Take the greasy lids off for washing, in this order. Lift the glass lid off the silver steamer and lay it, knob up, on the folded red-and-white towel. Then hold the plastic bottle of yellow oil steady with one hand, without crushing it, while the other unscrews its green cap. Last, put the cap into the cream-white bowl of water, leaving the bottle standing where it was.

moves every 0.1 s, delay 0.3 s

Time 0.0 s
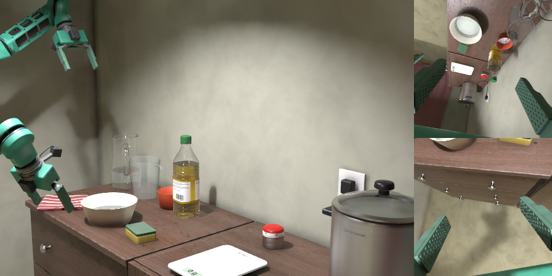C511 R397610604522583551589504454104e290573564 L390527741539584463572497569104e302516708

hold
R500498500 L500498500
R500492500e500492500 L500492500e500492500
R500484500e500484500 L500484500e500484500
R500477500e500478500 L500477500e500477500
R500473500e501477500 L500473500e500474500
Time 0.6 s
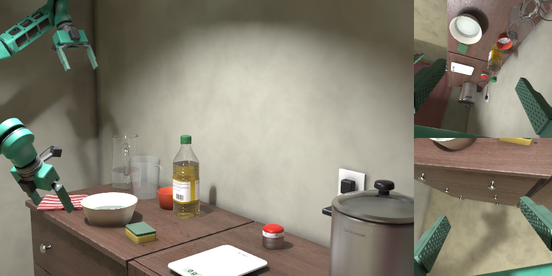C511 R397610604522583551589504454104e290573564 L390527741539584463572497569104e302516708

R500473500e501477500 L500473500e501474500
R501475500e501477500 L500475500e500475500
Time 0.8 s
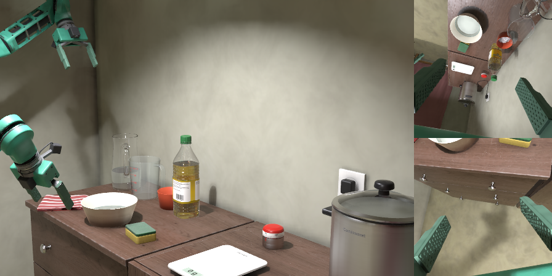C511 R397608604522583551589504454104e290570564 L390525741539584463572497569104e302512708

R500477500e500476500 L500477500e500476500
R500476500e500476500 L500476500e500476500
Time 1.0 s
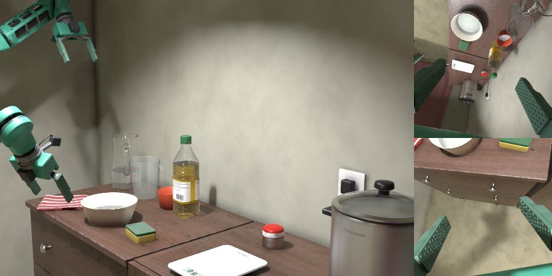C511 R397601604522583551589504454104e290565564 L390518741539584463572497569104e302507708

R500478500e500477500 L500477500e500478500
R500478500e500477500 L500479500e500478500
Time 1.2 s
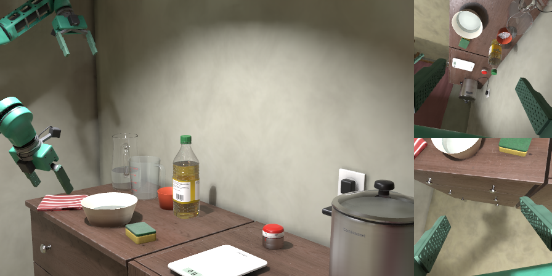C511 R397596604522583551589504454104e291560564 L390513741539584463572497569104e302502708

R500478500e500477500 L500479500e500478500
R500481500e499478500 L500481500e500481500
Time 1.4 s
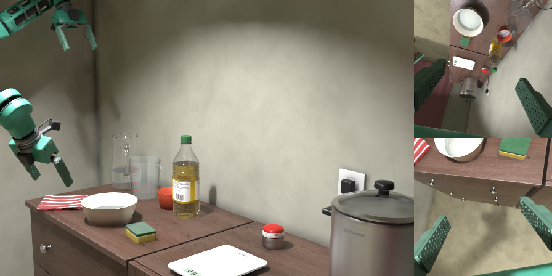C511 R397591604522583551589504454104e291555564 L390508741539584463572497569104e302497708

R500488500e499482500 L500487500e500486500
hold
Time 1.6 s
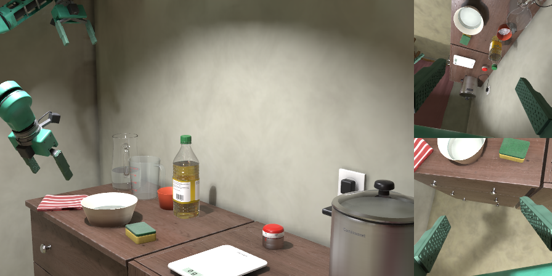C511 R397587604522583551589504454104e291551564 L390503741539584463572497569104e302492708

hold
hold
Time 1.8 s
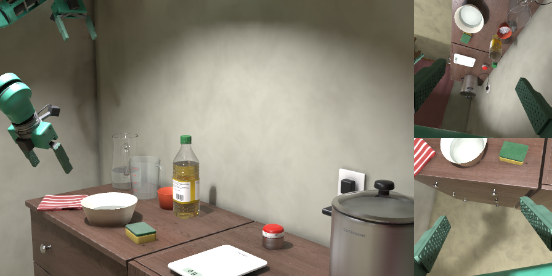C511 R397582604522583551589504454104e291546564 L390499741539584463572497569104e302488708

hold
hold
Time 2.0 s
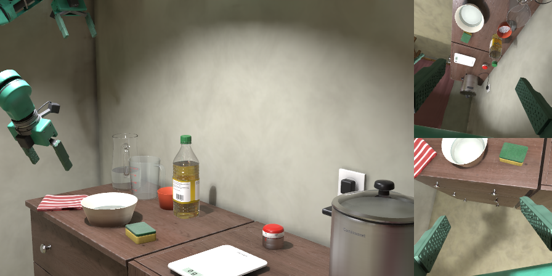C511 R397581604522583551589504454104e290544564 L390498741539584463572497569104e302487708

R506498495498497497471 L502507499502500500461
R514497488495493494500 L504515498504499501500
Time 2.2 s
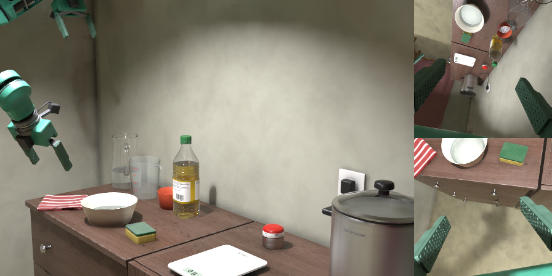C511 R397581604522583551589504454104e290544564 L390498741539584463572497569104e302487708

R523496481491486489500 L505523495506499502500
R526496478488480485500 L505525494508498502500
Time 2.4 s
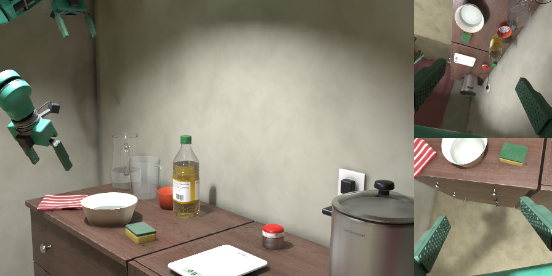C511 R397581604522583551589504454104e290544564 L390498741539584463572497569104e302487708

R527496478485476482500 L504526494508498501500
R525497479483475482500 L503525494507499501500
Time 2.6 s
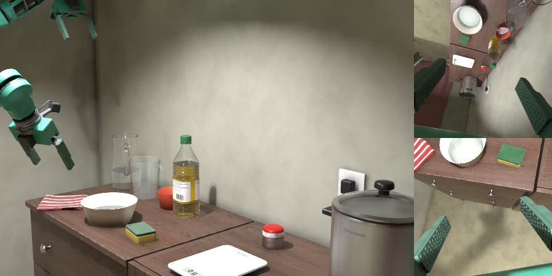C511 R400581602523584549591499458104e292545565 L390501741539585465572495569104e302489707

R523497481482475482500 L501521495506499501500
R522497482482474483500 L501519495506499501500
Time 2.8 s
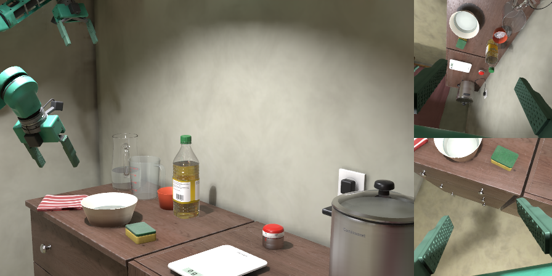C511 R405580598525585546595487472090e297546566 L391506740538587470571492570097e303494705

R520497482481474485500 L500517494506498501500
R520497483480474486500 L500517494506498501500
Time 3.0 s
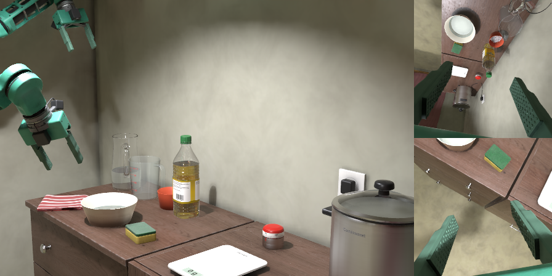C511 R410579593528587540596473491075e301548566 L392511739538589475570489570080e303499702

R520497484480473486500 L499516494505499501500
R520497484480473487500 L499516494505499501500
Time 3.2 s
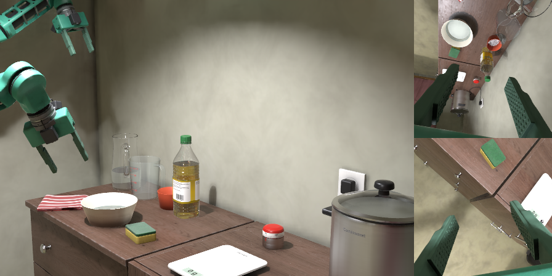C511 R415579590532588535591462513075e303549566 L392515738538590479570486570065e302503700

R520497484479473489500 L498515494505499501500
R520497484478473490500 L497514493506499500500
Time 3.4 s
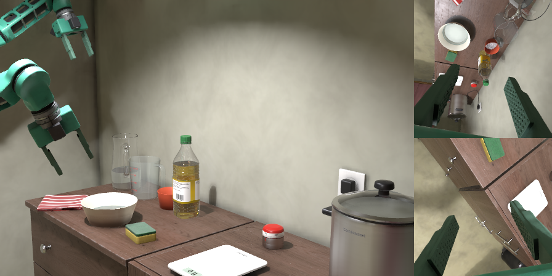C511 R419578586535589528583456535075e306550566 L392518736538591484569484571065e302507698

R521496484478473491500 L497514493506498500500
R521496482478473492500 L495515493506498500500
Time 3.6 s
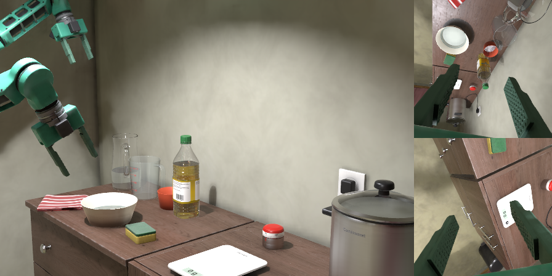C511 R423578583538589523570456556075e309551566 L392522735537592487569482570065e301510696

R523495481478474493500 L495515492506498500500
R525496481477474494500 L493515491507498500500
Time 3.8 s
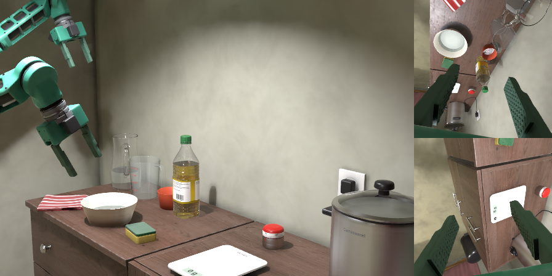C511 R427577579541590516555462575075e312552566 L391524734537592491568479570065e300513694

R528496480476473494500 L491516489507498500500
R530494478476473495500 L489516488508498500500
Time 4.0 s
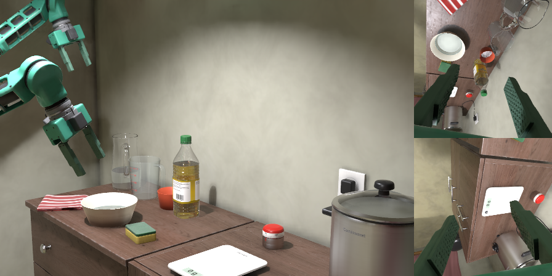C511 R431576576543590510537472589075e315553566 L390528732538593496567476570065e298517691

R532494476476474497500 L487516487509498500500
R535493474475474498500 L485515487509497500500
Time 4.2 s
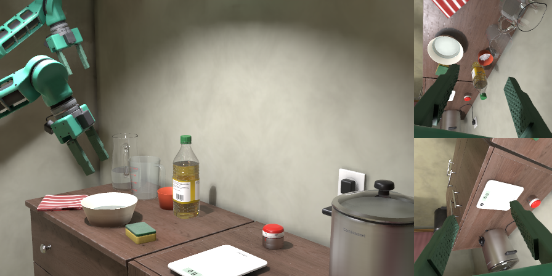C511 R436576572545589504519486597075e319554567 L389531731538593501566472570065e296522688

R536494474475474499500 L482512486509497499500
R536494475475474500500 L479511486509497499500
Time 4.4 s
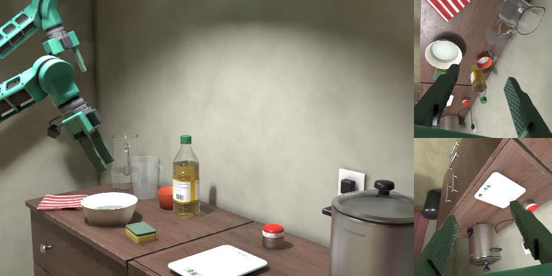C511 R441575568547588500504498600075e324554567 L388533729538592505565469569065e293526684

R534494476475475501500 L479508487509497498500
R533494478474475501500 L479506488509497498500
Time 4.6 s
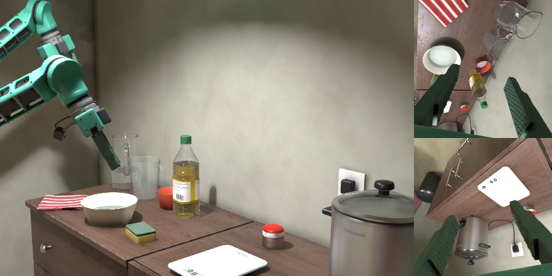C511 R449573562550586492481519596075e330554567 L384537726538591514563463568065e290531680

R530494480474475502500 L479504489508497499500
R527495482474476504500 L480502490507498499500
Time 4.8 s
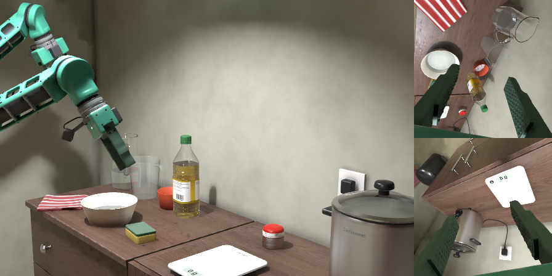C511 R456572557551585487464535586075e336553566 L380539723539590520561458567065e285536676

R525495483474476505500 L481500491506498499500
R524495484473476505500 L481499492505498499500
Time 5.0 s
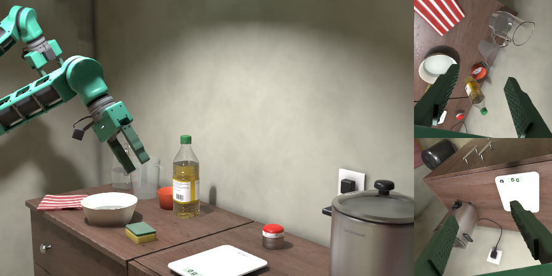C511 R463571552553583481449549571075e341553566 L375540720540587527559453565065e279540672

R523495485473476506500 L481498492505498499500
R523495486473477507500 L481498493505498498500
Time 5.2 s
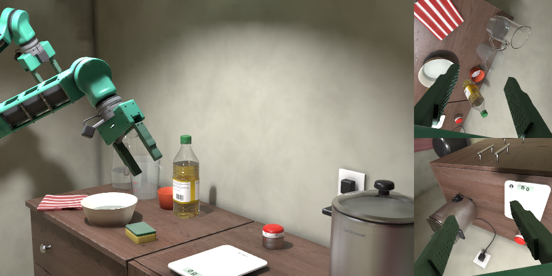C511 R469570548554580476437558551075e346552566 L371541718541585532557449564065e275543669

R522496486473478508500 L481497493505498498500
R522496486473478508500 L480496493505498498500
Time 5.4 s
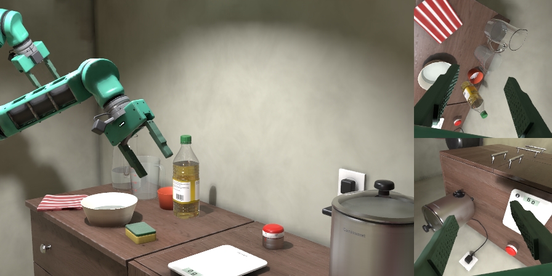C511 R474569545556578470427563528075e349551566 L367540717541584536556446562065e271545667

R522496487473478509500 L479495493506498498500
R523495486472479510500 L478494493506498498500
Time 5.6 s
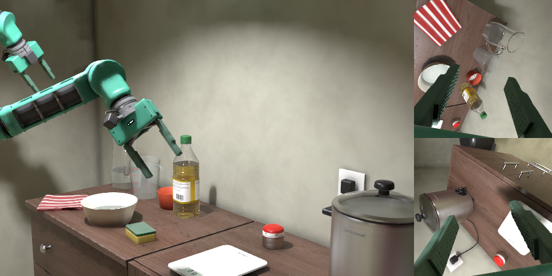C511 R479568542557575465421562503075e353550566 L363540715542582540554442561065e266546665

R525495485472480511500 L476492493506498498500
R527495485473481512500 L474490494506497498500
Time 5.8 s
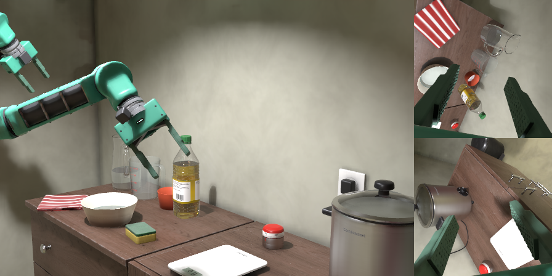C511 R482567539558572462419557486075e356549566 L360539714543580542553440560065e262548663

R528494484475482511500 L471489494506497498500
R528494484477484510500 L470488494506497497500
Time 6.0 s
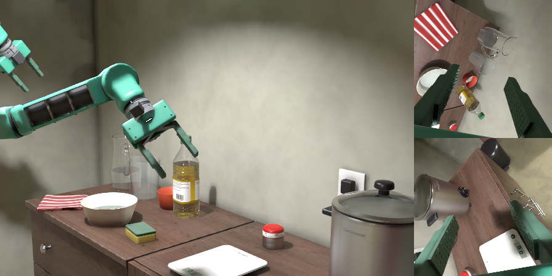C511 R488566536559567456420543458075e359548566 L355538712544577547551436558065e257549661

R524496487484489507500 L474488494505498498500
R518498491490494505500 L481491496504499498500
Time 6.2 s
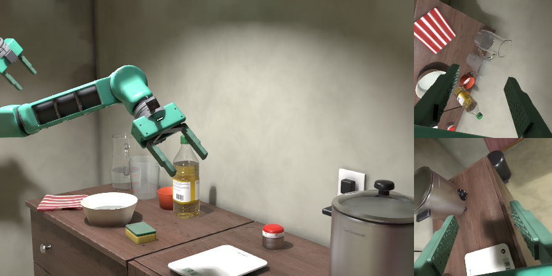C511 R492565534560565452423530444075e363546566 L351536711544575550549433556065e251549659

R510499496 L490495499502499499500
hold
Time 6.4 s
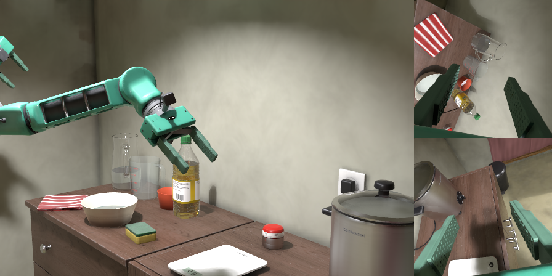C511 R499564529561560448430509429075e367543565 L343533710545571555546429554065e245550657

L500500500
hold
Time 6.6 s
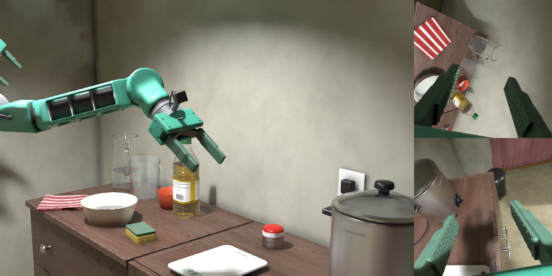C511 R503563527561559447434501425075e371541565 L339531709545568557544427552065e241550656

hold
B502499500
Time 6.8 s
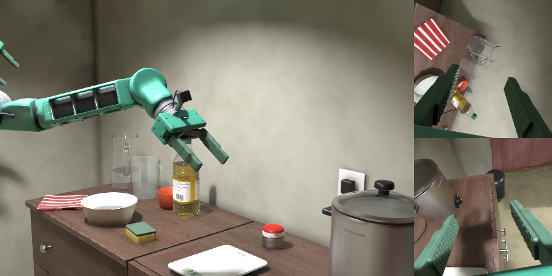C511 R504563527561558446434500425075e372540565 L338531709545568558544426552065e240550656

B508495500
B518489500
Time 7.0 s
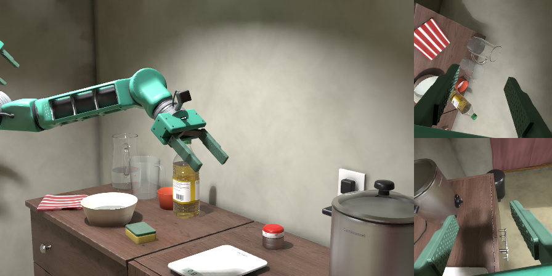C511 R504563527561558446434500425075e372540565 L338531709545568558544427552065e240550656

R502498500 B528483500
B536478500
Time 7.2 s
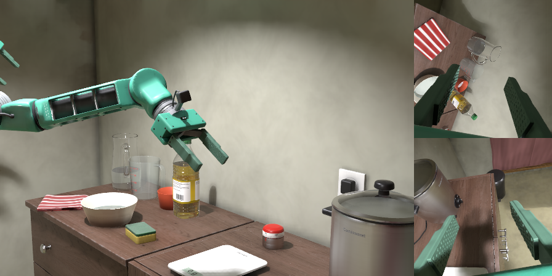C511 R504563527561558446434500425075e372540565 L338531709545568558544427552065e240550656

B542474500
B548470500
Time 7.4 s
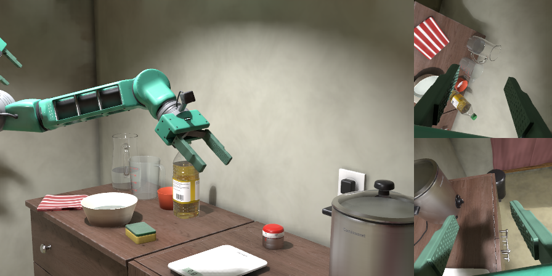C511 R507564527561558446434500425075e376540565 L342531709545568558544427552065e244550657

B553467500
B556465500
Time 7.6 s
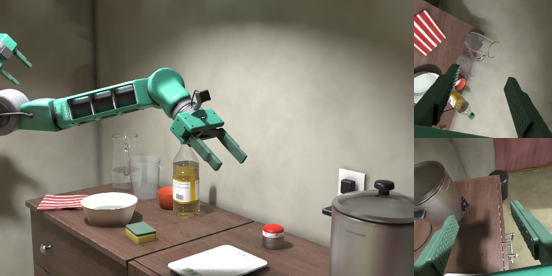C511 R516563529561558446434500425075e384540567 L351531711545568558544427552065e253550658

B558465500
B557465500
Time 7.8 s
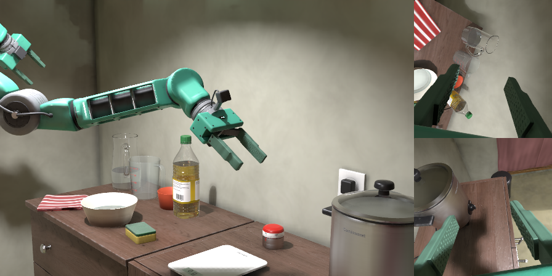C511 R525563530561558446434500425075e396540568 L359531712545568558544427552065e264550659

B555467500
B551468500
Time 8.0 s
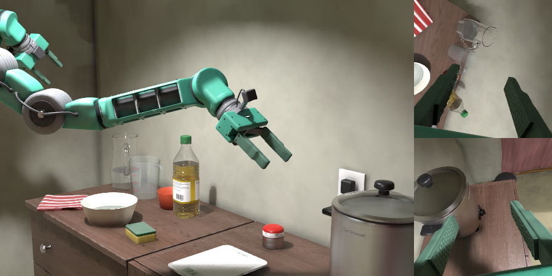C511 R542563532561558446434500425075e410540570 L377531714545568558544427552065e279550661

B547471500
B540475500
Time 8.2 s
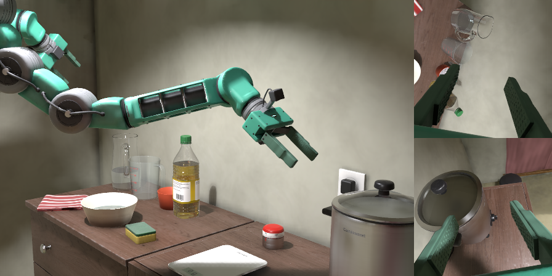C511 R557563535561558446434500425075e425540572 L391531717545568558544426552065e293550664

B533480500
L499500500 B524485500
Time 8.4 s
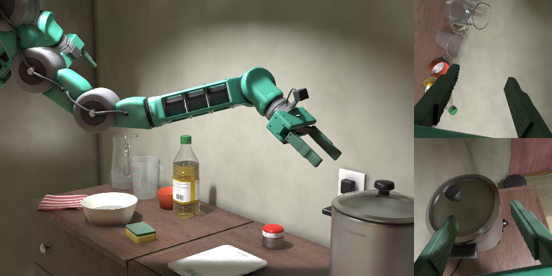C511 R570563536561558446434500425075e438540574 L404531718545568558544427552065e306550665

B515491500
B507496500
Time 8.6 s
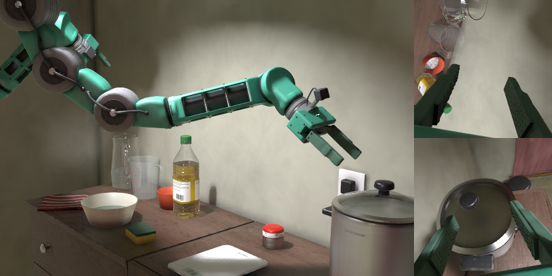C511 R581563538561558446434500425075e449540576 L415531720545568558544427552065e317550667

hold
hold
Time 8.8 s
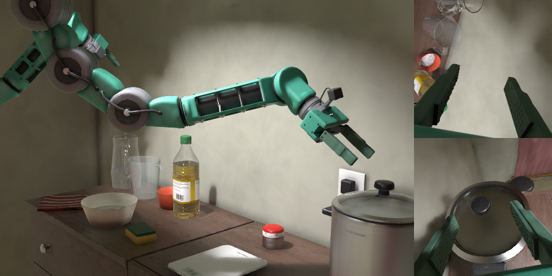C511 R588563539561558446434500425075e455540577 L422531721545568558544427552065e324550668

hold
hold
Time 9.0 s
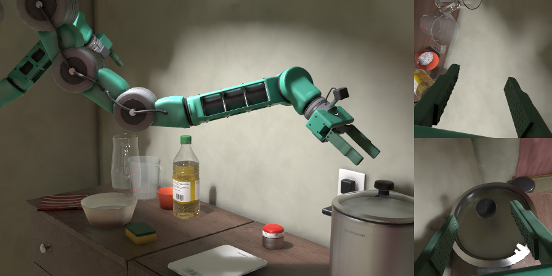C511 R590563539561558446434500425075e458540577 L424531721545568558544427552065e326550668

R503504498500500500490
R506509495
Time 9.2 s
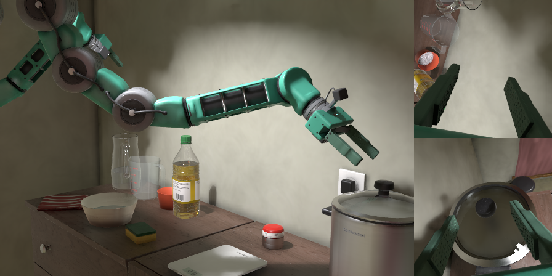C511 R589563539561558446434500425075e457540577 L424531721545568558544427552065e325550668

R510517491
R514522488
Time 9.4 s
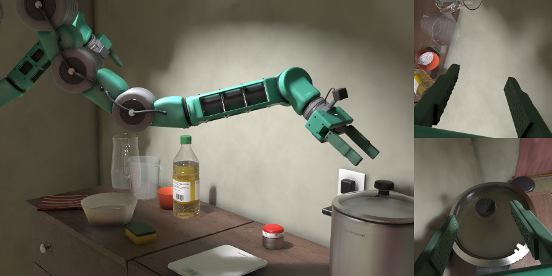C511 R589563539561558446434500425075e457540577 L423531721545568558544427552065e325550668

R515524487
R515520488
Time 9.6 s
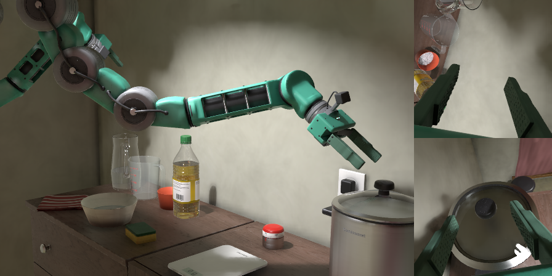C511 R591565538561558446434500425075e458540577 L423531721545568558544427552065e325550668

R513516490
R510512491500500500470
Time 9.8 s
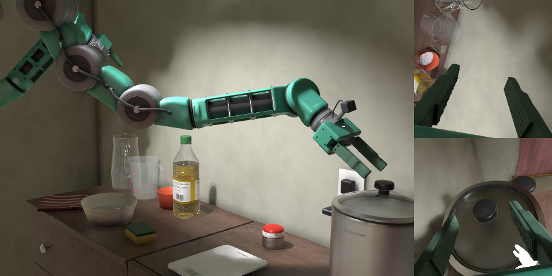C511 R594571535560559446434500425069e461538576 L424531721545568558544427552065e325550668

R507508494
R504506496
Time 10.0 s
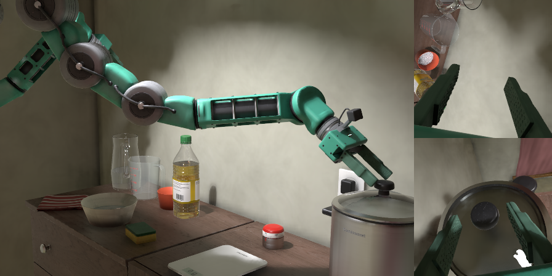C511 R597575533561559446434500425065e463536575 L424531721545568558544427552065e326550668

R502503499
hold
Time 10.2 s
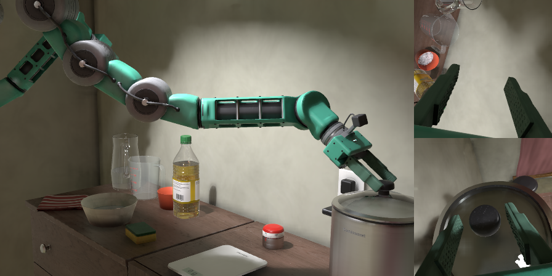C511 R599577531560559446434500425057e466534574 L424531721545568558544427552065e325550668

hold
R500495501
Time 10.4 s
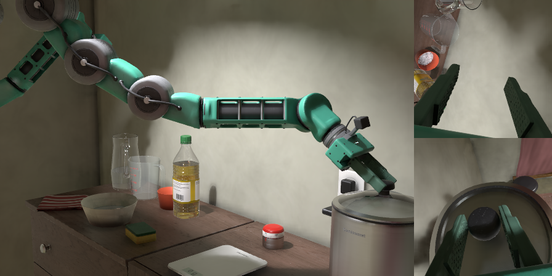C511 R600577530561558446434500425043e467532573 L424531721545568558544427552065e326550668

R499488502
R496475505500499500504
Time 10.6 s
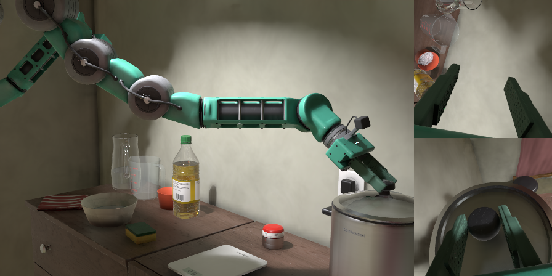C511 R600577530561558446434500425043e467532573 L424531721545568558544427552065e326550668

R493465510500498499500
R481466520500496499500
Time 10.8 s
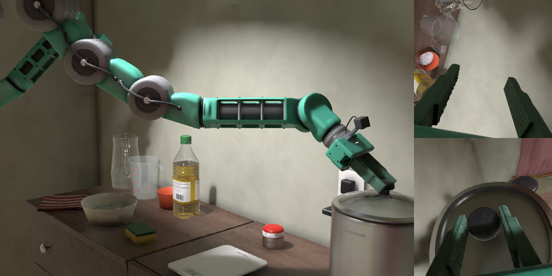C511 R599577530560559446434500425043e467532573 L423531721545568558544427552065e326550668

R470474530500495499500
R461484536499495499500
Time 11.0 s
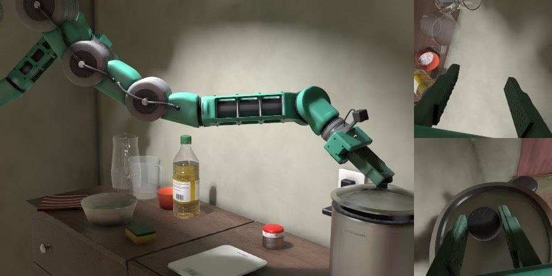C511 R598572532561559447434500425042e466533574 L424531721545568558544427552065e326550668

R459493538499496499500
R457500538499496500500
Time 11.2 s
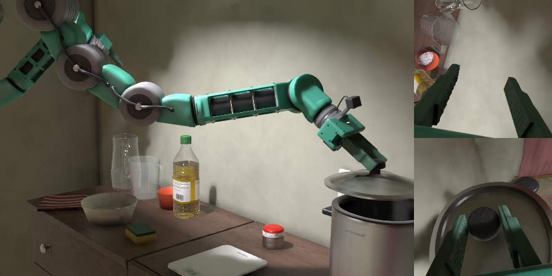C511 R594566537563559449437500423043e462536575 L424531721545568558544427552065e326550668

R456503537500496500500
R456505537500496500500
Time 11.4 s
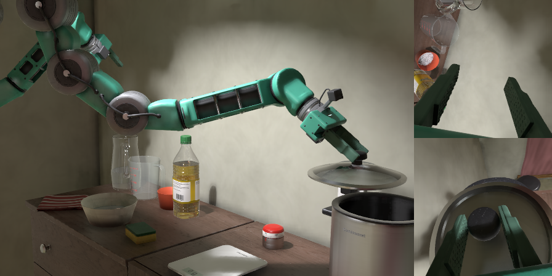C511 R585563544565559451440500420043e454542577 L423531721545568558544427552065e326550668

R456507538500496499500
R456508538500495499500
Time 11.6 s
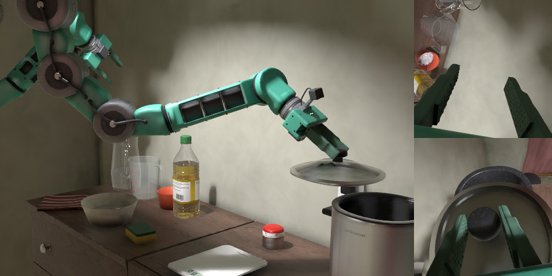C511 R576564552566559453442500419043e445547579 L423531721545568558544427552065e326550668

R456509537500495500500
R456509537499494500500
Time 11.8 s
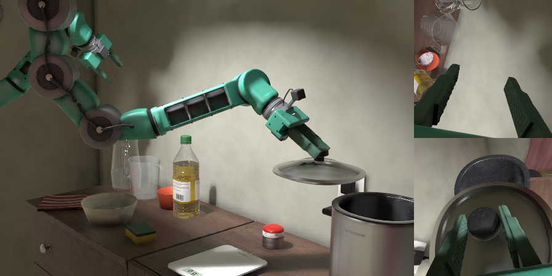C511 R567566560567559455444500417043e436551581 L424531721545568558544427552065e326550668

R457509538499493499500
R456510539500491499500
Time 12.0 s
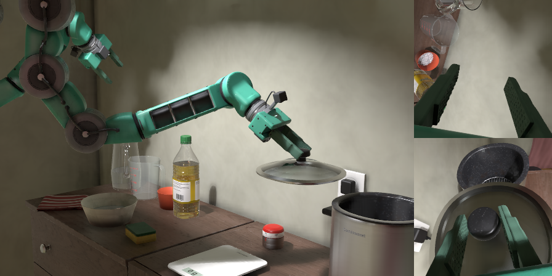C511 R558568568569559458447500415043e427554581 L423531721545568558544427552065e326550668

R457510538500490500500
R457509539500489500500
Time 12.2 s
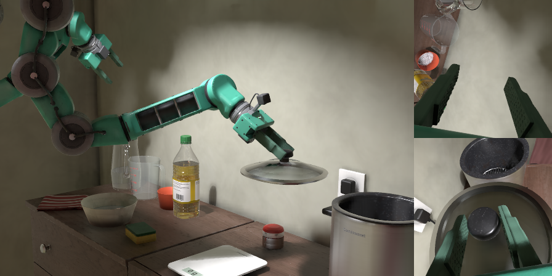C511 R550570575571559460451500413043e418555581 L424531721545568558544427552065e326550668

R457509540500487500500
R456510541500485500500
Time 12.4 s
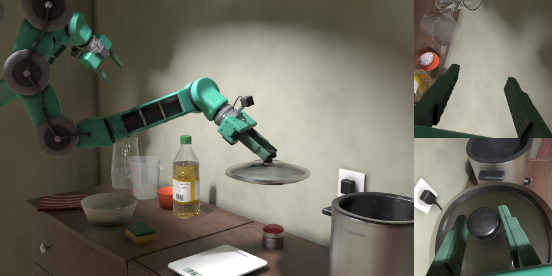C511 R541572583573558465457500410043e408556579 L423531721545568558544427552065e326550668

R456510540500484499500
R456509541500482499500
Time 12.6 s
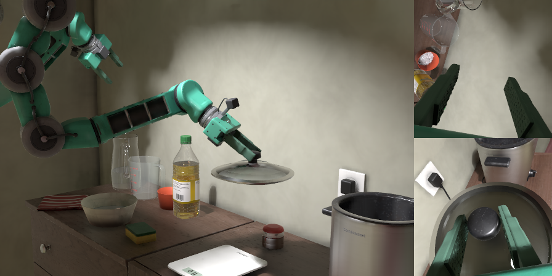C511 R532574592576559471464500407043e400556576 L424531721545568558544427552065e326550668

R456510542500481500500e473490468
R456510542500480500500e480490467
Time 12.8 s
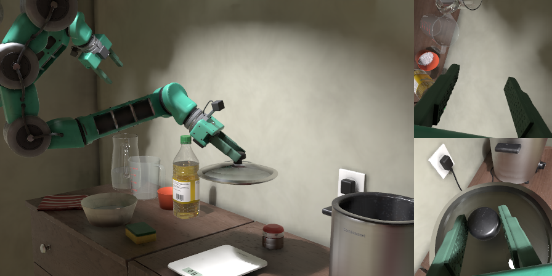C511 R523577600578559479474500403043e392554572 L423531721545568558544427552065e326550668

R455510542501480500500
R454511541501479500500
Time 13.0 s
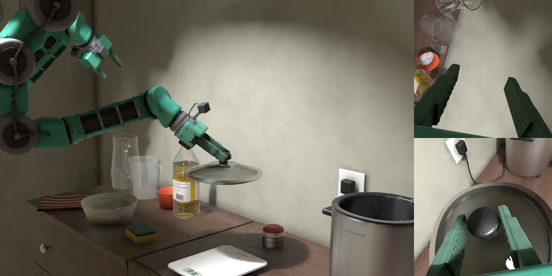C511 R514579608580559489487500401043e385552566 L423531721545568558544427552065e326550668

R454511542500479499500
R454512541500480499500
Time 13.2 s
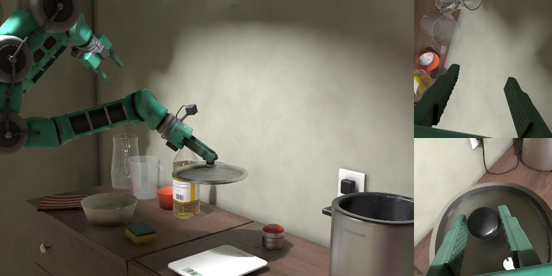C511 R505581617581559500500500400043e381550559 L424531721545568558544427552065e326550668

R452511542500479500500
R451512541500479500500
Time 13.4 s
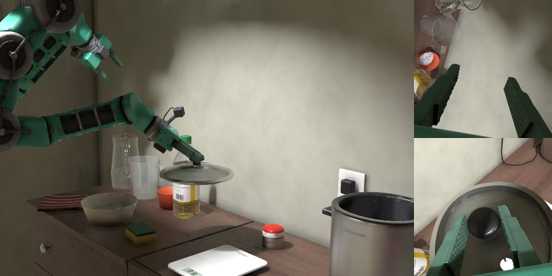C511 R496584625580559512515500401043e379547552 L423531721545568558544427552065e326551668

R451512541501480500500
R451512540501480500500
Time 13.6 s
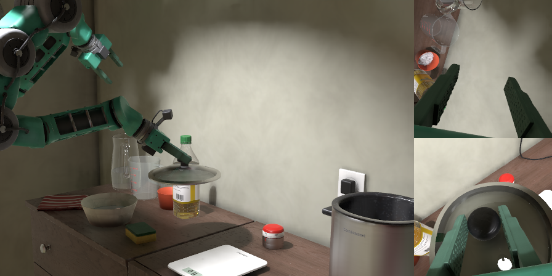C511 R487586634578558523528500404043e380545545 L424531721545568558544427552065e326550668

R451511541500480500500
R451511540500481500500
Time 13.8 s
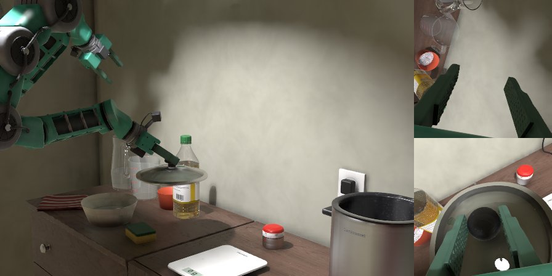C511 R477589642574558533541500409043e383543539 L424531721545568558544427552065e326550668

R451510541501481500500
R450510540501481500500
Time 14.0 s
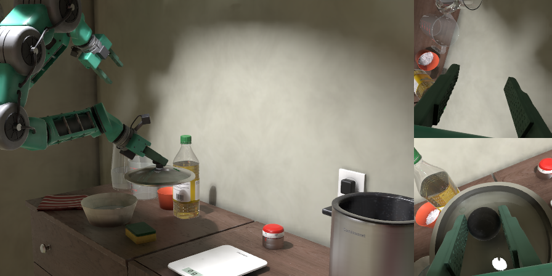C511 R467591650569558543554500416043e389543535 L424531721545568558544427552065e326550668

R450509540500481500500
R450509541500481500500
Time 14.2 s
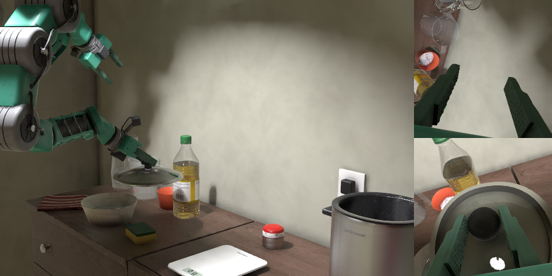C511 R457594658562558552564500423043e395544534 L424531721545568558544427552065e326550668

R450508541500481500500
R449508540501481500500
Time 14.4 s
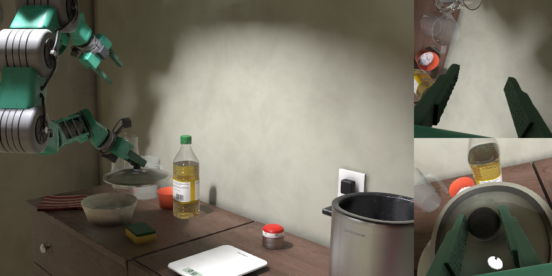C511 R450596664557558558571500430043e401545535 L424531721545568558544427552065e326550668

R449507540501482500500
R449507540500482500500
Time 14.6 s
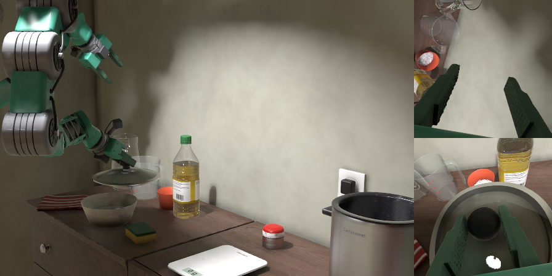C511 R438598675547558566581500442043e406547538 L424531721545568558544427552065e326550668

R449506540500482500500
R450506540500482501500
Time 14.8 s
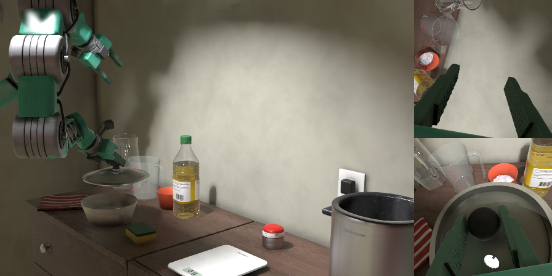C511 R428600682538558572588500453043e409550542 L424531721545568558544427552065e326550668

R450508540501483501500
R450508540501483500500
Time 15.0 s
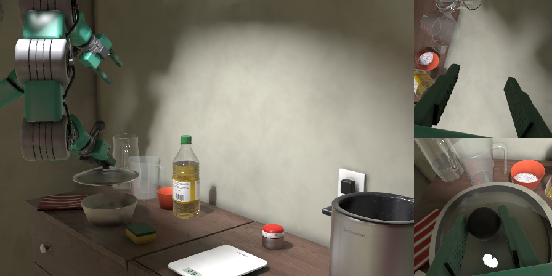C511 R420602689532558575592499461043e411552548 L424531721545568558544427552065e326550668

R451509537500484500500
R456509534500485500500
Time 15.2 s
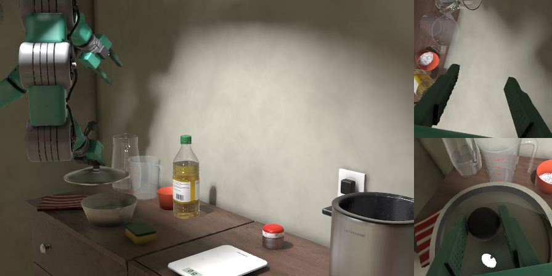C511 R408604699520559578597500476043e411554555 L424531721545568558544427552065e326550668

R463510529501487500500
R473508521501491500500
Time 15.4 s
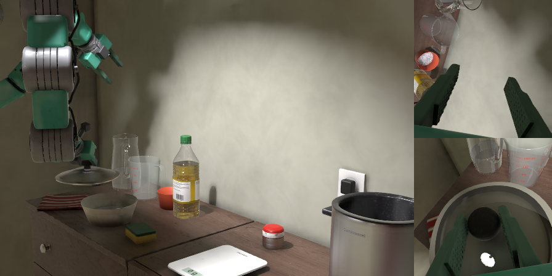C511 R398606707511558580599500487043e410556562 L424531721545568558544427552065e326550668

R483506513500494500500
R491502507
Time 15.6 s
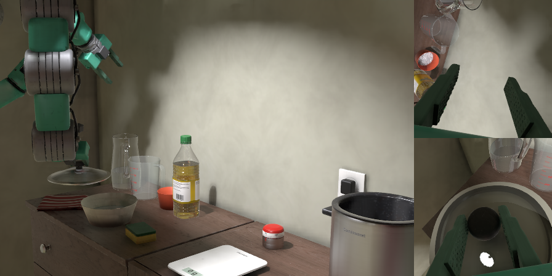C511 R389608713503558581600500496043e409558569 L424531721545568558544427552065e326550668

R497500503
hold
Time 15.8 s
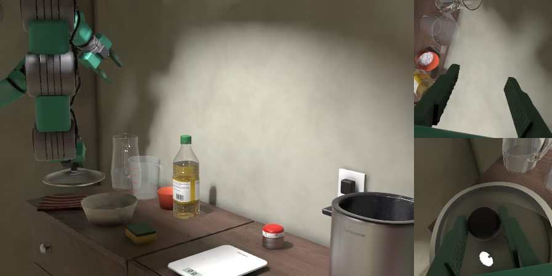C511 R385610717499558581600500502043e408558574 L424531721545568558544427552065e326550668

hold
hold
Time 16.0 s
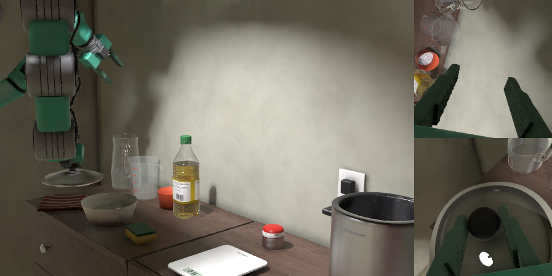C511 R383611718497559581600500504043e408558576 L424531721545568558544427552065e326550668

hold
hold
R499498501
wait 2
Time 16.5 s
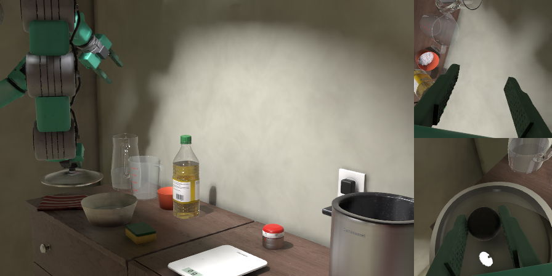C511 R383611718497558581600500504043e408558576 L424531721545568558544427552065e326551668

hold
R496502503501498500500
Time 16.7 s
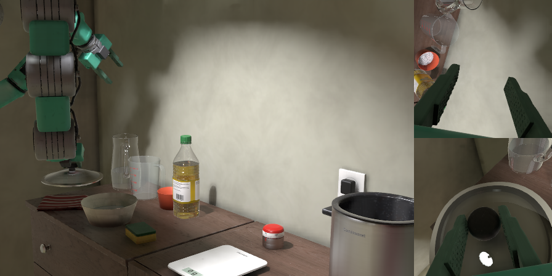C511 R383611719497558581600500504043e408558577 L424531721545568558544427552065e326551668

R491506508501497500500
R484514513500495500500
R480520515500494500500
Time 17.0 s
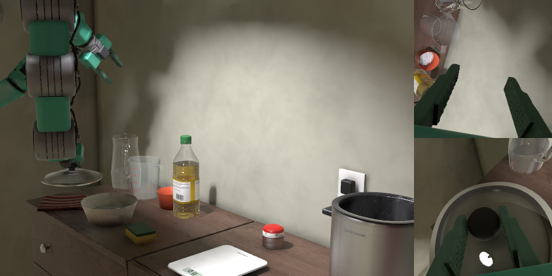C511 R383611719497558581600500504043e408558577 L424531721545568558544427552065e326551668

R483526513500495500500
R488527509500496500500
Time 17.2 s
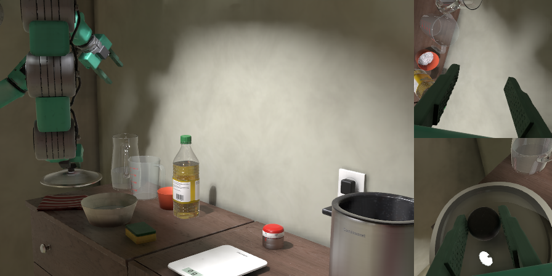C511 R381612720495558581600500506043e407558578 L424531721545568558544427552065e326551668

R493526506
R496523503
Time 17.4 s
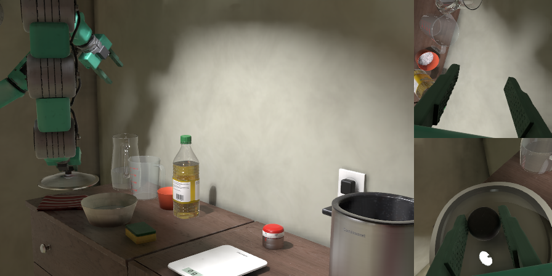C511 R377616723492558581599500510043e406559583 L424531721545568558544427552065e326551668

R498518501
R499514500
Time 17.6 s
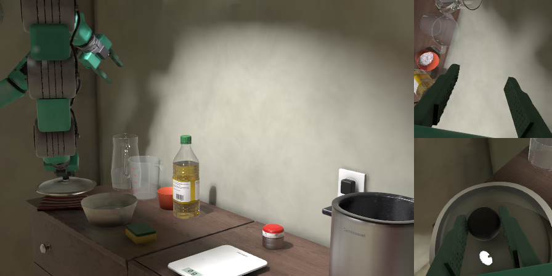C511 R375622726490558581599500513043e405559587 L424531721545568558544427552065e326551668

R500509500
R500507500500499500527
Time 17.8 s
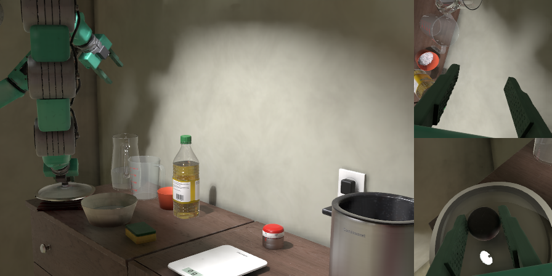C511 R374627726489558581599500514043e404559589 L424531721545568558544427552065e326550668

R500502501
hold
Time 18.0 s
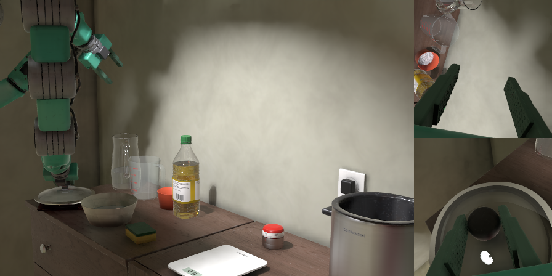C511 R373629727489558581599500513043e404559591 L424531721545568558544427552065e326550668

hold
R501501499
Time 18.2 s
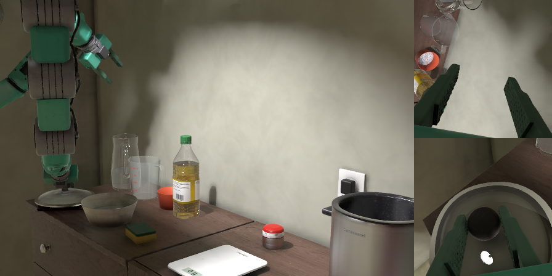C511 R373632727489558581599500514043e404559591 L424531721545568558544427552065e326550668

hold
hold
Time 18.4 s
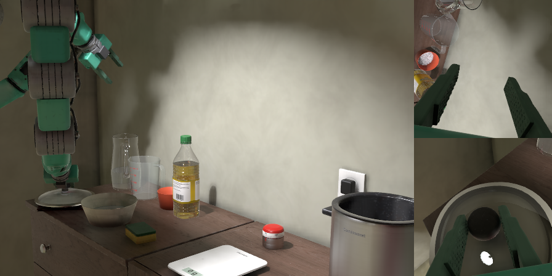C511 R373631727488558581599500514045e404559591 L424531721545568558544427552065e326550668

hold
hold
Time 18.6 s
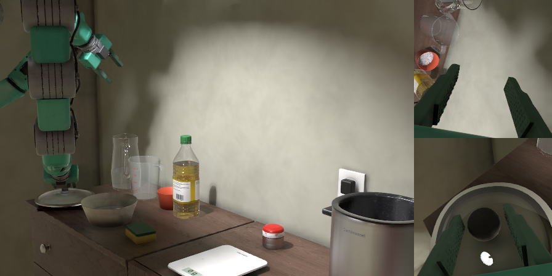C511 R373632727488558581599500514061e404559591 L424531721545568558544427552065e326550668

hold
hold
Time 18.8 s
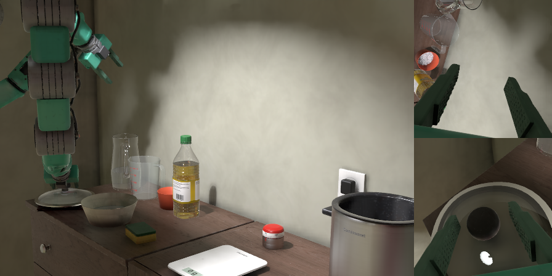C511 R374632727488558581599500514070e404559591 L424531721545568558544427552065e326551668

hold
R499500499
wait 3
R501494498500501500534 L504501499
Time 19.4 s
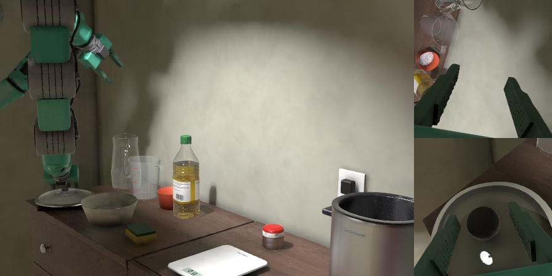C511 R373632727488558581599500514070e404559591 L424531721545568558544427552065e326551668

R503486494499502500500 L510503497500501501500
R507474488498504500500 L519507495499503504500
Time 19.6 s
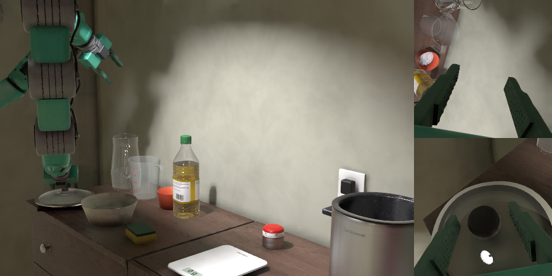C511 R373632726488558581599500514070e404559591 L424531721545568558544427552065e326551668

R512467482498507500500 L527510493498505506500
R522465475497512500500 L534512490497507509500
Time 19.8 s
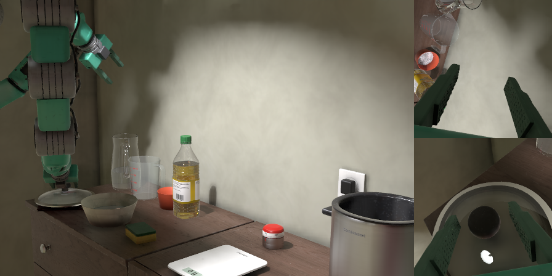C511 R373630726489558581599500513070e404559590 L425531721545568558544427552065e326551668

R530470470496515500500 L537514488496509511500
R537477469496518500500 L537515488495511512500
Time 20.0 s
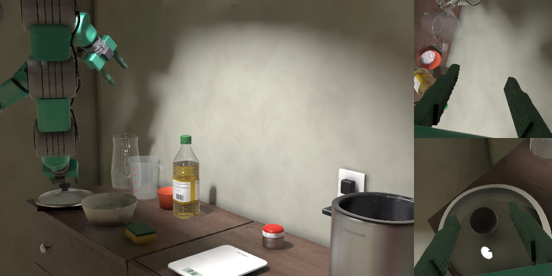C511 R375626724491559580599500511070e405559587 L427532720544569557547428551065e329550669

R540484471497519499500 L534514488495511512500
R543489473498519499500 L532514488495511511500
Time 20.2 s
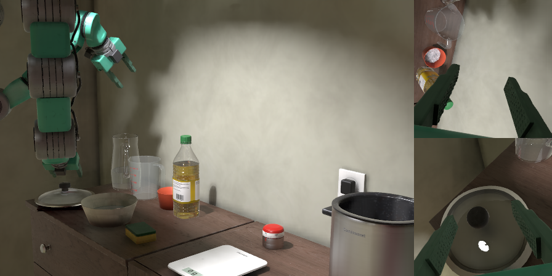C511 R380617717499561579600500501083e407559580 L436535717542574553555433550065e336549670

R547492475498519499500 L532514487495511511500
R550495477499520499500 L532515486494511511500
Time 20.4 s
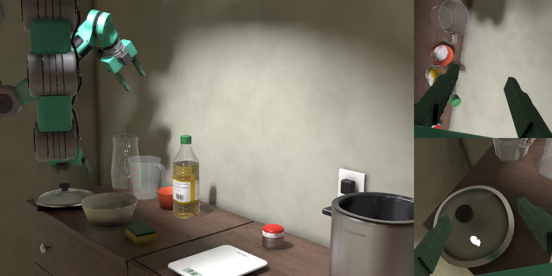C511 R387613711508563577599500489101e408558574 L443539715539579547565440547065e344547672

R553496479500520498500 L533515485494511511500
R555498481501520498500 L533517484494511510500
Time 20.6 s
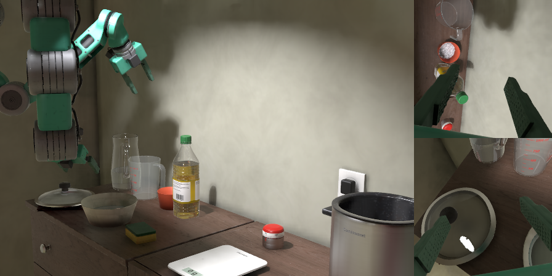C511 R396611705518564574597500476104e410557569 L450541712536584541573447544065e351545673

R556498482501519498500 L533517483494511510500
R557499482502519497500 L532518482494512510500
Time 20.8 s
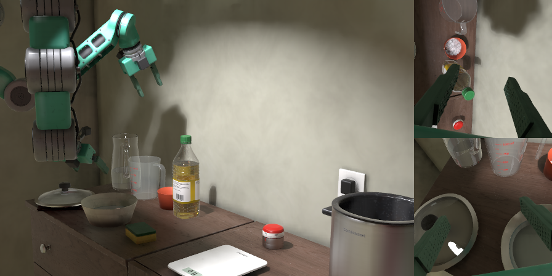C511 R406610701529564571593499463104e410557566 L456545709531588535580456540065e357542674

R558500481503519497500 L531519482493512510500
R557501481503519497500 L528520482492512510500
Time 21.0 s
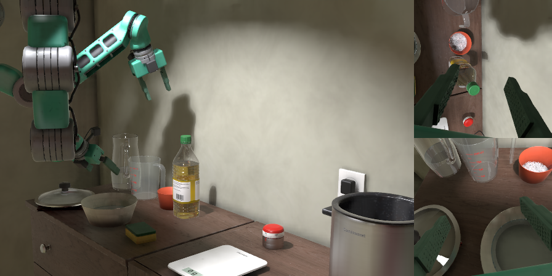C511 R417609697539564567587498451104e410556563 L463548706527592529586463536065e364539675

R556501481504518497500 L526520482492513511500
R554501481504518496500 L524520483492513511500
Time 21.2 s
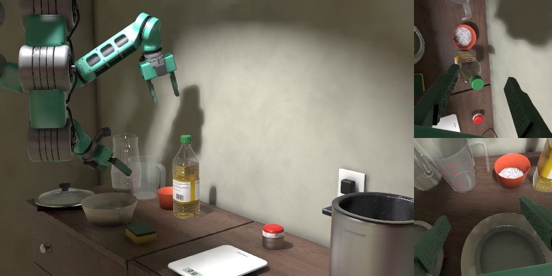C511 R429609693549562562580497440104e409556561 L470552702522595523591472529065e371535675

R551503482505517496500 L521521484491512510500
R545505486505515496500 L516522487492511508500
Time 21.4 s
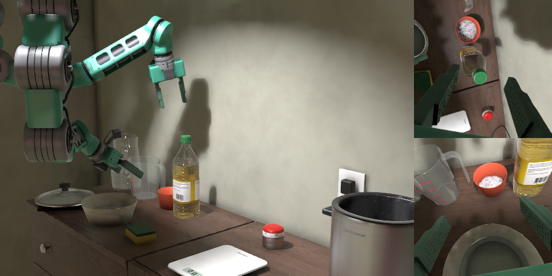C511 R441609689558560556571498430104e408556560 L475556698516597516595481523065e377532676

R536507490504512496500 L511520491493509506500
R524508495503509497500 L506517494495506504500
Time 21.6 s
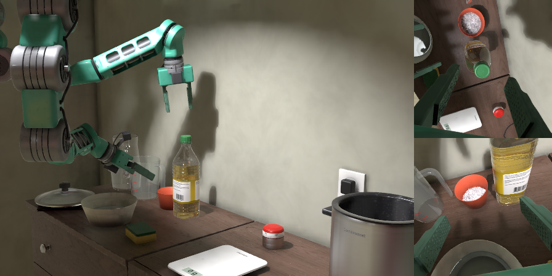C511 R451610685566556550562498421104e407556560 L480560695509599510598490515065e384527677

R516506499502506498500 L503513497497504503500
R507504500 L501508499
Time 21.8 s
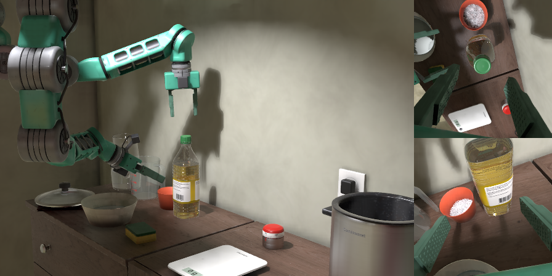C511 R460611682572553545553499416104e405556561 L483564692504600504600496508065e389524677

R502502500
hold
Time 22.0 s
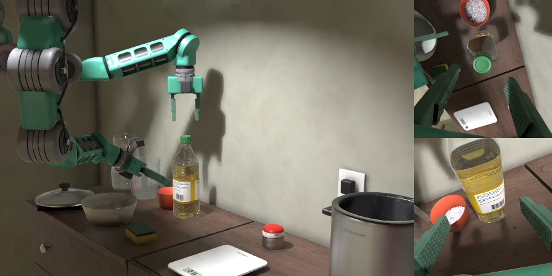C511 R464612681575551543549500413104e405557563 L484567691501600501600499505065e391522678

hold
R505503504500501500500 L501505500500500500493
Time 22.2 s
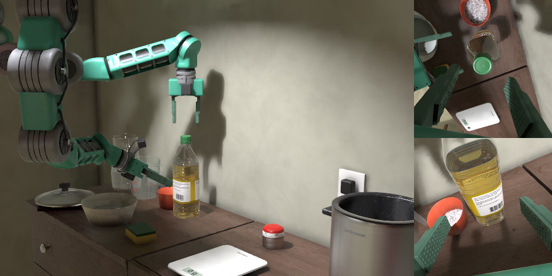C511 R466613681576550541547500412104e405557565 L484569691499600500600501503065e392522678

R512506508500502500500 L500511499
R524510514500503500500 L500517500
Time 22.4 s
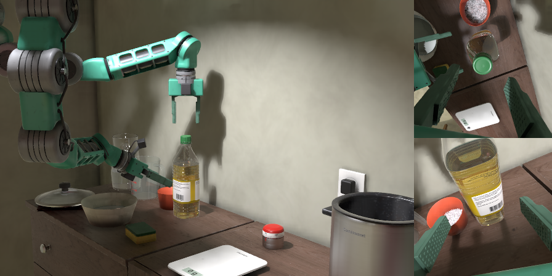C511 R466613681576550541547500412104e405557565 L484569691500600500600500503065e392522678

R531513517500503500500 L500520499
R535513518500503500500 L500521500
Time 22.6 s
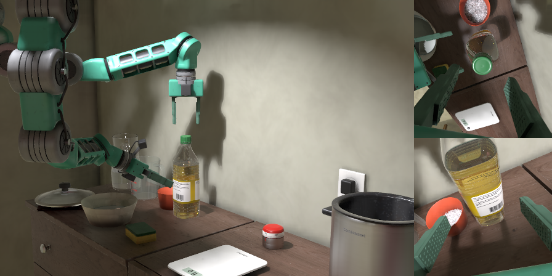C511 R467614682577550540547500412104e405558565 L484570691500600500600500503065e392522678

R532510516 L500518500
R528507513 L500515500
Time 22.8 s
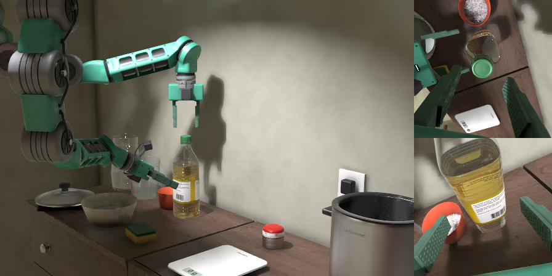C511 R473616685577550539545500410104e405558570 L484574691500600500600500503058e392523678

R522505510500500500474 L500512500500500499471
R515503507 L500508500
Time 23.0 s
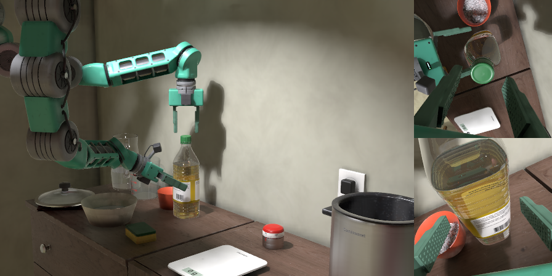C511 R480619689578550537543500410104e406559576 L484578691499600500600501503058e391525678

R509502505 L500505499500500500500
hold
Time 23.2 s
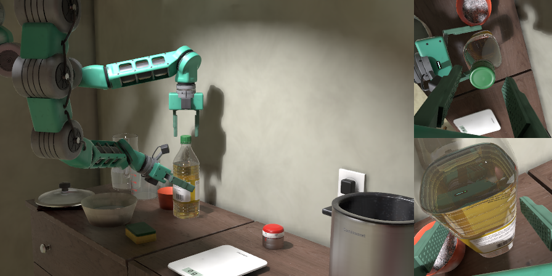C511 R485620691578550537543500410104e408559581 L484581691500600500600500503058e391526678

hold
hold
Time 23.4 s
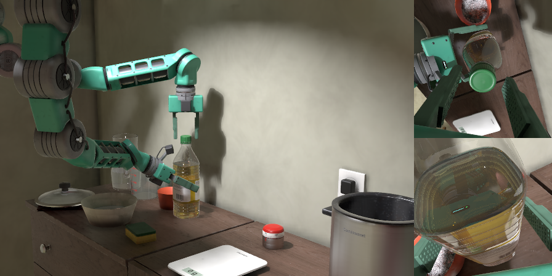C511 R488621693578550537543500410101e409559584 L484582691500600500600500503058e391527678

hold
L500500500
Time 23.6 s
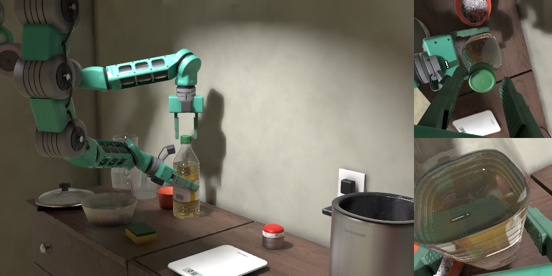C511 R489621693578550537543500410084e409559585 L484583691500600500600500503045e391527678

hold
hold
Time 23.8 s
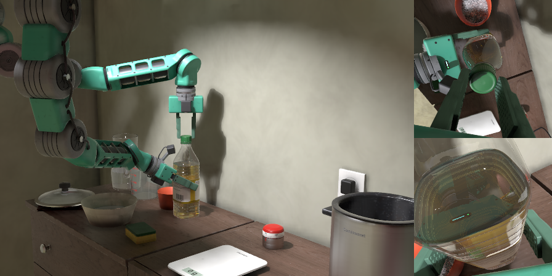C511 R489621693578550537543500410080e409559585 L484583691500600500600500503036e391527678

L500499500500492500500
L500498500500483500500
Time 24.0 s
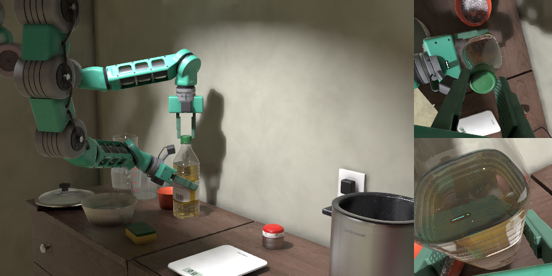C511 R489621693578550537543500410080e409559585 L484583691500600500600500503036e391527678

L501498500500470500500
L501498500500459500500
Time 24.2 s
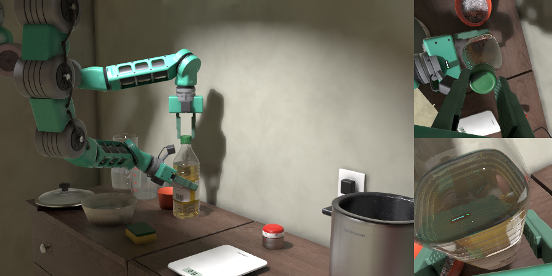C511 R489621693578550537543500410080e409559585 L484583691500600500600500504035e391527678

L501498500500449500500
L500499500500443500500
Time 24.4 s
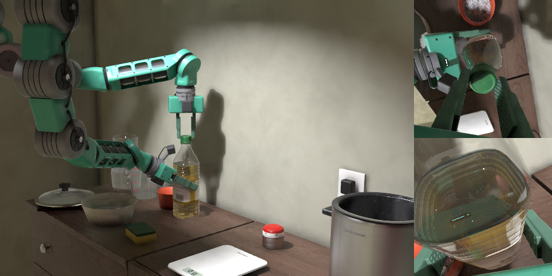C511 R489621693578550538544500410080e409559584 L484583691500600500599500516035e391527678

L500499500500441500500
L500499500500442500500
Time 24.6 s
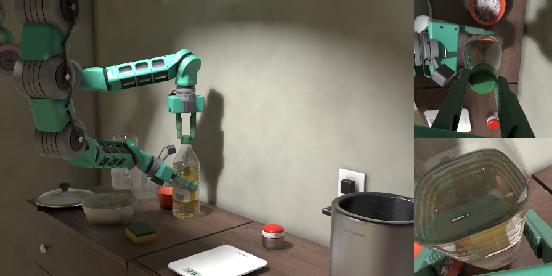C511 R489621693578550538544500410080e409559584 L484583691500600500589500545035e391528678

L501499500500442500500
L501499500500441500500
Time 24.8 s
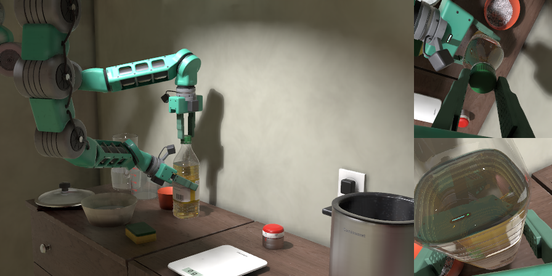C511 R489621693578550538543500410080e409559585 L484583691500600500564500577035e391528678

L500499500500441500500
L500499500500441499500
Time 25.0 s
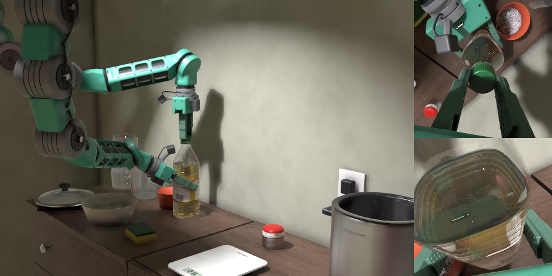C511 R489621693578550537543500410080e409559585 L484583691500600500528500596035e391529678

L500499500500442499500
L501500500500442500500
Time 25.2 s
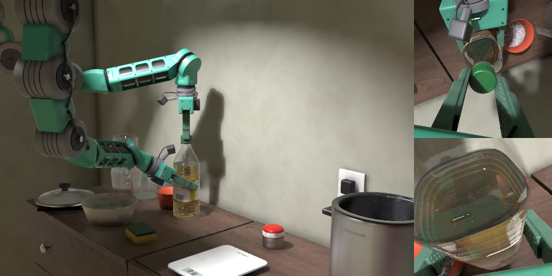C511 R489621693578550537543500410080e409559585 L484583691500600500487500599035e391530678

L501500500500441500500
L501500500500442500500
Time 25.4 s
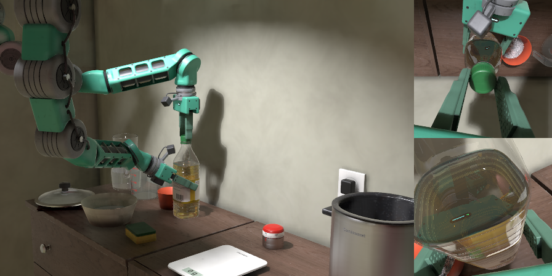C511 R489621693578550537543500410080e409559585 L484582691500600500457500590035e391531678

L500500500500441499500
L500500500500441499500
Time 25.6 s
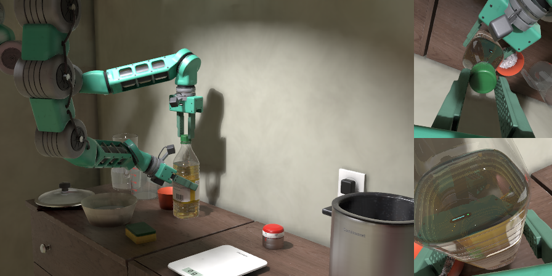C511 R489621693578550537543500410080e409559585 L484582691500600500425500566035e391531678

L500500500500442499500
L501500500500442500500
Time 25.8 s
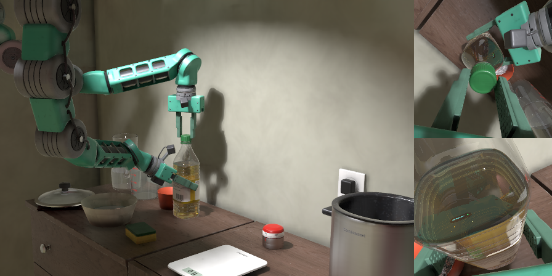C511 R489621693578550537543500410080e409559585 L484582691499600500402499520035e392531678

L501500500500442500500
L500501500500442499500
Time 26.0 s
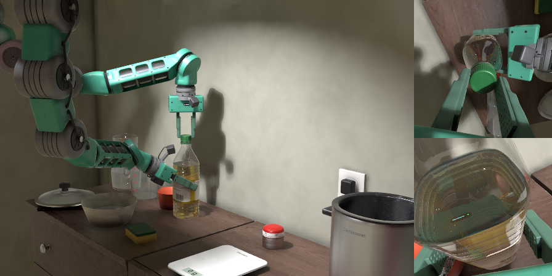C511 R489621693578550537543500410080e409559585 L484582691500600500402500479035e391532678

L500501500500441499500
L500501500500441500500
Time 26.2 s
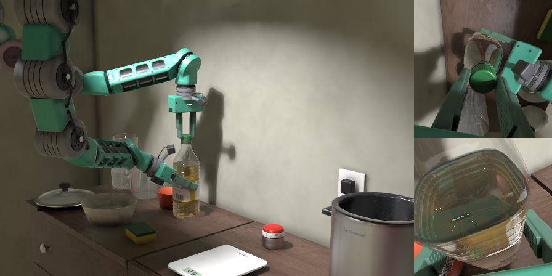C511 R489621693578550537543500410080e409559585 L484582691499600500419499442035e392532678

L501501500500441500500
L500501500500444500500
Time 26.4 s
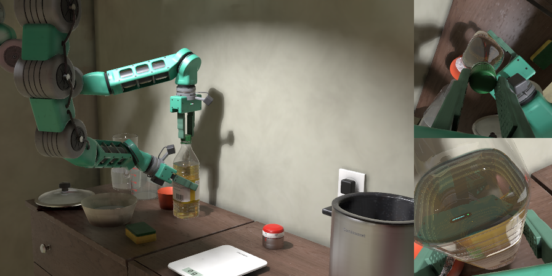C511 R489621693578550537543500410080e409559585 L484582691500600500440500420035e392532678

L500498500500457499500
L500496500500471500500
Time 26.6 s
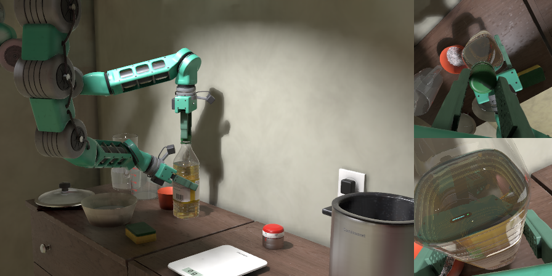C511 R489621693578550537543500410080e409559585 L484582691499600500488500401035e392533678

L500493500500482500500
L500493500500487500500
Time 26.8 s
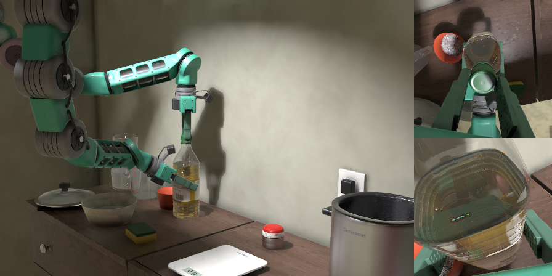C511 R489621693578550537543500410080e409559585 L484582691500600500526500403035e392533678

L500496500500493500500
hold
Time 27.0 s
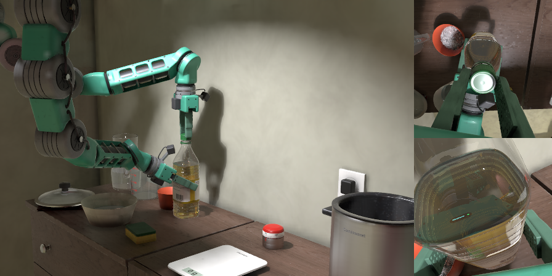C511 R489621693578550537543500410080e409559585 L484581691500600500542500409035e392533678

hold
R500500499500501500524 L499493500501501499500
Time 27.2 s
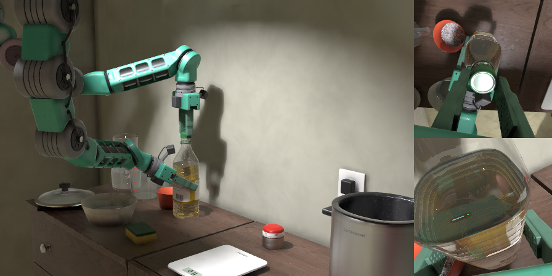C511 R489621693578550537543500410080e409559585 L484580691500600500548500412035e392533678

L497486502501502499500
L490478508502504499500
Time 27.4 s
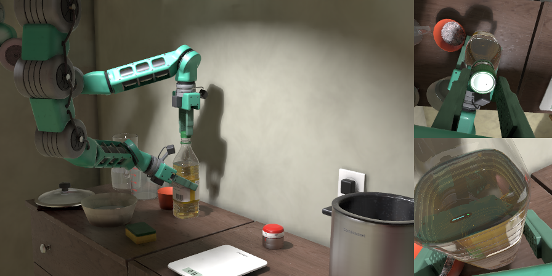C511 R489621693578550537543500410080e409559585 L484580691500600500550500413035e392533678

L479476517504507498500
L467481524506510497500
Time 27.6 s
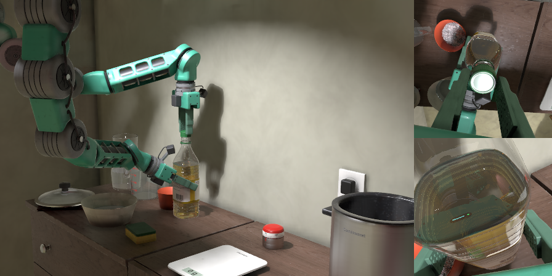C511 R489621693578550537543500410080e409559585 L484579691500600500549500413035e392533678

R500500500 L457491529506512497500
L452503530506512497500
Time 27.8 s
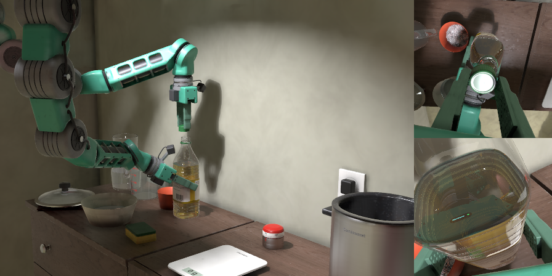C511 R489621693579550537542500409080e409559585 L482573693502600502546501411035e391534678

R499499500 L452511528506511496500
R495498498 L451520523505510496500
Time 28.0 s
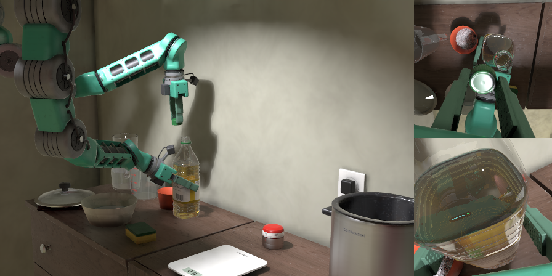C511 R489621693579550537542500409092e409559585 L474569698505600506539504408035e386537679

R490497495 L451525518504509497500
R481494490 L452530513503508498500
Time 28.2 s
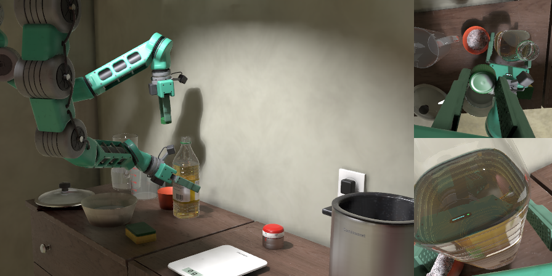C511 R489621693578550537542500409104e409559585 L465570705509599509531506405035e377543679

R474491485 L454533508503507498500
R468485478499500501500 L455537500503506497500
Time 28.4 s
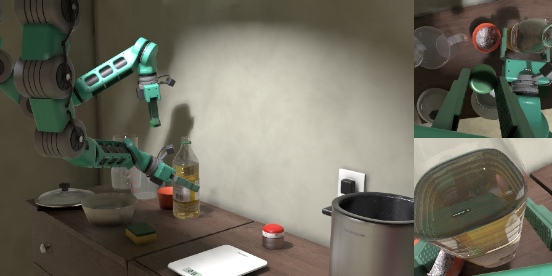C511 R488620692578550537542500409104e409559585 L455574709513598512525508404035e367549679

R468480472499499502500 L458538494503506497500
R477478466499495502500 L463538485502506497500
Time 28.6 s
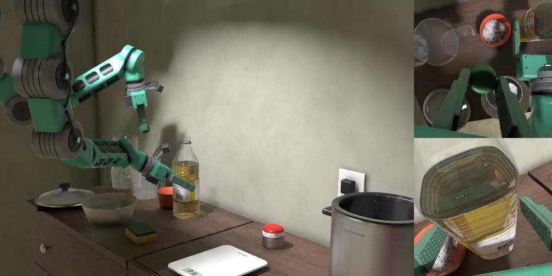C511 R483619690578550537542500409104e408559582 L446580712515598513520510402035e356554677

R489477462499490502500 L467538477502506496500
R501478459499490502500 L475535466503507495500
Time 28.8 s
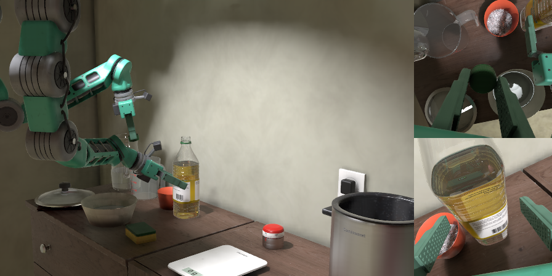C511 R476616686578551537542500409104e406559576 L436588712518597514516511402035e344558674

R508478458499491502500 L482531458503508495500
R511480464499494501500 L490526452503509494500
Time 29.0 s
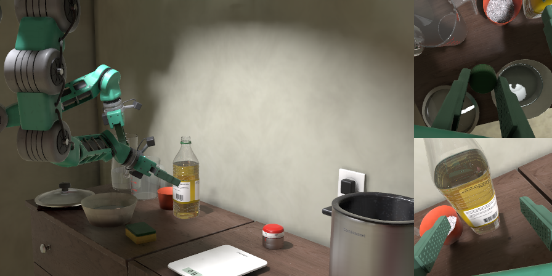C511 R472611678575552540547500412104e404557566 L429596708521597515512512401035e333559670

R510484469499496501500 L496524450503510494500
R507489479499497500500 L500523457503509494500
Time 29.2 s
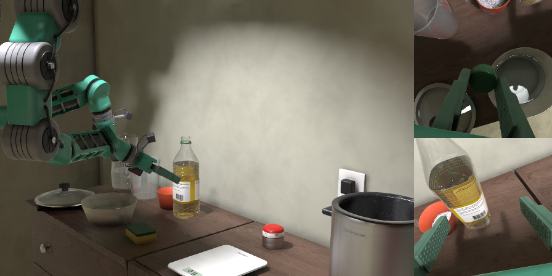C511 R472608672572554544552500414104e400554556 L425601703524596516509514401035e321559666

R506493487 L503521465502507495500
R503497495 L502519478501505496500
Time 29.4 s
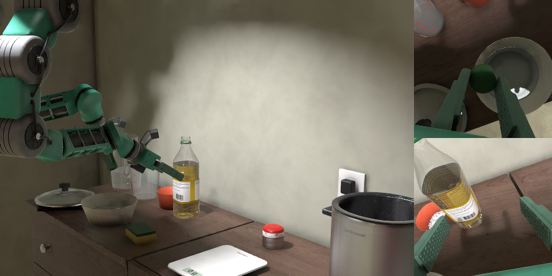C511 R475603663569555547557500418104e394550549 L422608691530594516502517401035e312558666

L502515490
R500500500 L501509497
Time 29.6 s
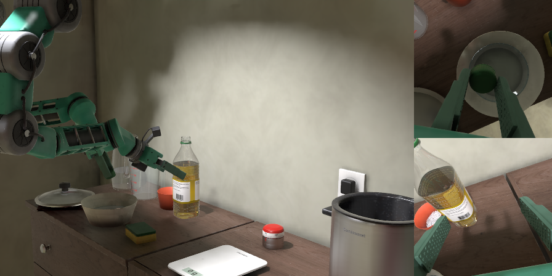C511 R476601659567556548558500419104e390548546 L422613682534592516496519402035e307557668

L501503499
hold
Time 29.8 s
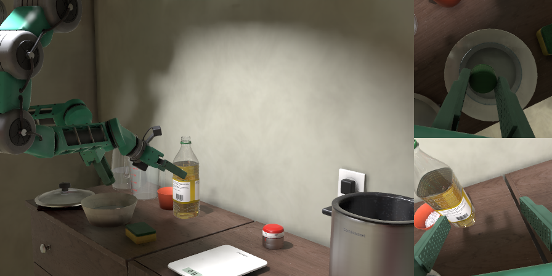C511 R476600658568556548558500419104e389547546 L423615679537592516494520402035e305556670

hold
L499505500
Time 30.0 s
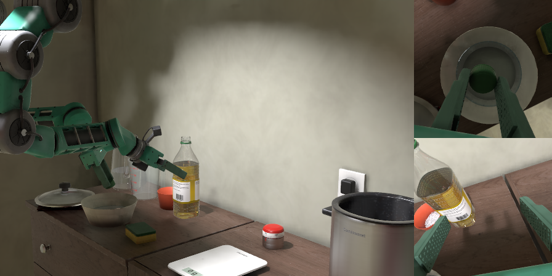C511 R476600658568556548558500419104e389547546 L423618678537591516494519402035e305556670

L499512499
L498523499
L498530499
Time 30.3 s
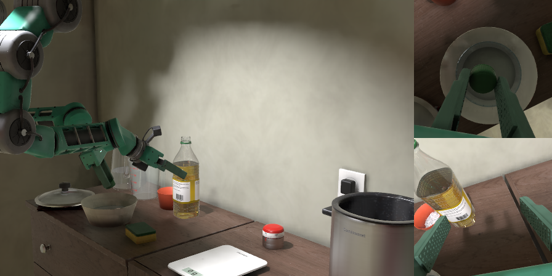C511 R476600658568556548558500419104e389547546 L423618678537591516494519402035e305556670

L498533499
L499531499
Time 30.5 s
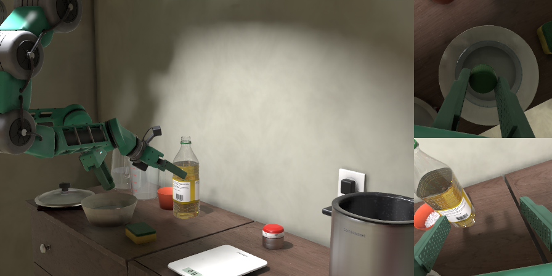C511 R476600658568556548558500419104e389547546 L423620678537591516494519402035e305556670

L499528500
L500524500
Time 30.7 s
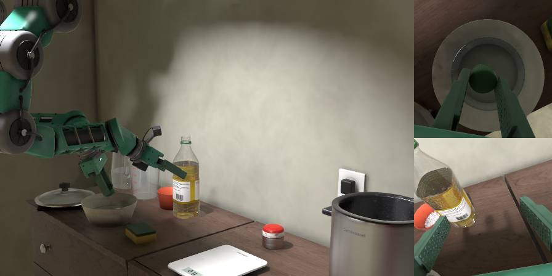C511 R476600658568556548558500419104e389547546 L422626678537592516494519402035e305557670

L500519500
L499515500
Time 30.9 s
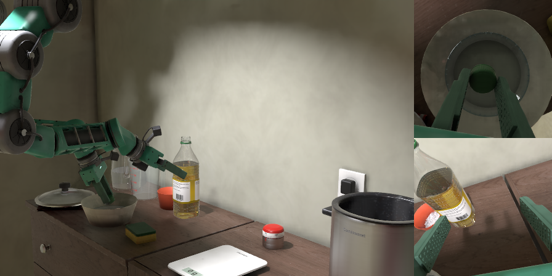C511 R476600658568556548558500419104e389547546 L422633678537592516494520402035e306557670

L499510500
L500506500500500500511
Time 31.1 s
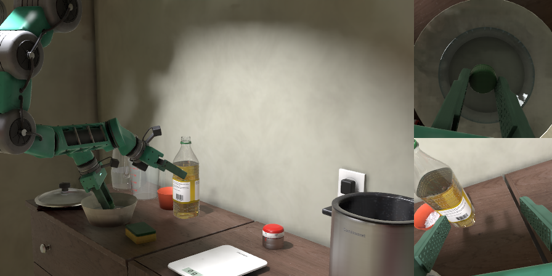C511 R476600658568556548558500419104e389547546 L422638678537591516494519402035e307557670

hold
L500501500
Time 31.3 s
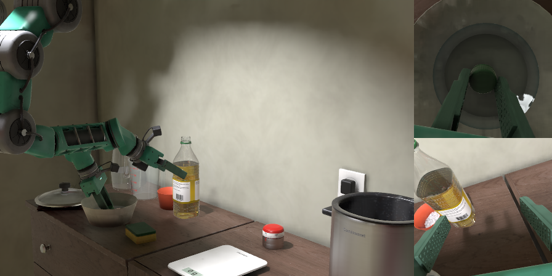C511 R476600658568556548558500419104e389547546 L422640678537591516494519402035e307558670

hold
hold
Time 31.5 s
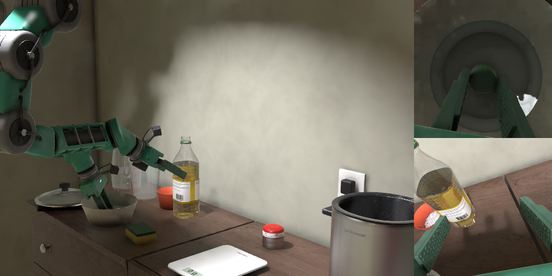C511 R476600658568556548558500419104e389547546 L422642678537591516494519402035e308558670

hold
hold
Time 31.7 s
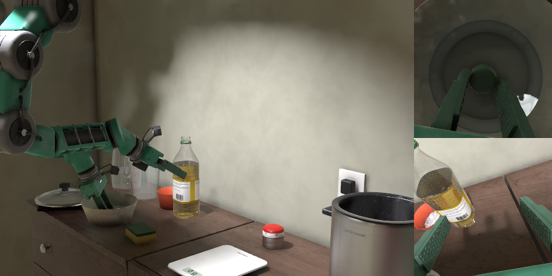C511 R476600658568556548558500419104e389547546 L422643678537591516494519402039e308558670

hold
L500494500
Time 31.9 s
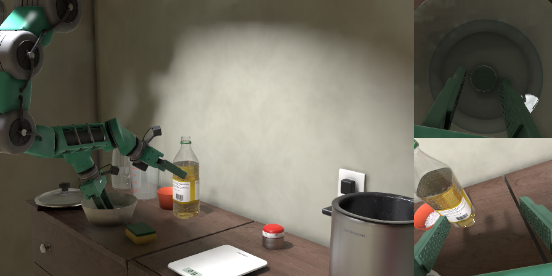C511 R476600658568556548558500419104e389547546 L422643678537592516494519402046e308558670

L500486500
L500474501
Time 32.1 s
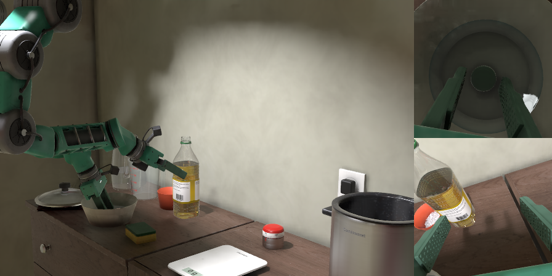C511 R476600658568556548558500419104e389547546 L422643678537592516494519402046e308558670

L501463503500501499534
L503455507502500494500
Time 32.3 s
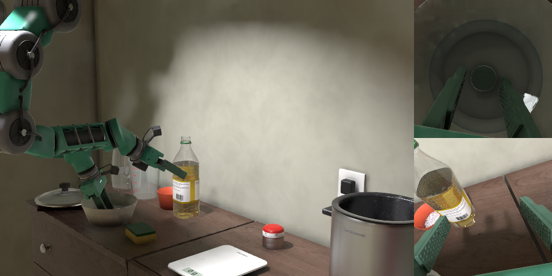C511 R476600658568556548558500419104e389547546 L422642678537592516494519402046e308558670

L505451511505500489500
L506451513507500486500
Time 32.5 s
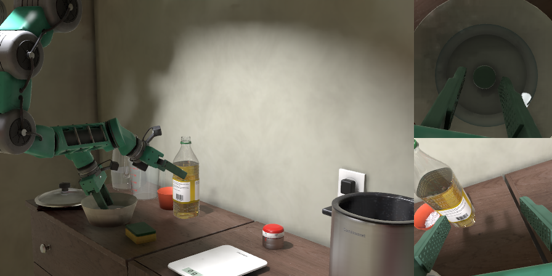C511 R476600658568556548558500419104e389547546 L422637678537591516494519402046e306557670

L508451515507500484500
L508452517507500484500
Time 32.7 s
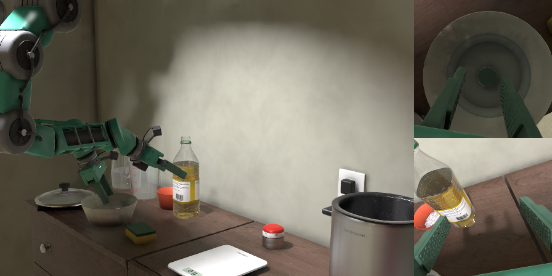C511 R476600658568556548558500419104e389547546 L423628679540590516494520402046e304556670

L507454517507500484500
L506459516506500486500
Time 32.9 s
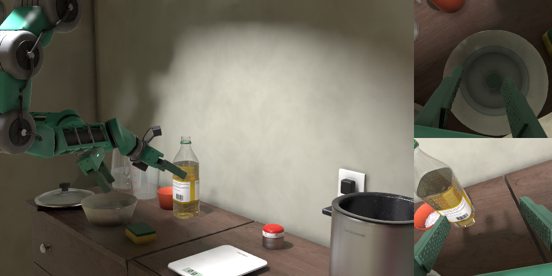C511 R476600658568556548558500419104e389547546 L424618681549585520496525403059e299554670

L505467513505500489500
L504476509504500492500
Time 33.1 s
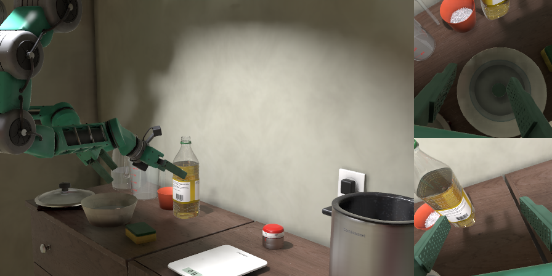C511 R476600658568556548558500419104e389547546 L425610684556580523498529404072e294552670

L503484506502500495500
L502492503501500497500
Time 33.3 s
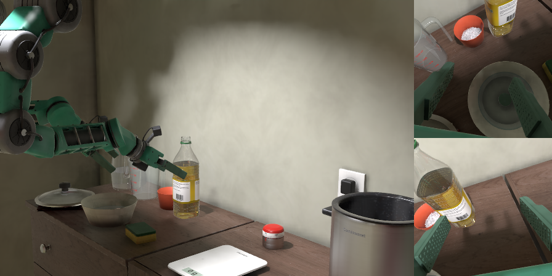C511 R476600658568556548558500419104e389547546 L426599688565571527502534406080e291550669

hold
hold
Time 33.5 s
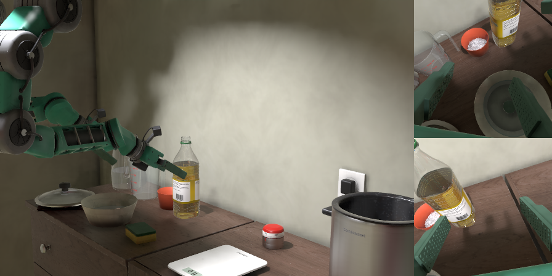C511 R476600658568556548558500419104e389547546 L427594690569566529504536407080e289549668

hold
hold
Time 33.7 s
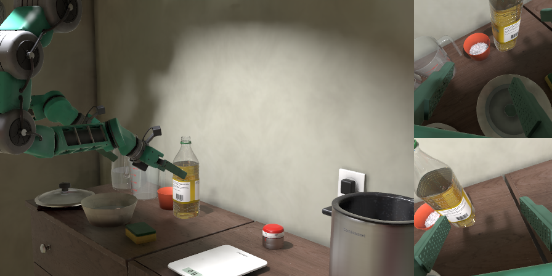C511 R476600658568556548558500419104e389547546 L428592691571564529505536407080e288548667

hold
hold
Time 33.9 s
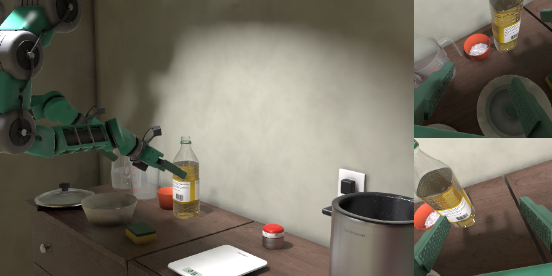C511 R476600658568556548558500419104e389547546 L428592691571564529505537407080e288548667

hold
hold
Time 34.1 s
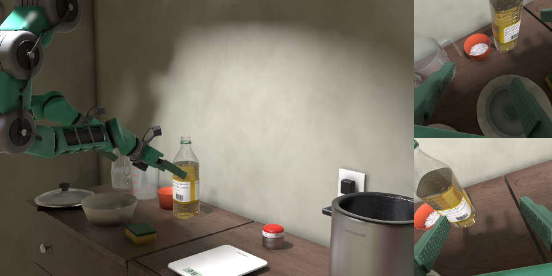C511 R476600658568556548558500419104e389547546 L428592691571564529505537407080e288548667

hold
hold
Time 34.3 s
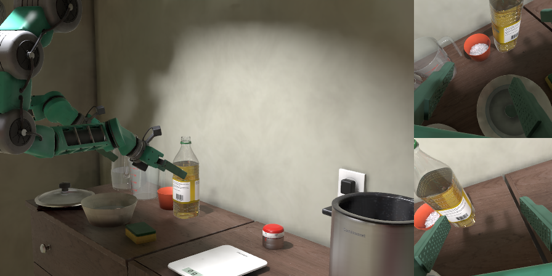C511 R476600658568556548558500419104e389547546 L428592691571564529505537407080e288548667

hold
hold
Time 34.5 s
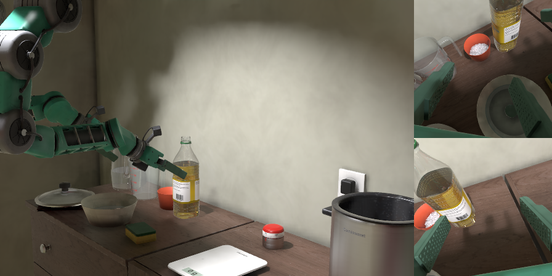C511 R476600658568556548558500419104e389547546 L428592691571564529505537407080e288548667

hold
hold
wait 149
done
